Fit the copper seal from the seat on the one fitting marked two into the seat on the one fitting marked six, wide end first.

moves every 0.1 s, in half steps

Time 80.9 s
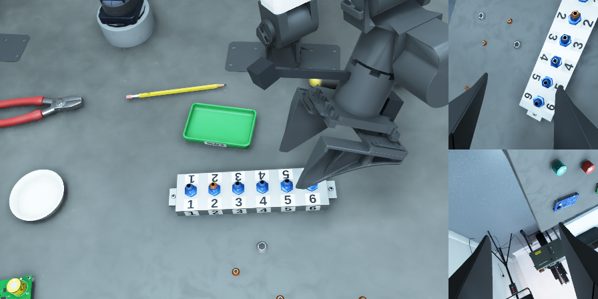C560 R344629339520583447595470489075 L507632314464582456483541590075

hold
L499496502498506496500
L497490505494514491500
L493480510489528481500
L491468518481544471500
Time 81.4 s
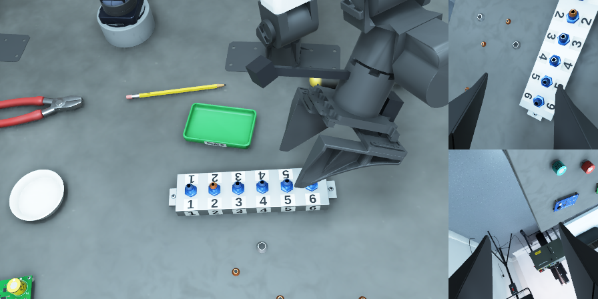C560 R344629339520583447595470489075 L507632315463582457488542590075

L484456523474558459500
L481448528469568453500
L479450534468574447500
L478458541469576446500
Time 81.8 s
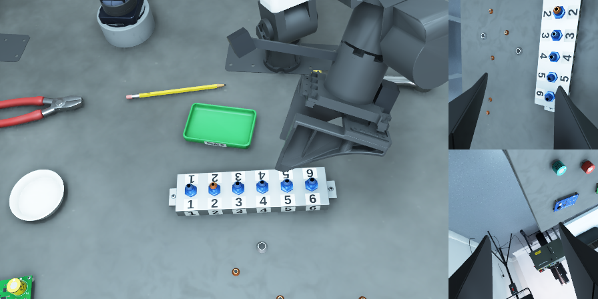C560 R344629339520583447595470489075 L504625317466583455520553582075

L478468543471576447500
L478474548472576445500
L477478549472574445500
L476480547469574446500
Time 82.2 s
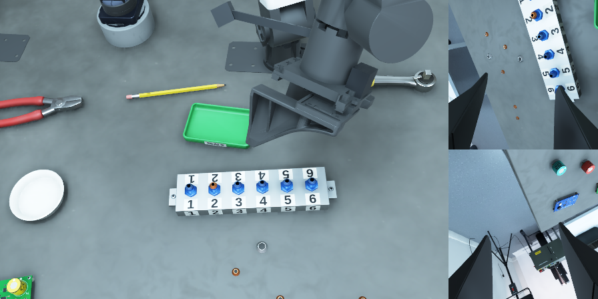C560 R344629339520583447595470489075 L499622323469584455556555562075

L476486544469574446500
L478494541469572446483
L477504535469572446500
L476514532469570446468
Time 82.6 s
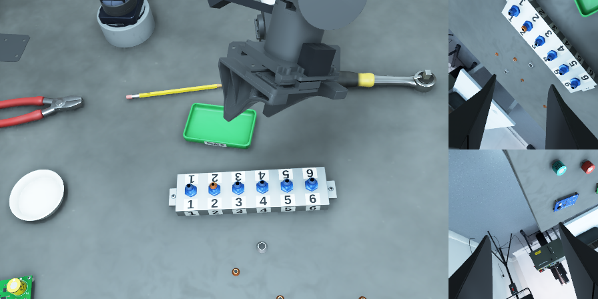C560 R344629339520583447595470489075 L493620328471583452583547531047

L478528526470570444500
L481542518470568444484
L484548506469566446500
L486548493468564447500
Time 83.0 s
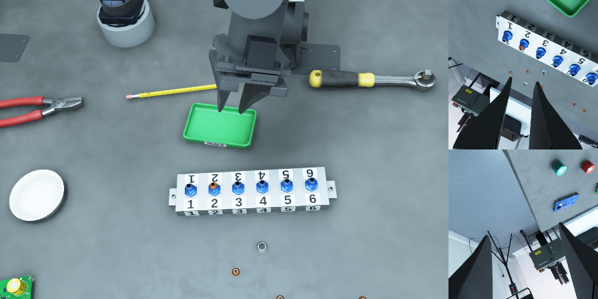C560 R344629339520583447595470489075 L488625333473583452596529496025

L486550481468554455500
L485554468473540465500
L484556458478526476500
L488554453
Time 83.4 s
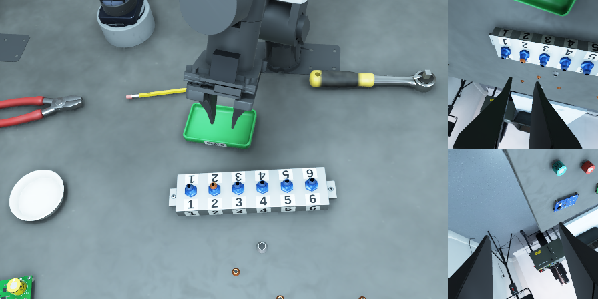C560 R344629339520583447595470489075 L485632332475583450596513475025

L488544456
hold
L493514474
L495506482
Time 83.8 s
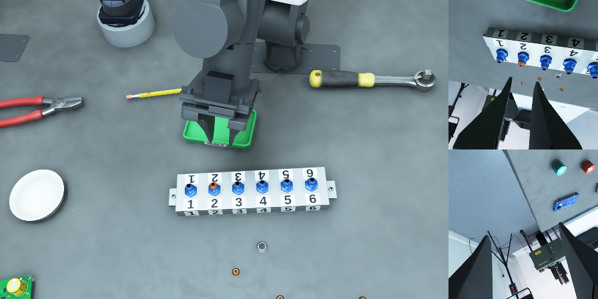C560 R344629339520583447595470489075 L484636328476582448596511474025

hold
hold
L501512496498504496500
L494526491498508496500
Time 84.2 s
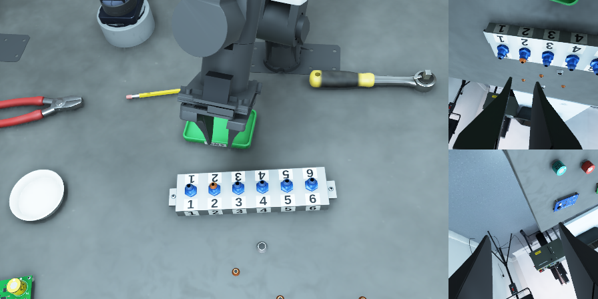C560 R344629339520583447595470489075 L484636327476581446596511474025

L488542482497512493500
L482556473494516494500
L479562467491518492500
L478556461487520494500
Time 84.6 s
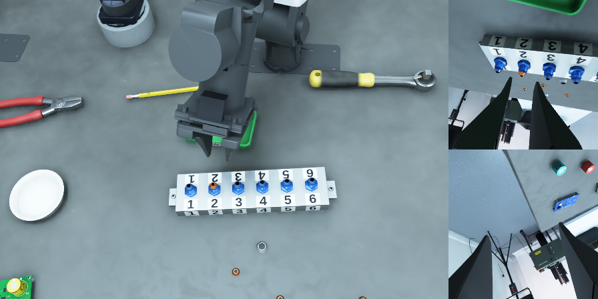C560 R344629339520583447595470489075 L482643325476582448595509469025

L479544460482518495500
L479534462482516498500
L482524469482514498500
L487518477
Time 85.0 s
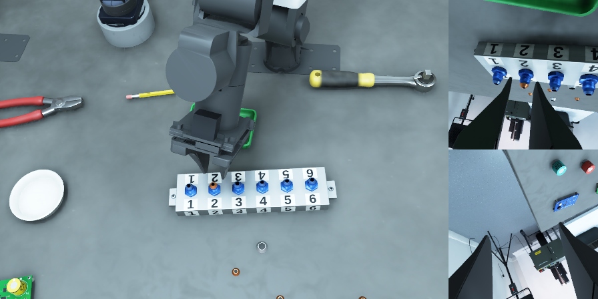C560 R344629339520583447595470489075 L480648321474580446593506464025

L491514482489510498500
hold
hold
hold
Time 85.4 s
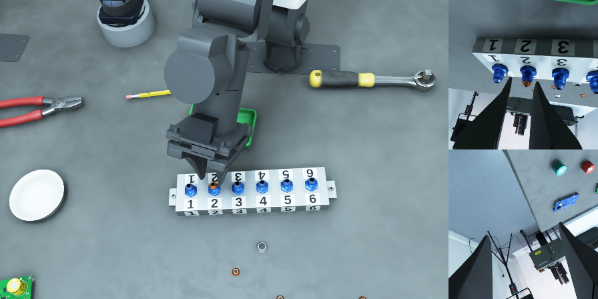C560 R344629339520583447595470489075 L479648319473578443592505462025

hold
hold
hold
L499510497498506496494
L500508493494508494500
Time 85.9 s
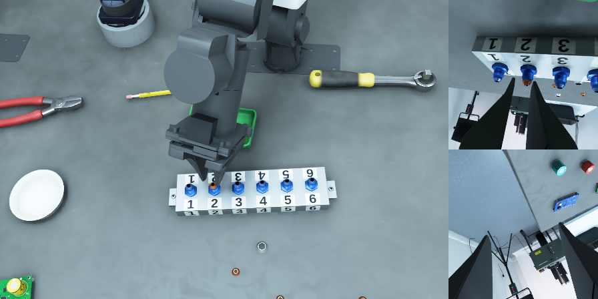C560 R344629339520583447595470489075 L479647319472577443592504461019

L499506490493510493500
L501506488494512491500
L501506488494514491500
L501506488494512491500
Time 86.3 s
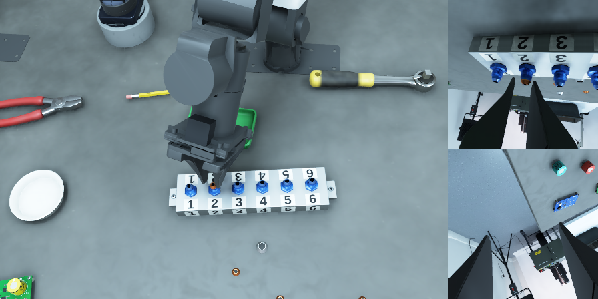C560 R344629339520583447595470489075 L480648318472577443591501458019

L501504488493512493500
hold
hold
hold
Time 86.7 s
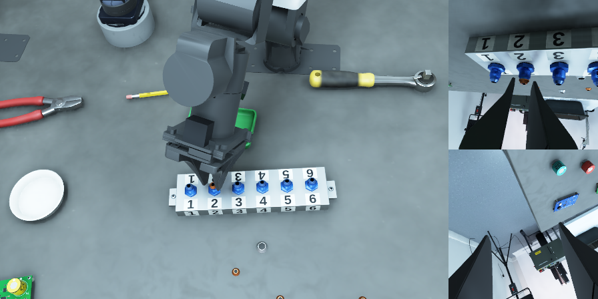C560 R344629339520583447595470489075 L480648317472576442589499455019

hold
hold
L499502497498502499489
L500502500500500500500
hold
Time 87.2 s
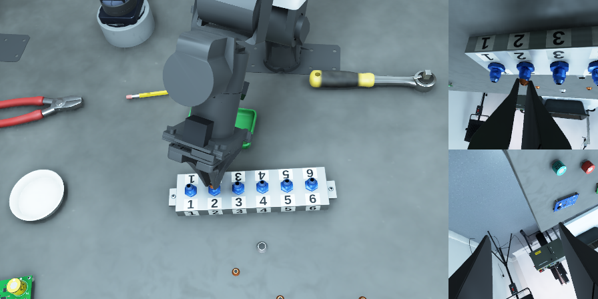C560 R344629339520583447595470489075 L480648317472576442589499455010

L502502501
hold
hold
L499502502
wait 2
L502500501500500500509
hold
L500500500
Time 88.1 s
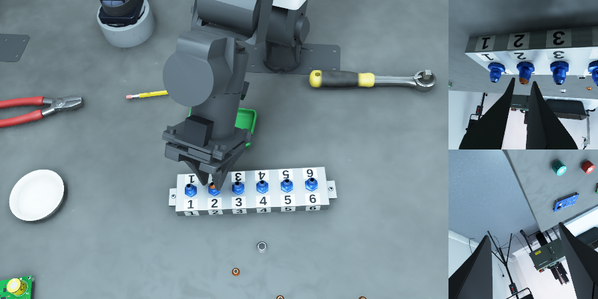C560 R344629339520583447595470489075 L480648317472576442589499455019

hold
hold
L497498501500510493506
L496494502498522484500
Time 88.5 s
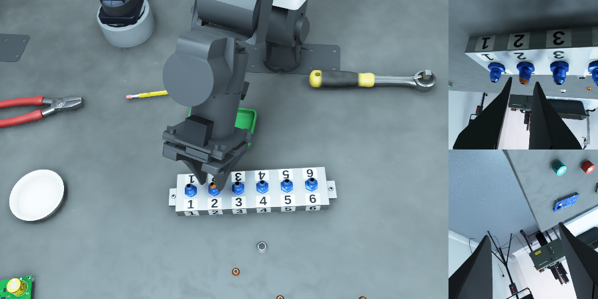C560 R344629339520583447595470489075 L480648317472576442589499455025

L495492504497534476500
L494490506496544471500
L495488504495548468500
L498486503494546469500
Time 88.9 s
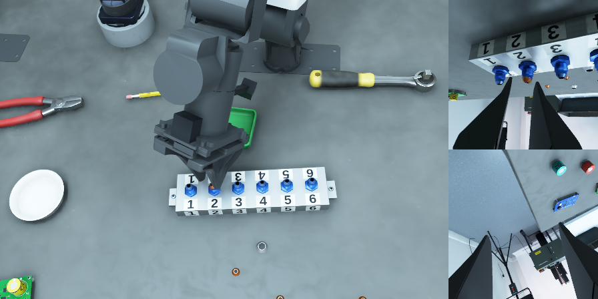C560 R344629339520583447595470489075 L479647318470578445580489441025

L499490504496540473500
L499492504497534476500
L501492503498526482500
hold
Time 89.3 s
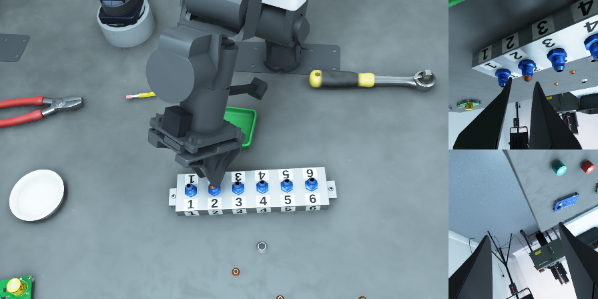C560 R344629339520583447595470489075 L479647319470580448570481431025

L498490499499514490500
hold
hold
hold
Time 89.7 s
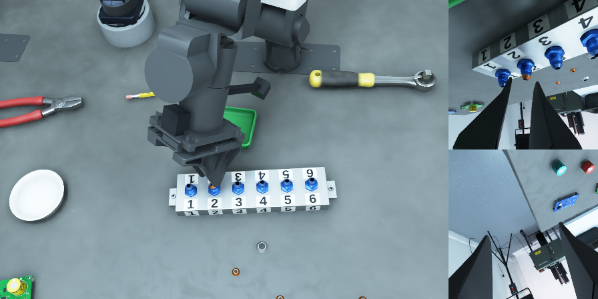C560 R344629339520583447595470489075 L479646319470580448568480429025

L497494498
hold
L495494497499504497494
L496498492498506496500
L493504488
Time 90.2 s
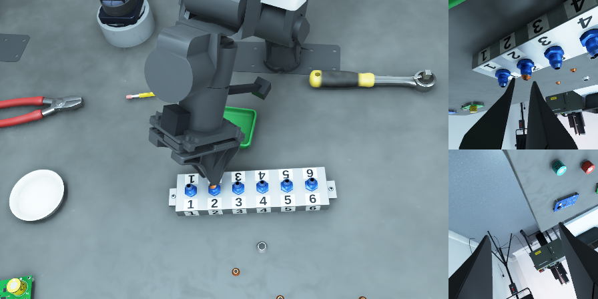C560 R344629339520583447595470489075 L479646319470580448568480429019

L494506487496508495500
L496508485496508495500
L494504484493508496500
L494502484493508496500
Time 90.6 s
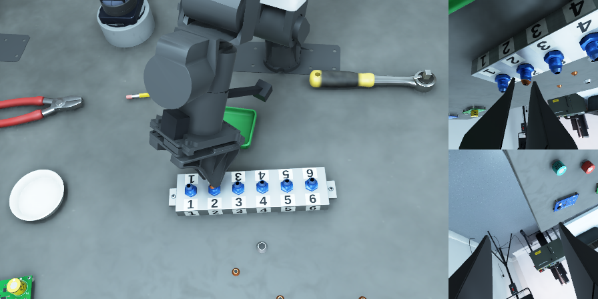C560 R344629339520583447595470489075 L479648318471581450566479428019

L494502484
L494504487
hold
hold
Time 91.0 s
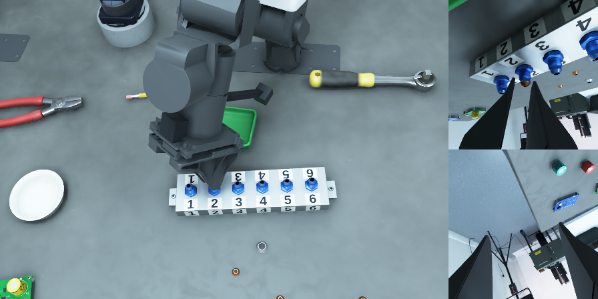C560 R344629339520583447595470489075 L479648318471582450565478427019

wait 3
L497488493494502501500
L496478495491502503500
L496474495489500505500
L498474496
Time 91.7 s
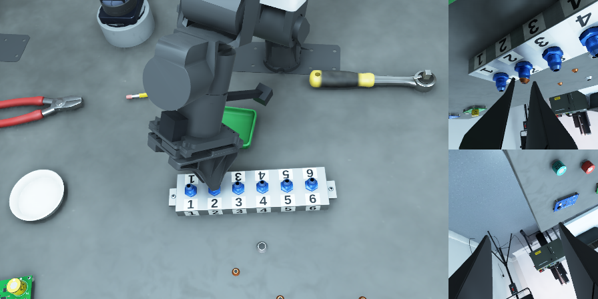C560 R344629339520583447595470489075 L479647317470580448565477427019

L498488499496500502500
L501506503501500498500
L502514504505500496500
L502516504
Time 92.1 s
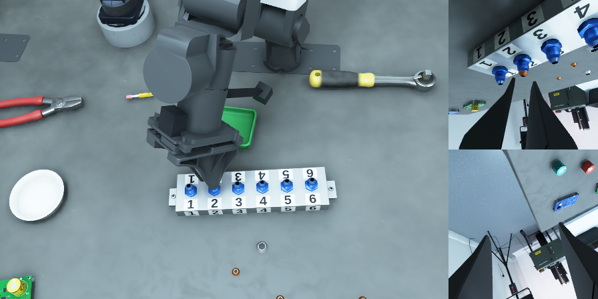C560 R344629339520583447595470489075 L479646317470579447565477428019

L502518504508500496500
hold
hold
L502508501
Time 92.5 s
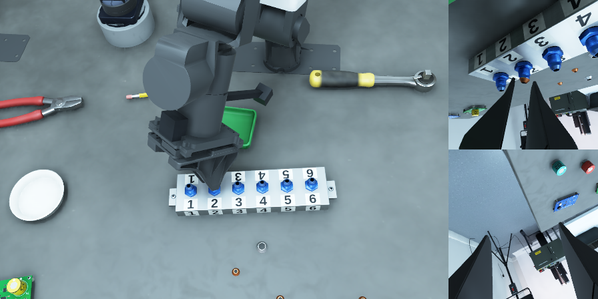C560 R344629339520583447595470489075 L479648317471581449565478427019

hold
hold
hold
L502502501499502497500
L503500499499504497500
hold
L504500498498504496500
hold
hold
L503500499499504497500
hold
hold
L500500500500500500500
L499500502502496501500
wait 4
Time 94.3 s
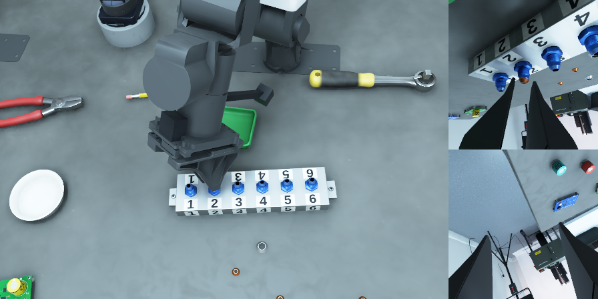C560 R344629339520583447595470489075 L479648317471581449564477427019

L500500500502496501500
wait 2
L500500500502498501490
L502500501500500500500
hold
L500500500500500500497
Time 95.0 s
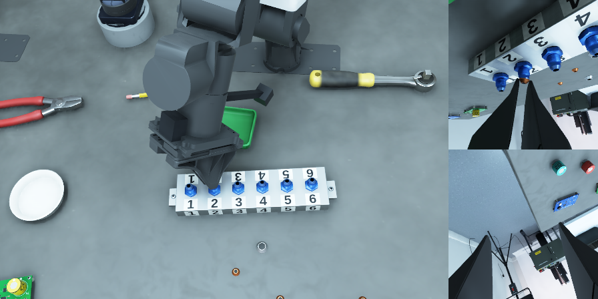C560 R344629339520583447595470489075 L479648317471581449564477427010

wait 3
L501492503
L501484506497500501500
L501476506493500503500
L506470506492496504500
L522466507494478516500
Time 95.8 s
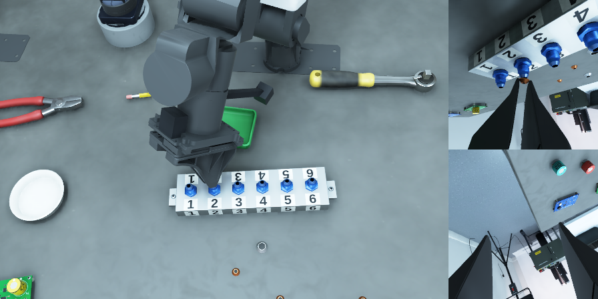C560 R344629339520583447595470489075 L479646317470579447565476427010

L544468510499454523500
L578472513501428534500
L612478517504406541500
L631490523506392545500
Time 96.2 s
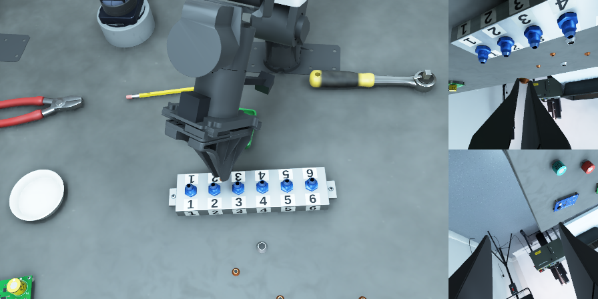C560 R344629339520583447595470489075 L486638316474572436582481446010

L636504526509388547500
L627518522511388548500
L612532517511396548500
L588542515514414540500
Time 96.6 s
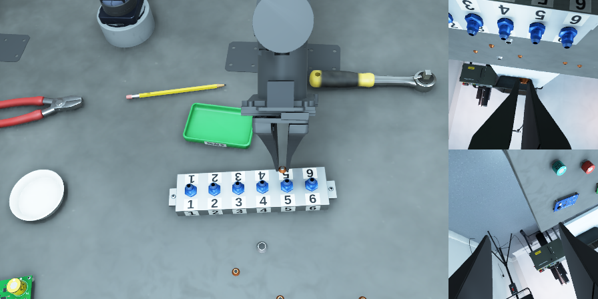C560 R344629339520583447595470489075 L507637316496569427600499494010

L569544515514436529500
L547544509513456521500
L531542508513474513500
L516534506
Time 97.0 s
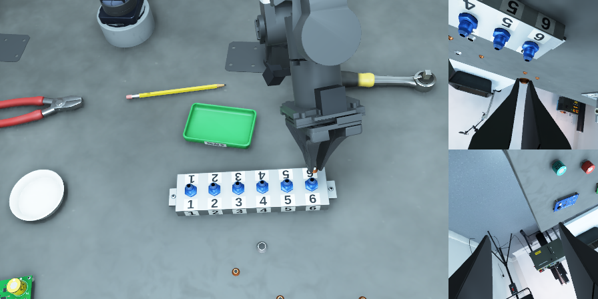C560 R344629339520583447595470489075 L517642318508573432597509521010

hold
L500514500501494506500
L498510499
hold
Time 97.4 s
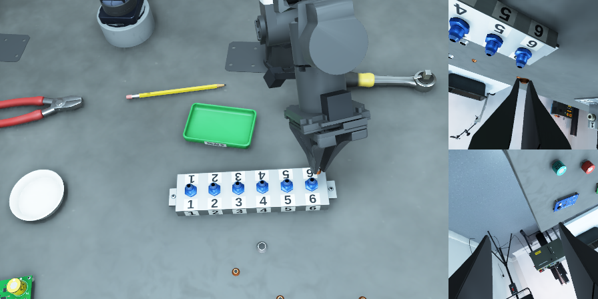C560 R344629339520583447595470489075 L518643318509575434597510524010

hold
L495510497501510498500
L493510493502522494500
L491514489503532492500
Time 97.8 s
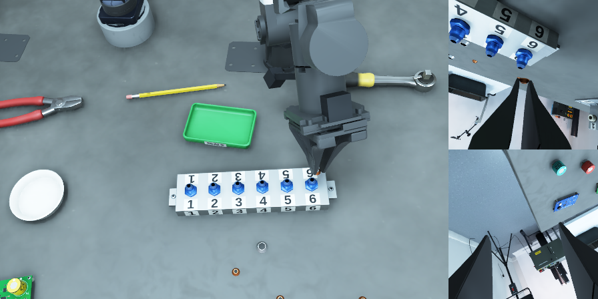C560 R344629339520583447595470489075 L517644318508575434597509522010

L489516488504536491500
L490516486501536491500
L491512484501532491500
L493508486497528493500
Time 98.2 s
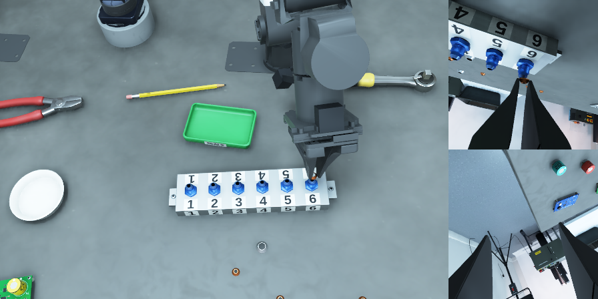C560 R344629339520583447595470489075 L516646318502577436599505509010

L494506487499522494500
L495504489
L496506492
L496508495501508498500
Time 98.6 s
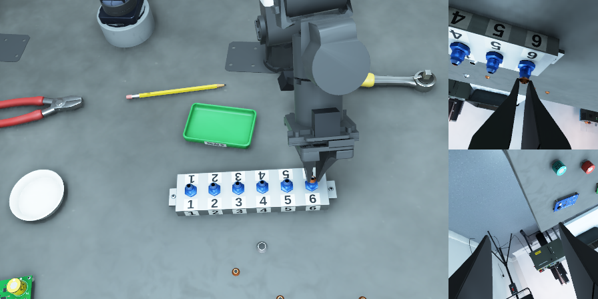C560 R344629339520583447595470489075 L516647317499577436600504503010

L498510496
hold
hold
hold
L499506494
L500504493498502499500
L501502488496502499500
L501500484494500498500
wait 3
L502506489497500501500
L501514496500500500500
L500522500503500499500
L498528506504500501500
hold
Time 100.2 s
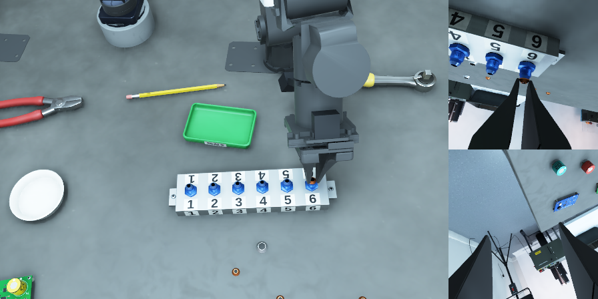C560 R344629339520583447595470489075 L515647316499577436600504502010

hold
hold
L498508503500500500500
L498492499496500499500
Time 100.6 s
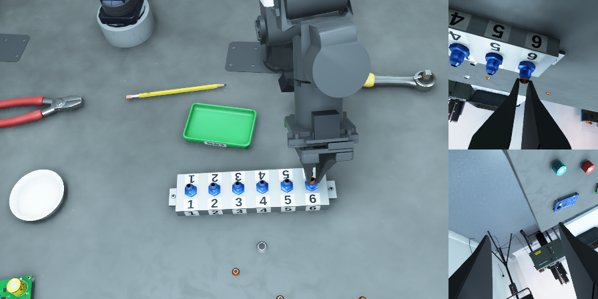C560 R344629339520583447595470489075 L515647316499577436600504502010

L498488499
L498488499494500498504
hold
L498490499496500499509
hold
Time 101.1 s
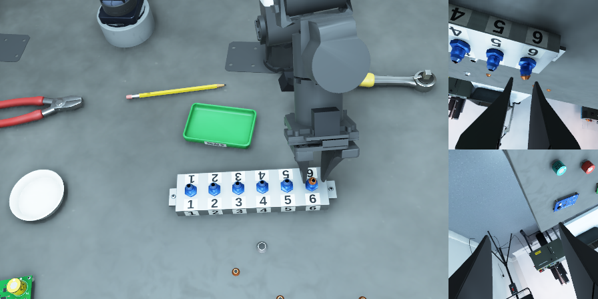C560 R344629339520583447595470489075 L515646316499576435600503502023

L499496502
L500486500
L500474500
L498460506503500499500
L497444512503500499500
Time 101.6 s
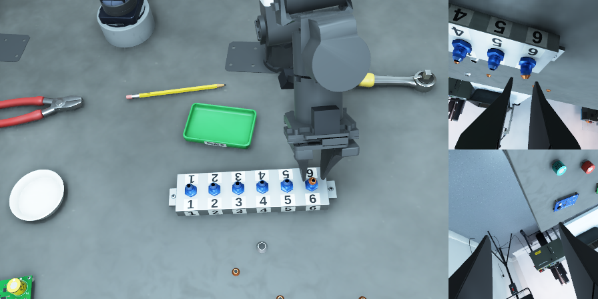C560 R344629339520583447595470489075 L515645317499577436600504502023

L496430524503500499500
L494430542504500501500
L493440558509500501500
L492454567512500501500
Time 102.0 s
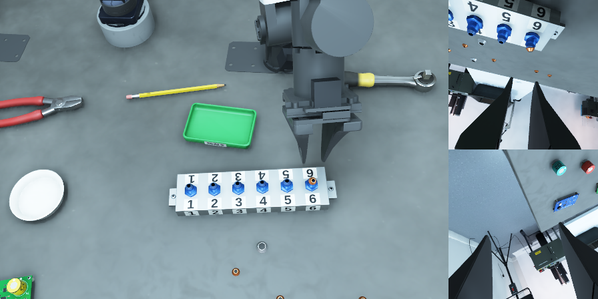C560 R344629339520583447595470489075 L515635320499576435600503502023

L493472558513500502500
hold
hold
hold
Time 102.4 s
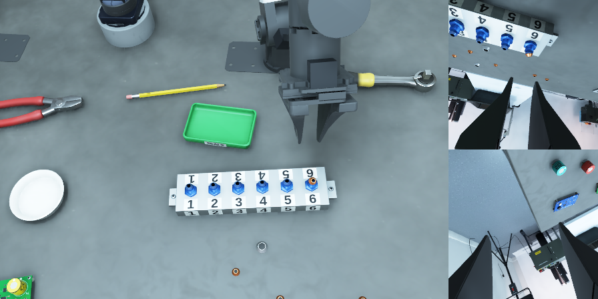C560 R344629339520583447595470489075 L514634325499579439600504503023

hold
hold
L501492496503496502500
L504500491510490507500
L504510483518486509500
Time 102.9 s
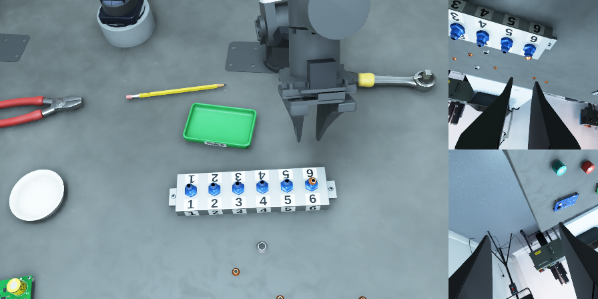C560 R344629339520583447595470489075 L514635326498580440600504503023

L506518477526480512500
L506524473529478514500
L508524469531476516500
L511526469529474514500
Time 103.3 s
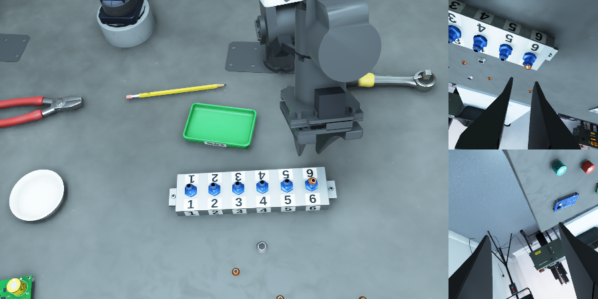C560 R344629339520583447595470489075 L514639323497587451599509510023

L511526473527474513500
L508524477526476512500
L505522482522480510500
L506514484517482507500
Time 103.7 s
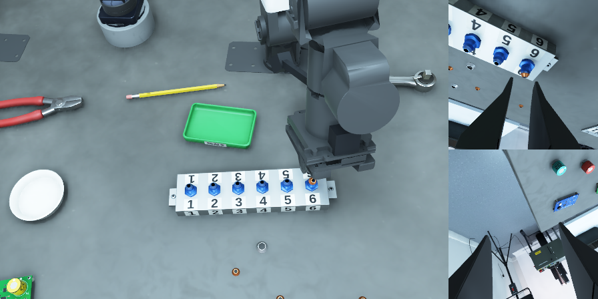C560 R344629339520583447595470489075 L515644319496593463597512520023

L504510486513486506500
L504504491509488504500
L506500492
hold
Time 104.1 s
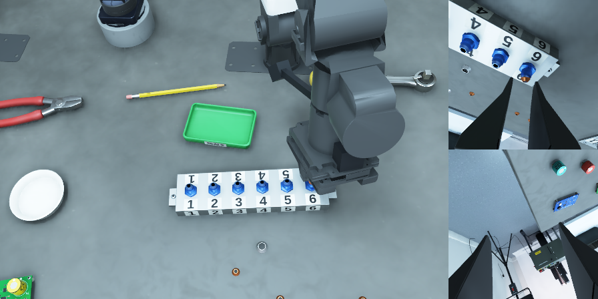C560 R344629339520583447595470489075 L515646318496594467596513524023

hold
hold
L508502491501492498496
L509506487499488497500
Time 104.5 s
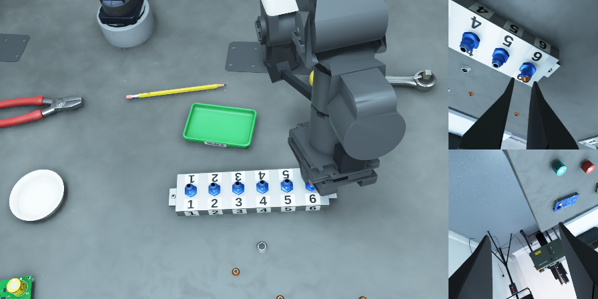C560 R344629339520583447595470489075 L515646318496594468596513525019

L510510485499486494500
L510512485499486494500
L509510482498486496500
L510510485499486497500
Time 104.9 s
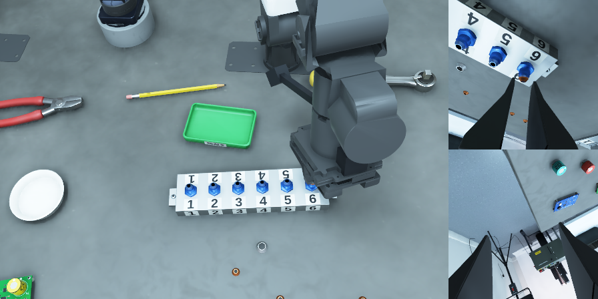C560 R344629339520583447595470489075 L516647317498595468595511529019

L508510488
hold
L505506489
L505506489498494499500
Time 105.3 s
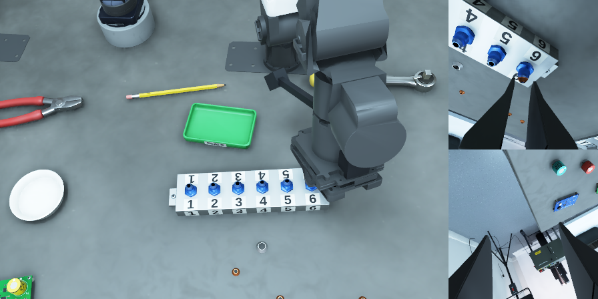C560 R344629339520583447595470489075 L517648317499595468594511531019

hold
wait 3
L501502496500492500500
L497500498501490503500
hold
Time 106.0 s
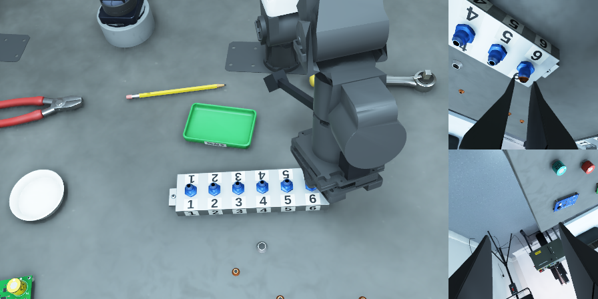C560 R344629339520583447595470489075 L516648316499595468594512533019

L497500501
hold
hold
hold
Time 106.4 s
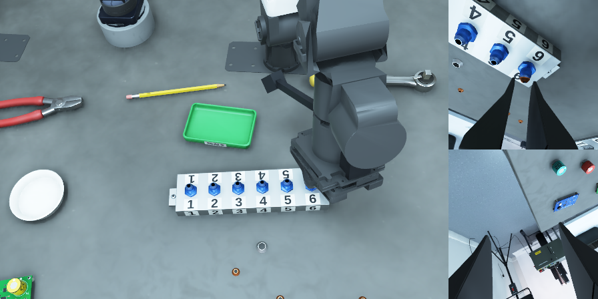C560 R344629339520583447595470489075 L516648316499595468593512534019

L500500500500498500489
L500500500500500500500
hold
hold
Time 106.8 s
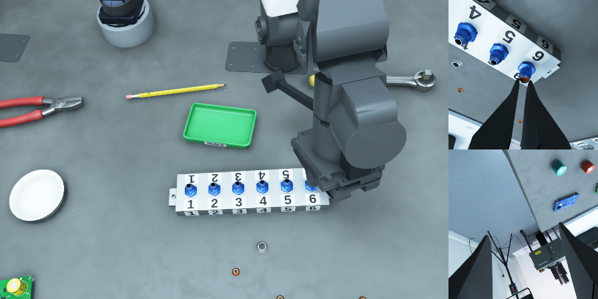C560 R344629339520583447595470489075 L516648316499595468593512534010

hold
L499500502
hold
hold
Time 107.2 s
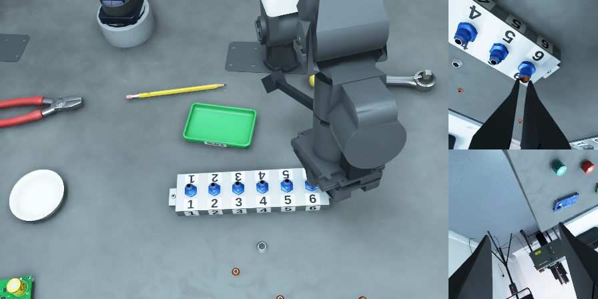C560 R344629339520583447595470489075 L516648316499595468593512534010

L498496506
L498492511
L498486511498500499500
L498480511494502498500
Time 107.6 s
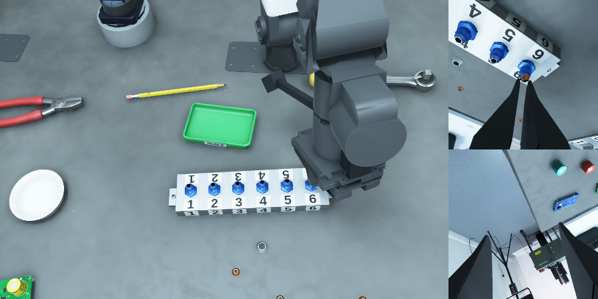C560 R344629339520583447595470489075 L516647316500594467593512534009

L496478507486514493500
L493478503474528488500
L492482504472536484500
L492490502477534484500
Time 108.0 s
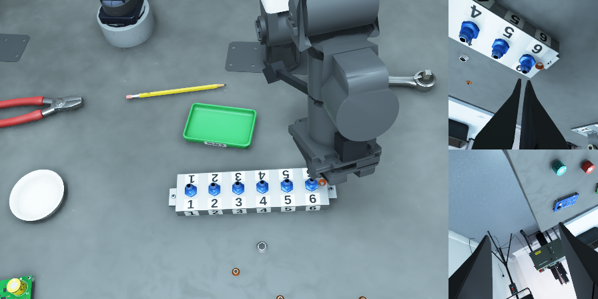C560 R344629339520583447595470489075 L516644317501591459596511526007

hold
hold
hold
hold
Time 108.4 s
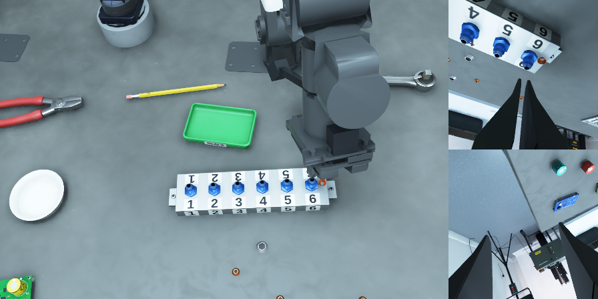C560 R344629339520583447595470489075 L516643317501589455598509519007

hold
L501494498503492507500
L501490498507484514500
L501486498513474523500
L499482497519466529500
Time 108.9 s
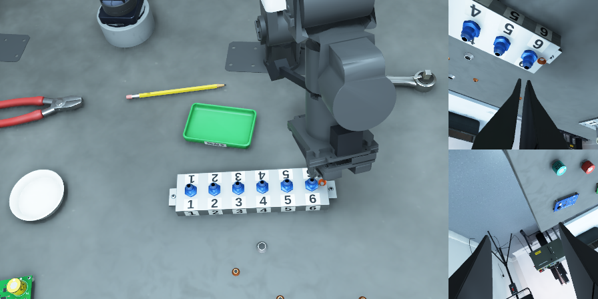C560 R344629339520583447595470489075 L516643316500590457596512524007

L498480496523458537500
L496478499529452543504
L496480507534446549500
L496480509538442552503
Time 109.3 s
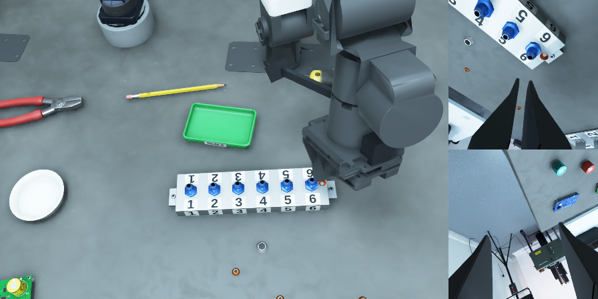C560 R344629339520583447595470489075 L518640315493594466587523544014

L497480512538442554500
L496482514538442554504
L497482515537442556500
L498484513537440556503
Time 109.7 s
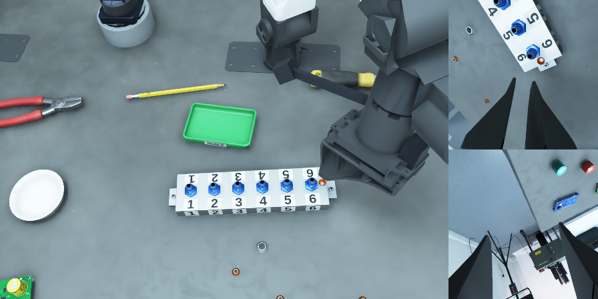C560 R344629339520583447595470489075 L520639316480595477567530568021

L498488511537440556500
L499490509537442556500
L498492506536442555500
L498494503536442555500
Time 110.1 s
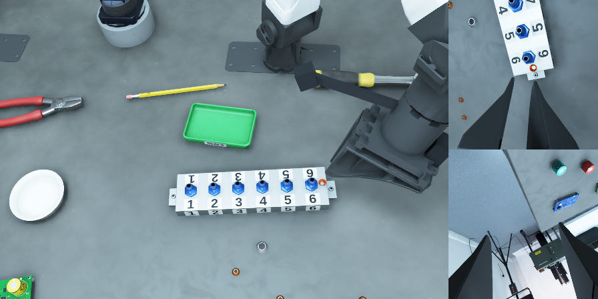C560 R344629339520583447595470489075 L521640318464592485540530587021

L492500509538440554500
L487506513542440557500
L488506511542440557500
L489508509542440557500
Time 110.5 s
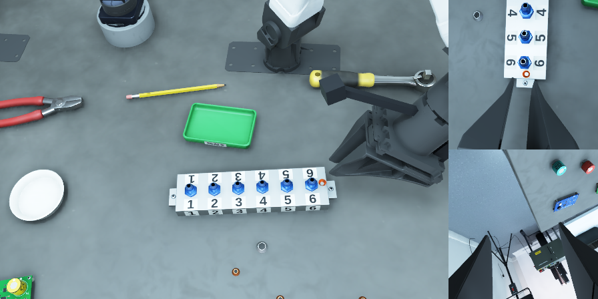C560 R344629339520583447595470489075 L522641319448585488511521597021

L488508507540442555500
L487506506538446552500
L487504501534452547500
L488502499527460539500
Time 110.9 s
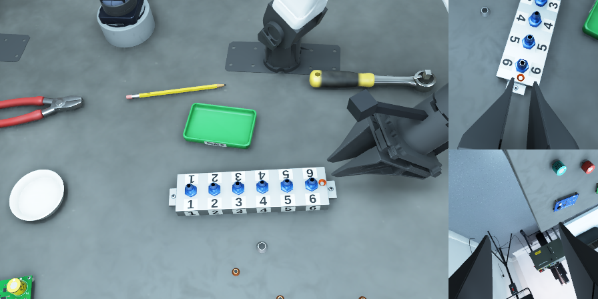C560 R344629339520583447595470489075 L522643320436575487487506599021

L494508494519468529500
L498514492511476519500
L498514492
L498514492503488509500
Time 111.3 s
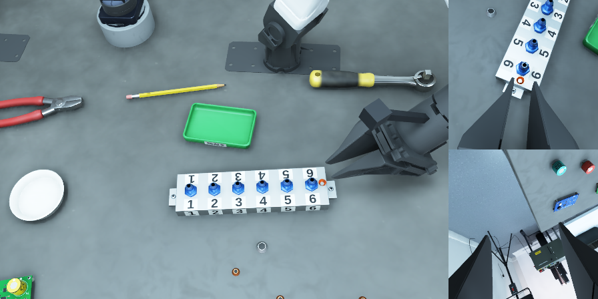C560 R344629339520583447595470489075 L522644319431571485478500598021

L500512493
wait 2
L499508497
hold
L493514496502500504500
L489520495502504504500
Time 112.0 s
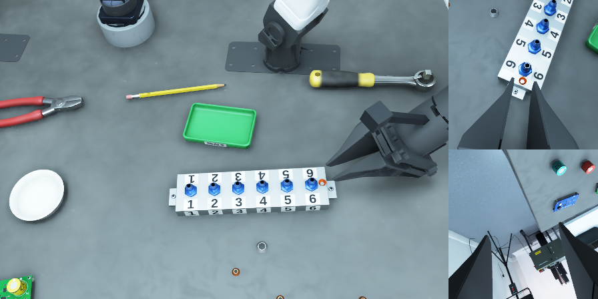C560 R344629339520583447595470489075 L522644319431571484477500597021

L486526496503506502500
L486528496503506502500
L486528496503508502500
L488528497
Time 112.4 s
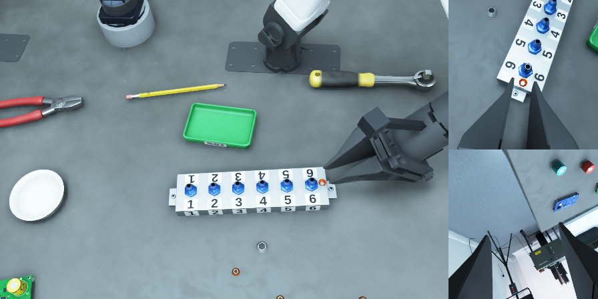C560 R344629339520583447595470489075 L520646318430570486480499598021

L489528498505506503500
L491526496
L492522497
hold
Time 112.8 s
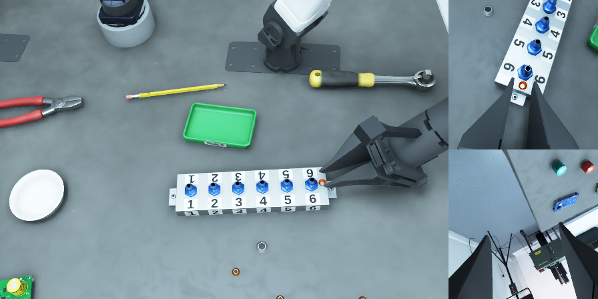C560 R344629339520583447595470489075 L519648318429569489481497598021

L495516497
L497514498502502501500
hold
hold
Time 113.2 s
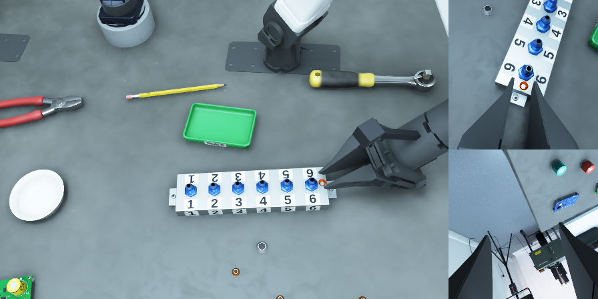C560 R344629339520583447595470489075 L519649318429569489482497598021

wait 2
L497512501503500502500
L496514502505500503500
L496516502507500504500
L495518504507500507500
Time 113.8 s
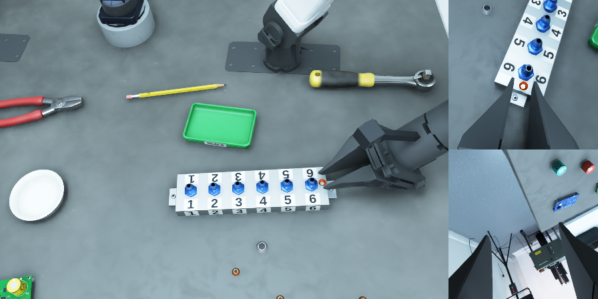C560 R344629339520583447595470489075 L519649318428569489482496598021

L495518504
L497518505506500506500
L497516505507500504500
hold
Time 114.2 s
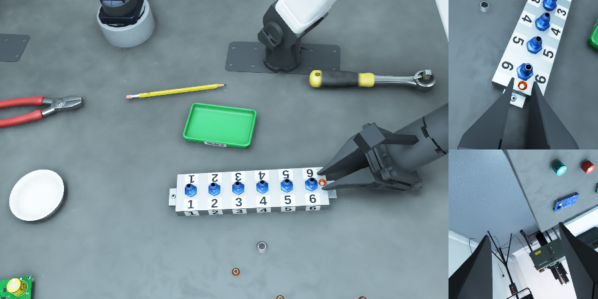C560 R344629339520583447595470489075 L519651319427568490481494598021

L495516504507500504500
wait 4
L500504500497504498500
L505494496486506493500
L506492494481508489500
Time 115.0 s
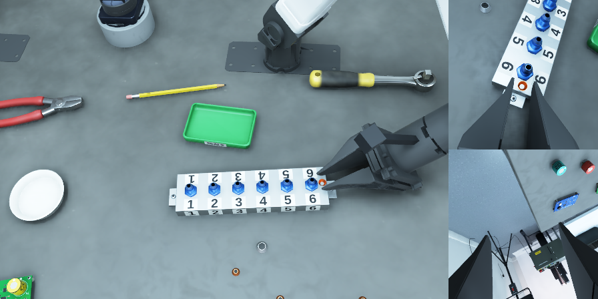C560 R344629339520583447595470489075 L519651319427567490482494598021

L509490494477512487500
L509492494477512487500
L509492494479510488500
L508494496482508491500
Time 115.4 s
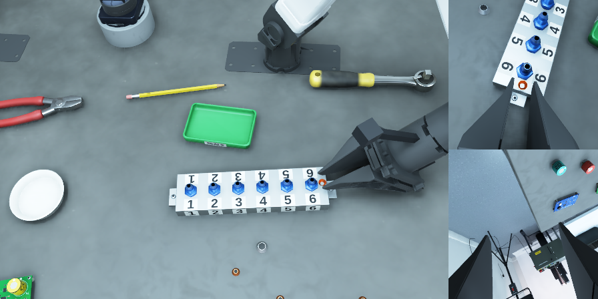C560 R344629339520583447595470489075 L519650319428568489485500599021

hold
hold
L502502497497500498500
L499508497508496503500
L497510498509494504500
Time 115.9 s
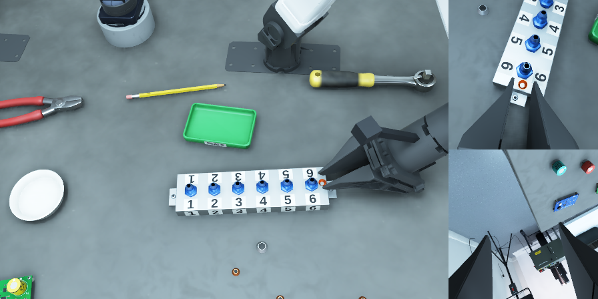C560 R344629339520583447595470489075 L519650319428569489486501599021

L496510499511494505500
L497512501511494505500
hold
hold
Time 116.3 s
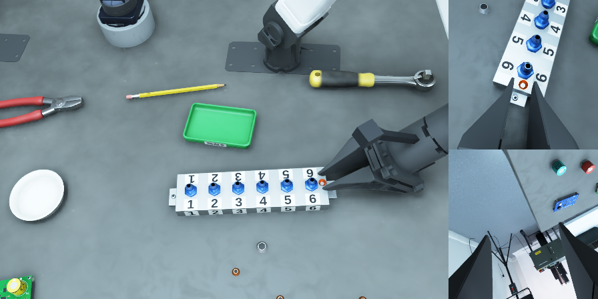C560 R344629339520583447595470489075 L519651318428568489484499599021

hold
L497510501507498504500
hold
hold
L496506502503500502500
L494504501502502501500
L494502501500504500500
L493502500
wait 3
L494498498498504499500
L494496498
L494494498497504498500
hold
L494494498
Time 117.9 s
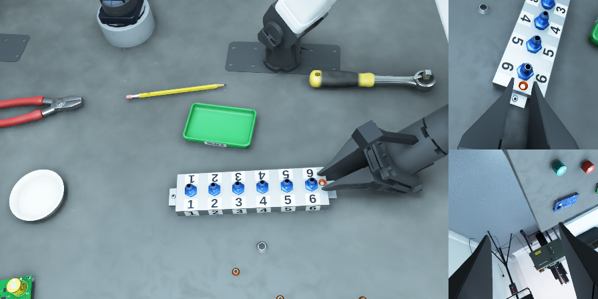C560 R344629339520583447595470489075 L519651318427568490485498599021

hold
hold
L496494499493506496500
L494494501491508496500
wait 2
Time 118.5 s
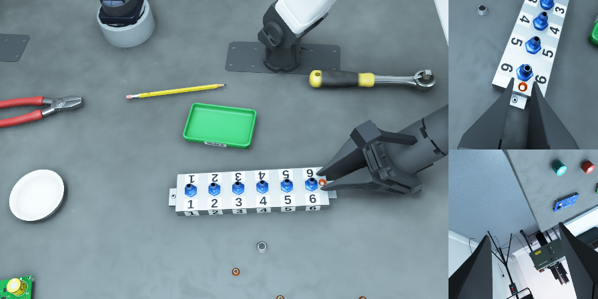C560 R344629339520583447595470489075 L518651318427568490486499599021

hold
hold
hold
L499498502497504498488
L502500501498502499500
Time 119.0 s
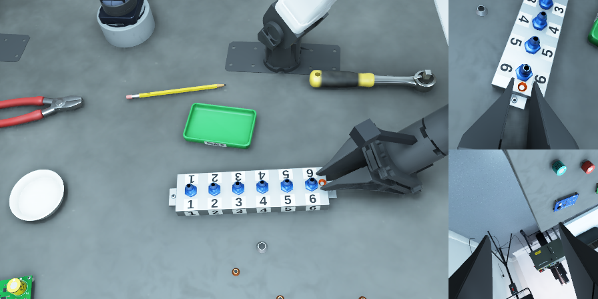C560 R344629339520583447595470489075 L518651319427568490486500599012

hold
L502500501500500500500
hold
L500500500498502499497
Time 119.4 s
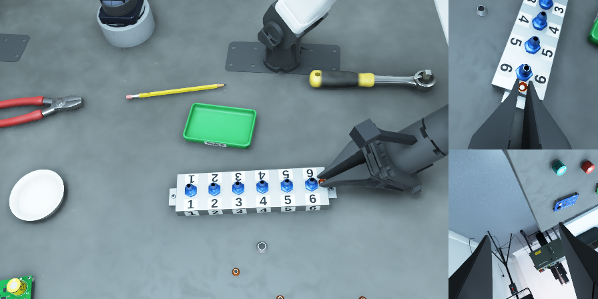C560 R344629339520583447595470489075 L519651319427568490486500599010

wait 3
L504494505498498499500
L508488510495496497500
L509478511493494493500
L509468511488494489500
L510460507475500483500
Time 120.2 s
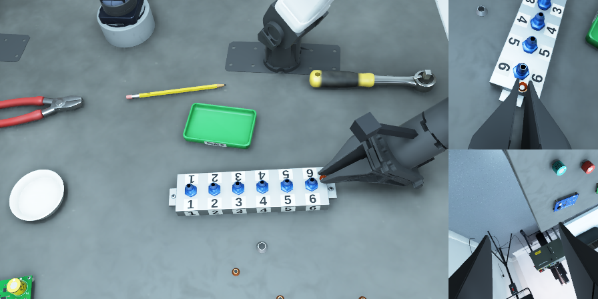C560 R344629339520583447595470489075 L519649320429569487484502599010

L509458501461506479500
L507466504452516475500
L503474507444524472500
L496480507435534471500
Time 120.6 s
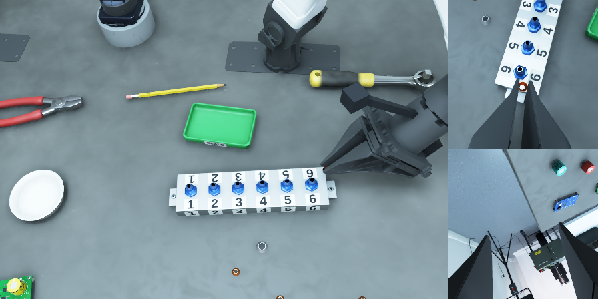C560 R344629339520583447595470489075 L520644320435573479491519598010

L488482507427544466500
L485484504420554461500
L484484506415560455500
L483486503411564453500
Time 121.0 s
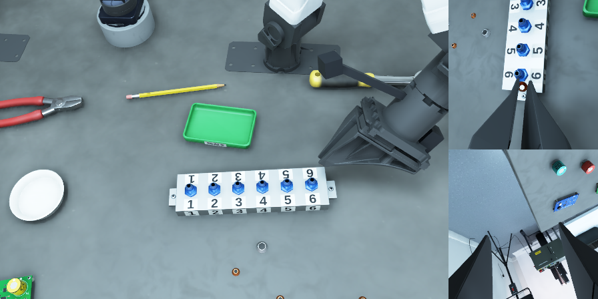C560 R344629339520583447595470489075 L518642322442575469515547587010

L483490503411568450500
L484494502411570450500
L486496500412570448500
L485498497415572448500
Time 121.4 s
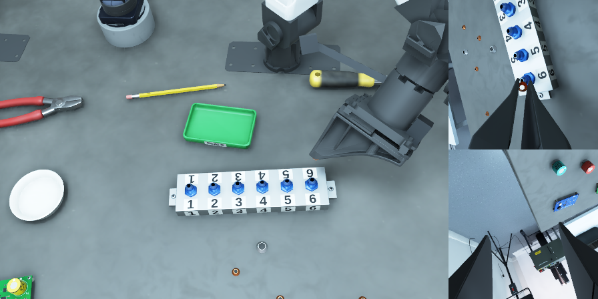C560 R344629339520583447595470489075 L516641324448574458548566557010

L484500494416572446500
L484502492418574446500
L485504490418572446500
L486506488420572447500
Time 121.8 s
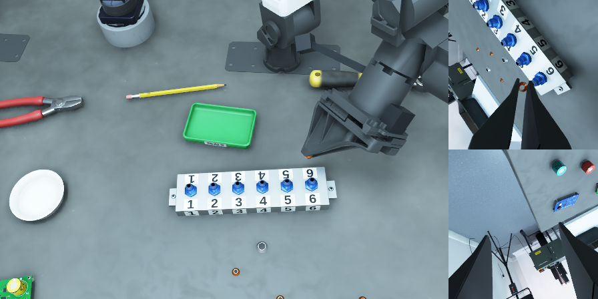C560 R344629339520583447595470489075 L513641324450571449575564516010

L487508487423570446500
L488508485423570446500
L489510483425568447500
L491512482428566450500
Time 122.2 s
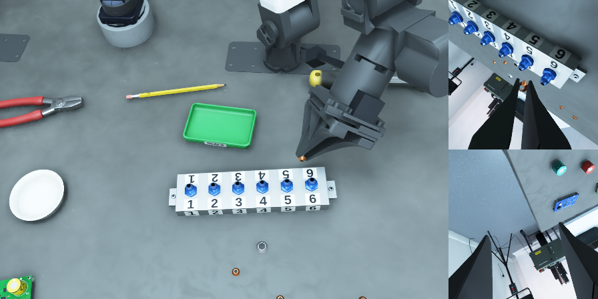C560 R344629339520583447595470489075 L512642324450565443586545476010

L491514482432562450500
L492514480439556455500
L493512481444550458500
L496508481450542464500
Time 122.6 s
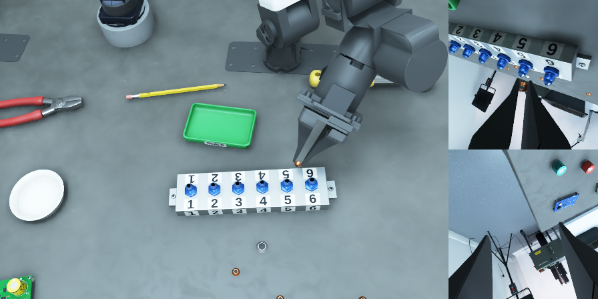C560 R344629339520583447595470489075 L511645323449561440584520449010

L498506482456536468500
L498504484463530476500
L497502486470526480500
hold
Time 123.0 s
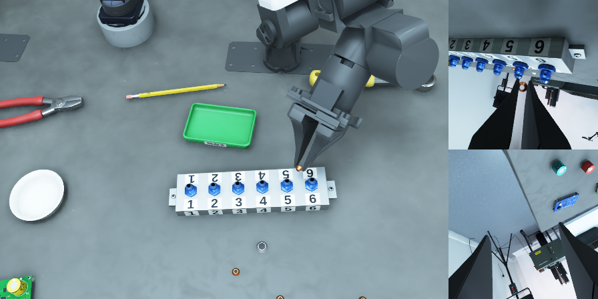C560 R344629339520583447595470489075 L511646321448559438579503438010

hold
hold
L492500497
hold
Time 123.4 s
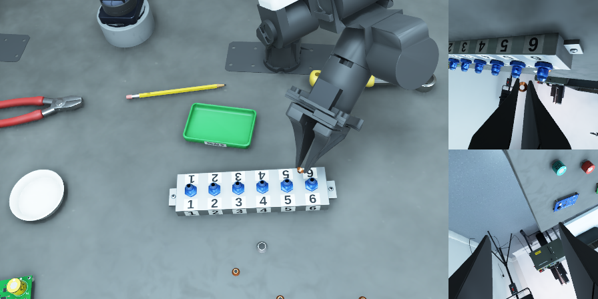C560 R344629339520583447595470489075 L512646321448558437577499436010

hold
L488504499492508497500
L487506498492510494500
L484512499
L481516499493512496500
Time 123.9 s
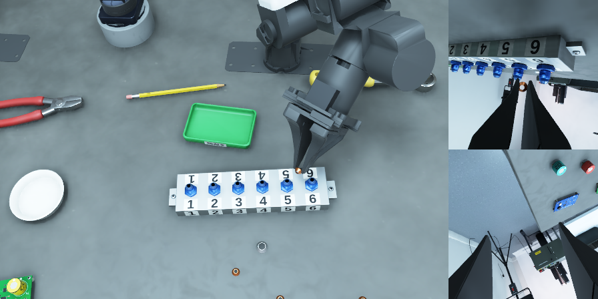C560 R344629339520583447595470489075 L511647321447558438576498434010

L484520499496510495500
L488522497498510496500
L491524496499508497500
L494526498501506498500
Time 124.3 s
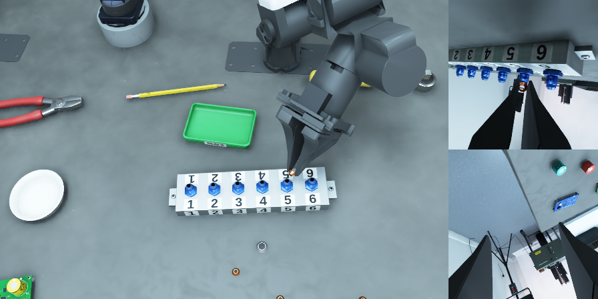C560 R344629339520583447595470489075 L509648321446558439573497432010

L496524499
L497520501501506498500
L497516501
hold
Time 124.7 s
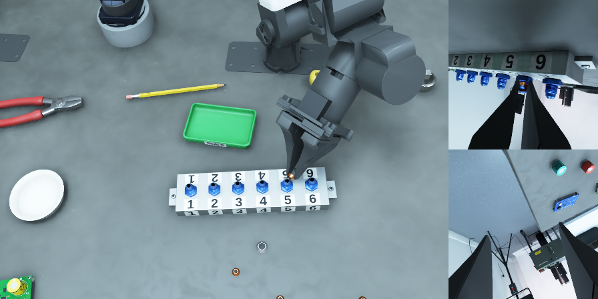C560 R344629339520583447595470489075 L508650321445559441573499431010

hold
hold
L498504496497504498500
L497502493495504497500
L496500492
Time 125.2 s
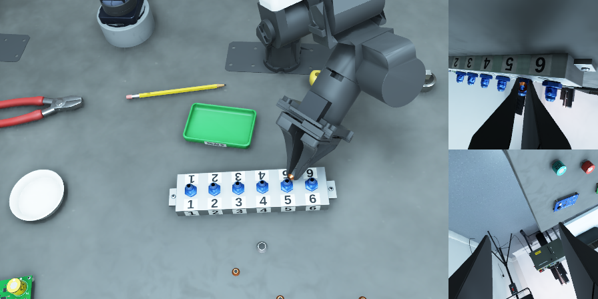C560 R344629339520583447595470489075 L508651320445559441572499431010

L497500491
L496500492495504497500
hold
hold
L496500492495504497500
L497498491
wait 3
L498500496497502498500
L498500499498502499510
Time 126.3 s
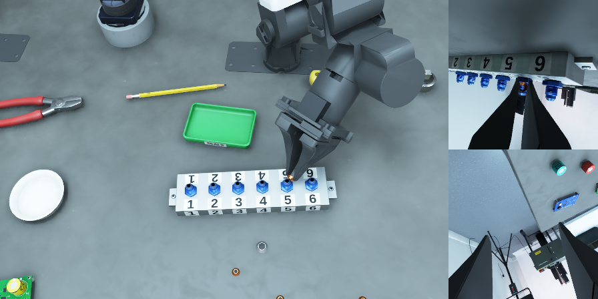C560 R344629339520583447595470489075 L508651320444559441572498430014

L500500500
hold
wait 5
L502498504497498498500
L507494507492496497500
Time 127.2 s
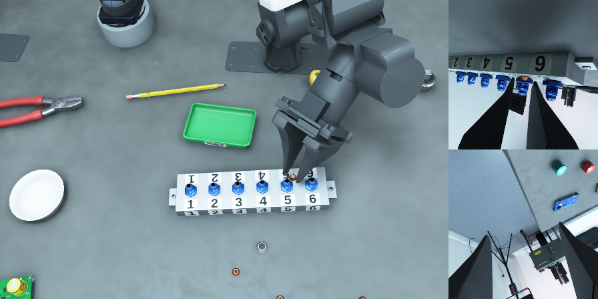C560 R344629339520583447595470489075 L508650320445559441572498431020

L509486508487494494500
L508478510482494491500
L506466506486494488500
L503460499494494487500
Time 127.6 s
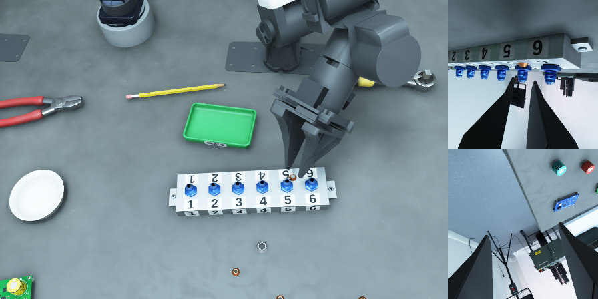C560 R344629339520583447595470489075 L509646320448555435573488432020

L503468502513490487500
L504480505531486489500
L505484503545482487500
L508488506553478485500
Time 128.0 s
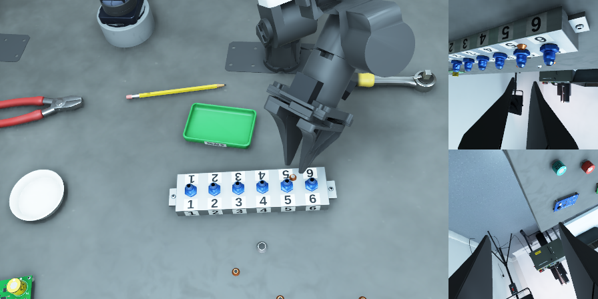C560 R344629339520583447595470489075 L509642319453563438574489433020

L508500513563474482500
L509504518570472477500
L513508521572470471500
L514510522573472467500
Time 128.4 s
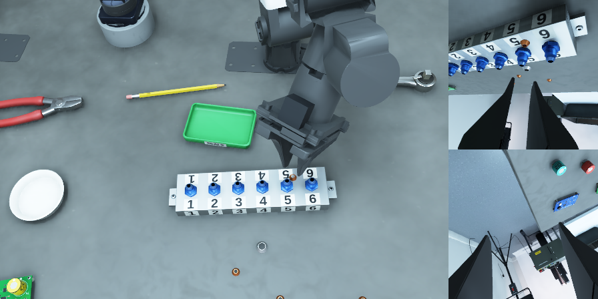C560 R344629339520583447595470489075 L508642318463581454578500437020

L516512523572472461500
L515512524569474457500
L515512524564478454500
L515510524557482454500
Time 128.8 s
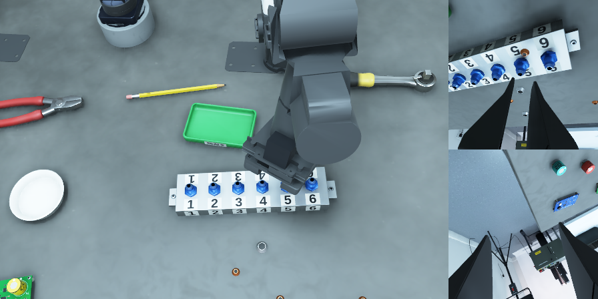C560 R344629339520583447595470489075 L508644318480595478582504443020

L516506523549484458500
L516504520540486462500
L515500517531488468500
L513498513524492475500
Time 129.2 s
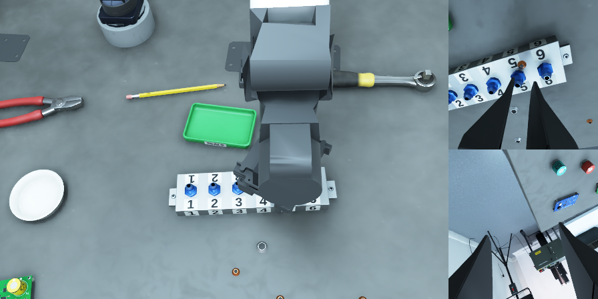C560 R344629339520583447595470489075 L509645320496600495585501447020

L509496511
hold
L505494503506496492500
hold
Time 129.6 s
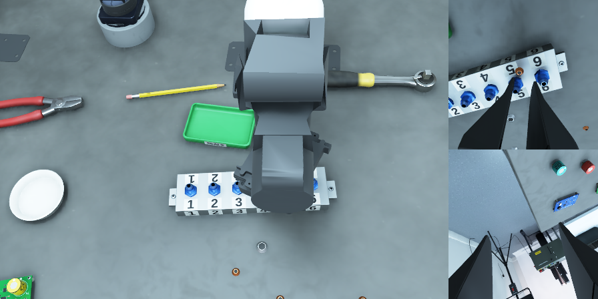C560 R344629339520583447595470489075 L510645322501600499585499448020

L499496497
hold
L498498496
L491510499502500501500
L486524500502502504500
L484532502503504507500
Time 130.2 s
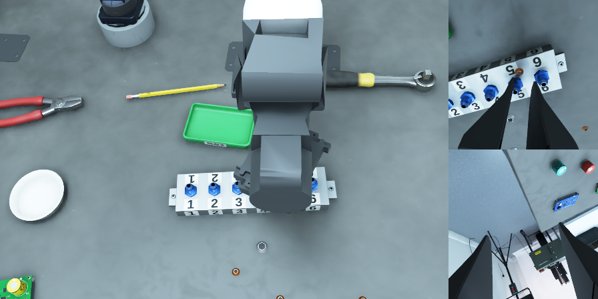C560 R344629339520583447595470489075 L510645322501600499585499448020

L483540503
L485544504
L484542502
L486536500
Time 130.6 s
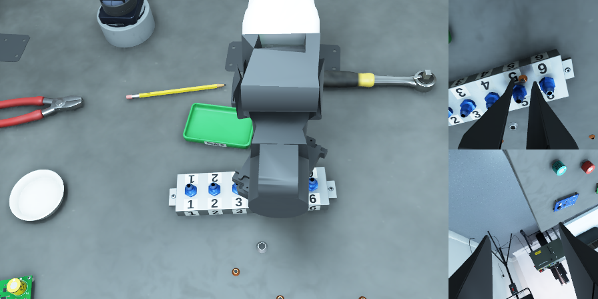C560 R344629339520583447595470489075 L509649322500600501585501447020

L487532498501504503500
hold
L490524501
L492520502
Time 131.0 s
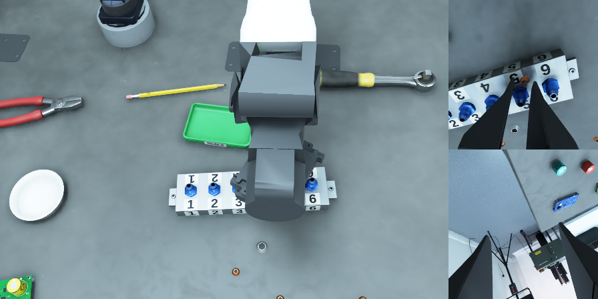C560 R344629339520583447595470489075 L508651322499600500585500447020

hold
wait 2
L498512503503506502500
L502512501504510501500
L504512501506514499500
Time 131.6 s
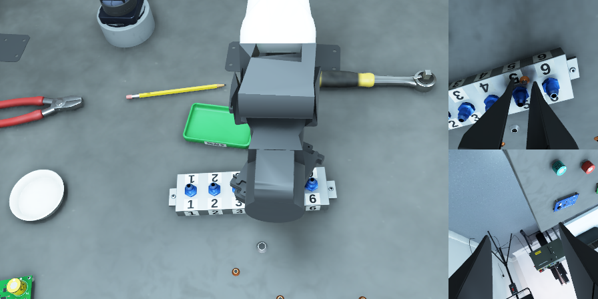C560 R344629339520583447595470489075 L509652321499600499584500446020

L504514501506516499500
L504514501507514500500
L503514499
L502514501
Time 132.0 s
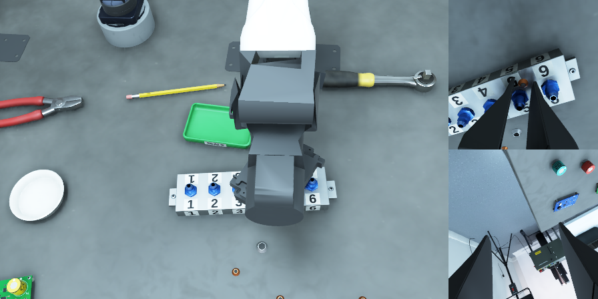C560 R344629339520583447595470489075 L509653322500600501582501442020

L502512501506508499500
L502514501506506499500
L501514503
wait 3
L502516504507504500500
L501518506508502498489
hold
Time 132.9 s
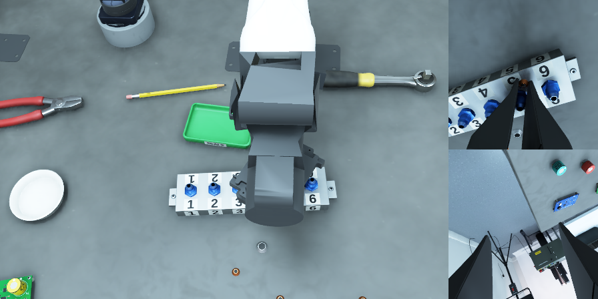C560 R344629339520583447595470489075 L509653322500600502581501442011

hold
hold
L501518506508500498497
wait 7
L499510502503500499506
L500504500500500500500
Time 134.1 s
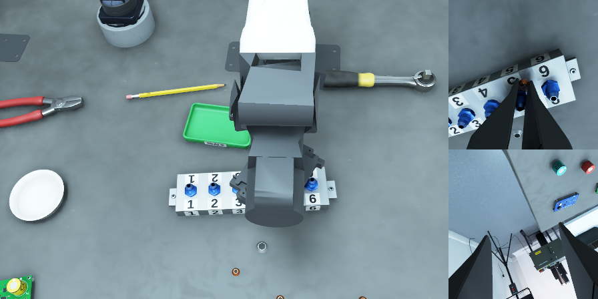C560 R344629339520583447595470489075 L509653322499600503582502442017

L502502497
hold
L503498495494504498500
L506494494489508498500
L508494496488512499500
L509494497488516499500
L509496497491518499500
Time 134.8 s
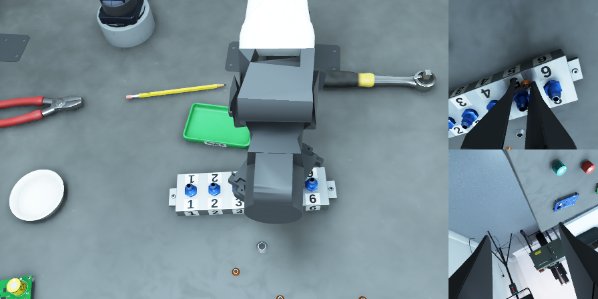C560 R344629339520583447595470489075 L509652322499600501580501440017

L508498498
L507500497494514498500
L506500499
hold
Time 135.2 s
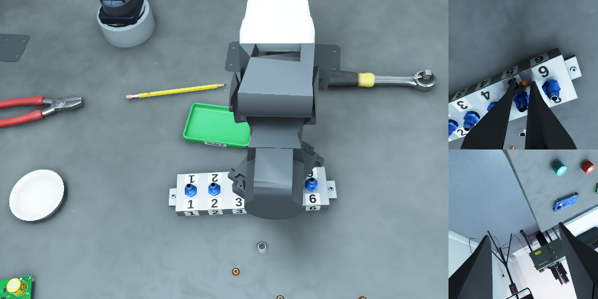C560 R344629339520583447595470489075 L509652322499600500577501436017

hold
L507494497495502497500
L509494497494500494500
hold
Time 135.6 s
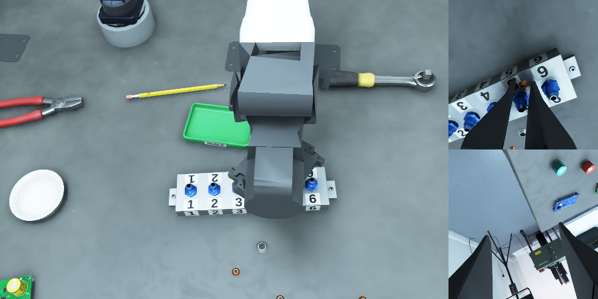C560 R344629339520583447595470489075 L510652322499600500577500436017

hold
L507494497496500495500
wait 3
L500498500498494499500
L496500502500490500500
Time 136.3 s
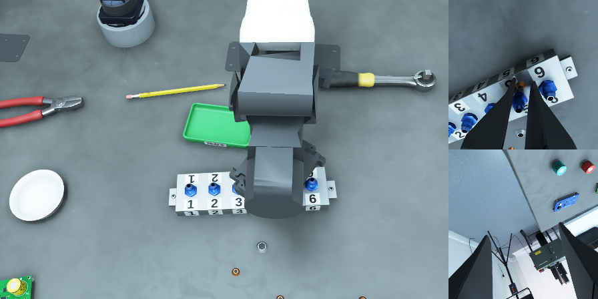C560 R344629339520583447595470489075 L510652322500600500577499436017

L497504505501488498500
L497508505503488499500
L498510506506492499500
L499514504
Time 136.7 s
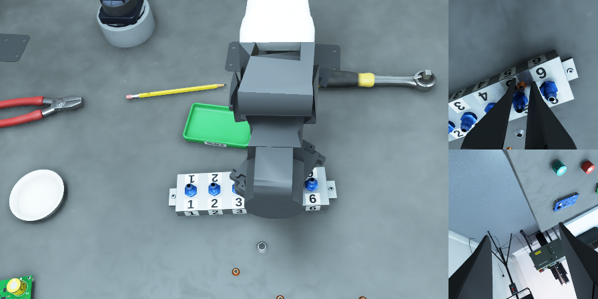C560 R344629339520583447595470489075 L510652322500600500579499438017

L501516506508498498500
L501518506
L501518506508500498491
hold
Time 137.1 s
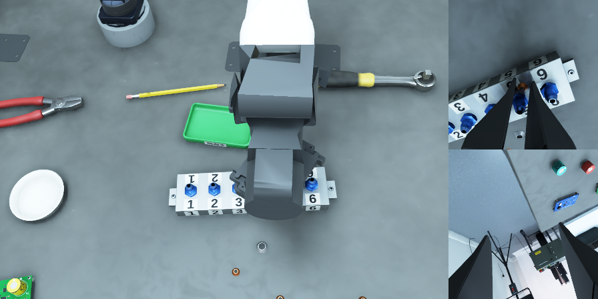C560 R344629339520583447595470489075 L510653322501600501579500439010

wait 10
L499510504504500501500
L499506502503500499500
L500498500500500500500
L498494499496500499500
L499490497494500501500
L501488496493500500500
L499486494
L499484494492500502500
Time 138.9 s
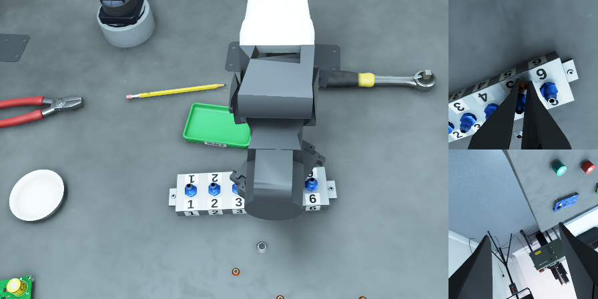C560 R344629339520583447595470489075 L510652322501600500579500439010

hold
hold
hold
hold
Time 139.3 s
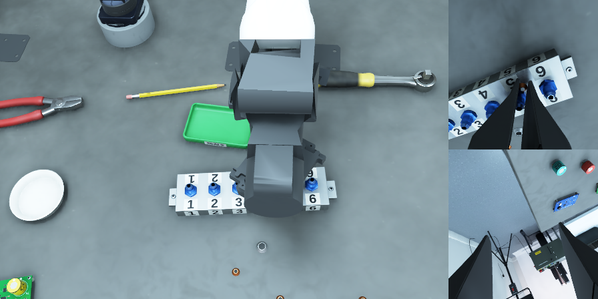C560 R344629339520583447595470489075 L510652322500600499579499439010

L504490501500498500500
L511486502504496501500
L512472503503494499500
L513456502498494499500
L511444498
L509440494
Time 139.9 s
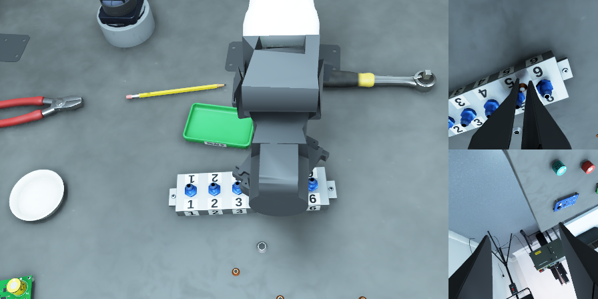C560 R344629339520583447595470489075 L511649323501600501580500440010

L510444492497494501500
L515456488503492499500
L522468486504490501500
L527478482504488501500
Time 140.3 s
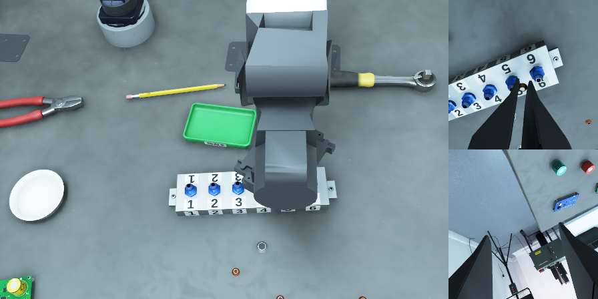C560 R344629339520583447595470489075 L512643321501600499581499442010

L528492473503488499500
L525504469500488500500
L519518482503490499500
L516528498504494501500
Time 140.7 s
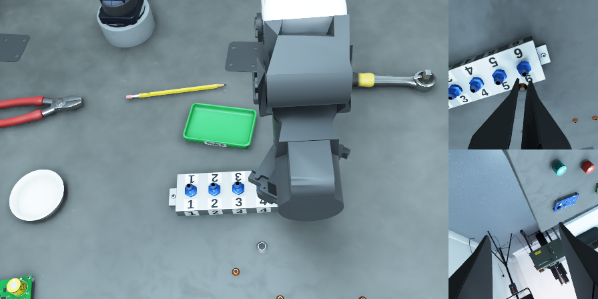C560 R344629339520583447595470489075 L516643318501600500584499446010

L511528502504496501500
L509528501
hold
L507522504504498501500
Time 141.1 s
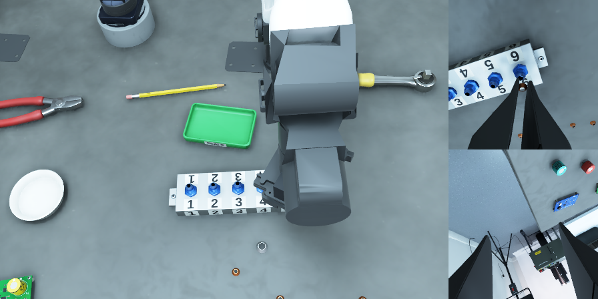C560 R344629339520583447595470489075 L517644318501600501585500447010

L505518503
hold
hold
L501510503498494499500
L498506503496492499500
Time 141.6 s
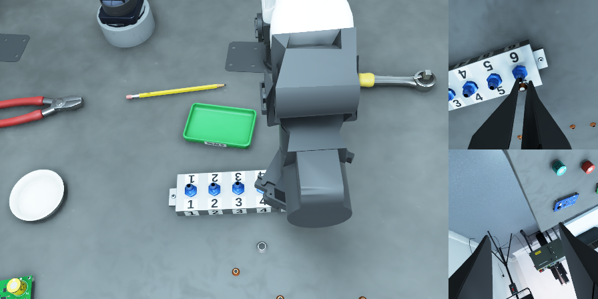C560 R344629339520583447595470489075 L517645318501600501585500448010

L497508505493488500500
L495508504493488500500
L496506502491488499500
L497502498490488501500
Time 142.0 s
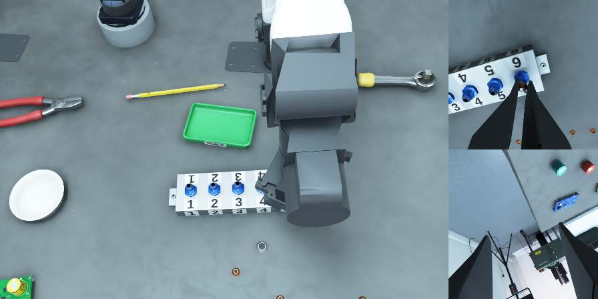C560 R344629339520583447595470489075 L516647319501600500587499451010

L498502496
hold
hold
hold
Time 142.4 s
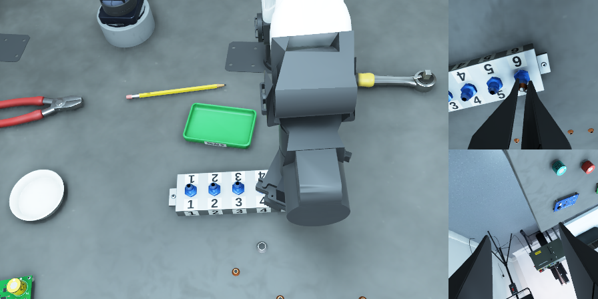C560 R344629339520583447595470489075 L516647319501600499588499453010

hold
L499498502
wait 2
L499502502500498500500
L500506500503500499500
L500510500
L499512502504500501500
L501514503
L501514503507498500500
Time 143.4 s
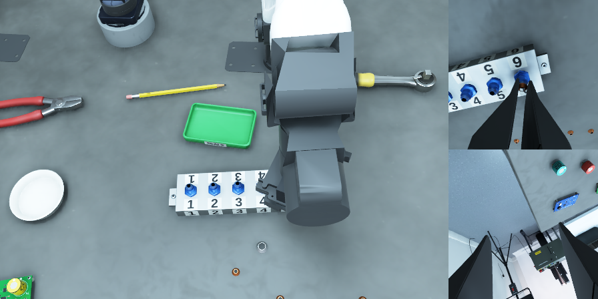C560 R344629339520583447595470489075 L516647319501600499588499452010

L501516503
L501516503
L499514502506500499500
L499514502
hold
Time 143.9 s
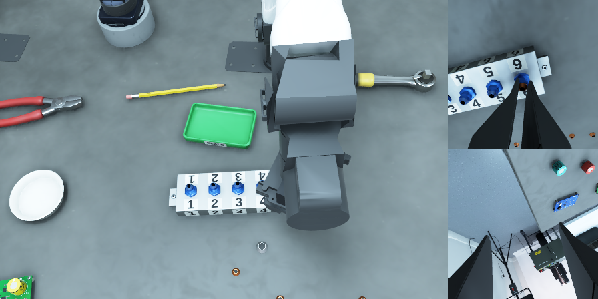C560 R344629339520583447595470489075 L516648319501600501588500452010

L501512503
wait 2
L499508502
L500502500500500500500
L498500499
L499496497497500501505
hold
L499496497497500501510
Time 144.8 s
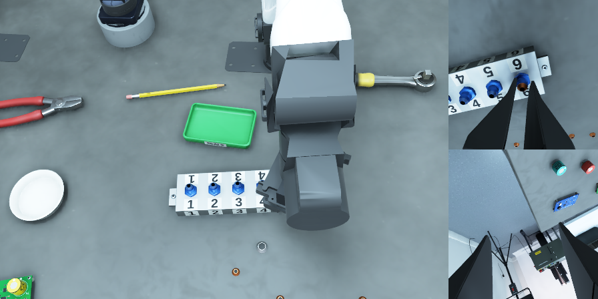C560 R344629339520583447595470489075 L516648319501600501588500452025

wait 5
L499488502
L498480506496500499500
L498470506491500499500
L498460506486498500500
L498454503476490503500
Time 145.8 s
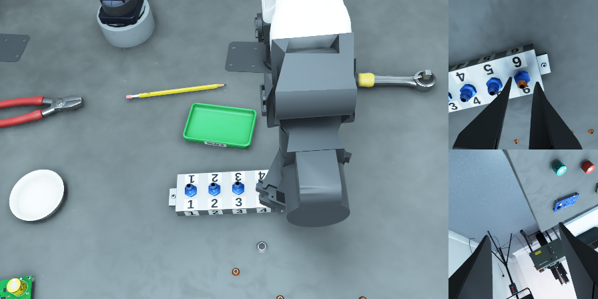C560 R344629339520583447595470489075 L516647319501600498588498452025

L495456504468478505500
L494462508463466509500
L492466512456454512500
L494470508451446516500
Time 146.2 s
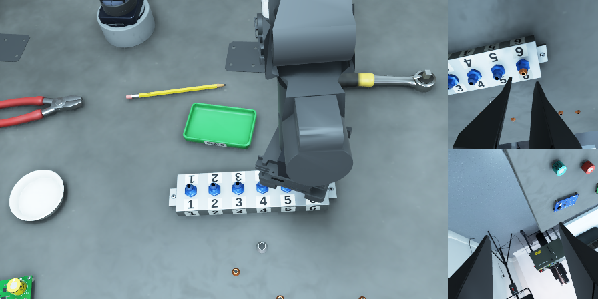C560 R344629339520583447595470489075 L516640320500599484592493460025

L493470507447442518500
L492476509446442519500
L489482509448444521500
L488488511452448521500
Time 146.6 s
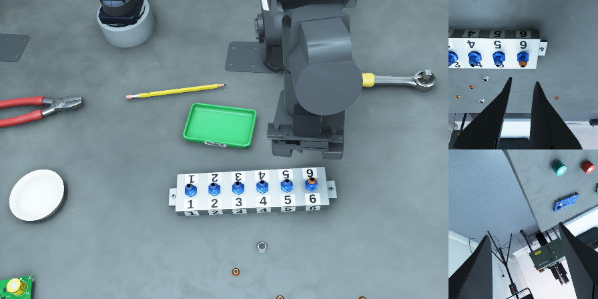C560 R344629339520583447595470489075 L515636323501592462598492484025

L487492508457456522500
L491496503465464520500
L493498500472472517500
hold
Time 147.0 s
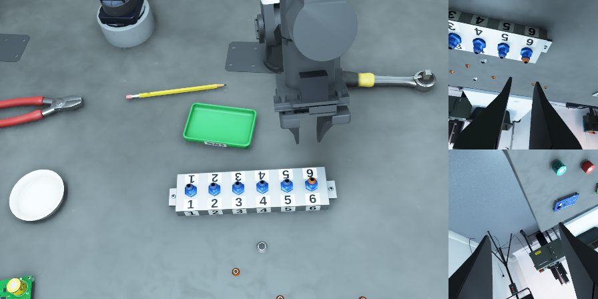C560 R344629339520583447595470489075 L514635326502585447600498501025

hold
hold
L496504495
L497504498497494505500
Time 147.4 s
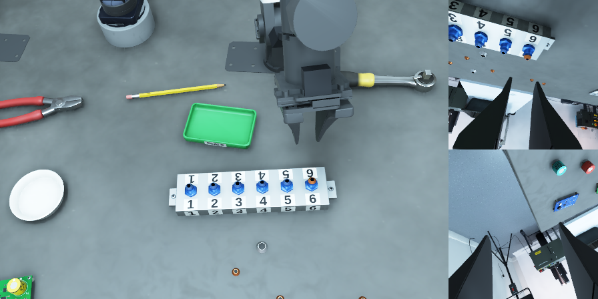C560 R344629339520583447595470489075 L514634325503582443600501505025

hold
hold
hold
hold
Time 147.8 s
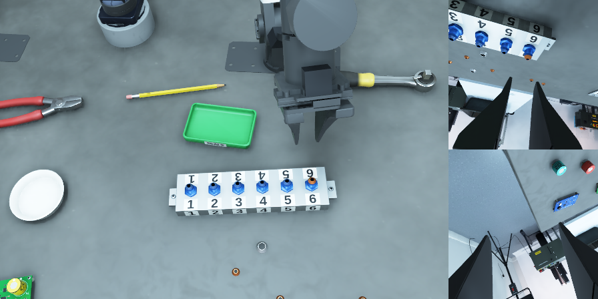C560 R344629339520583447595470489075 L514635325503582443600501506025

hold
hold
hold
hold
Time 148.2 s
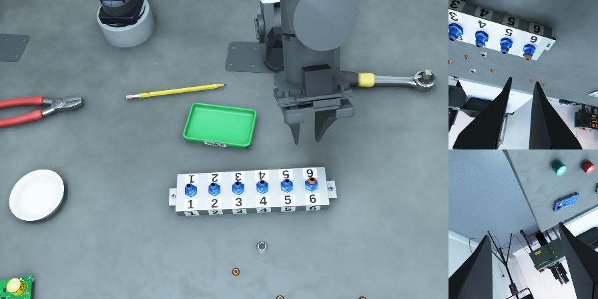C560 R344629339520583447595470489075 L514635325503582443600501506025

hold
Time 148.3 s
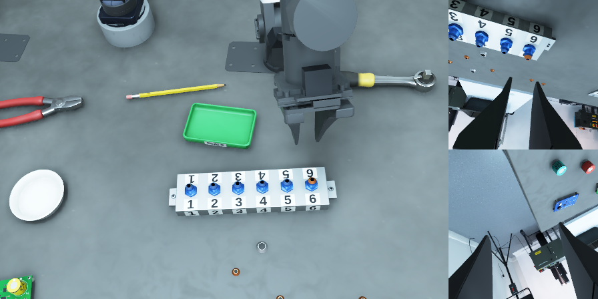C560 R344629339520583447595470489075 L514635325503582443600501506025

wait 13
L498504499
done
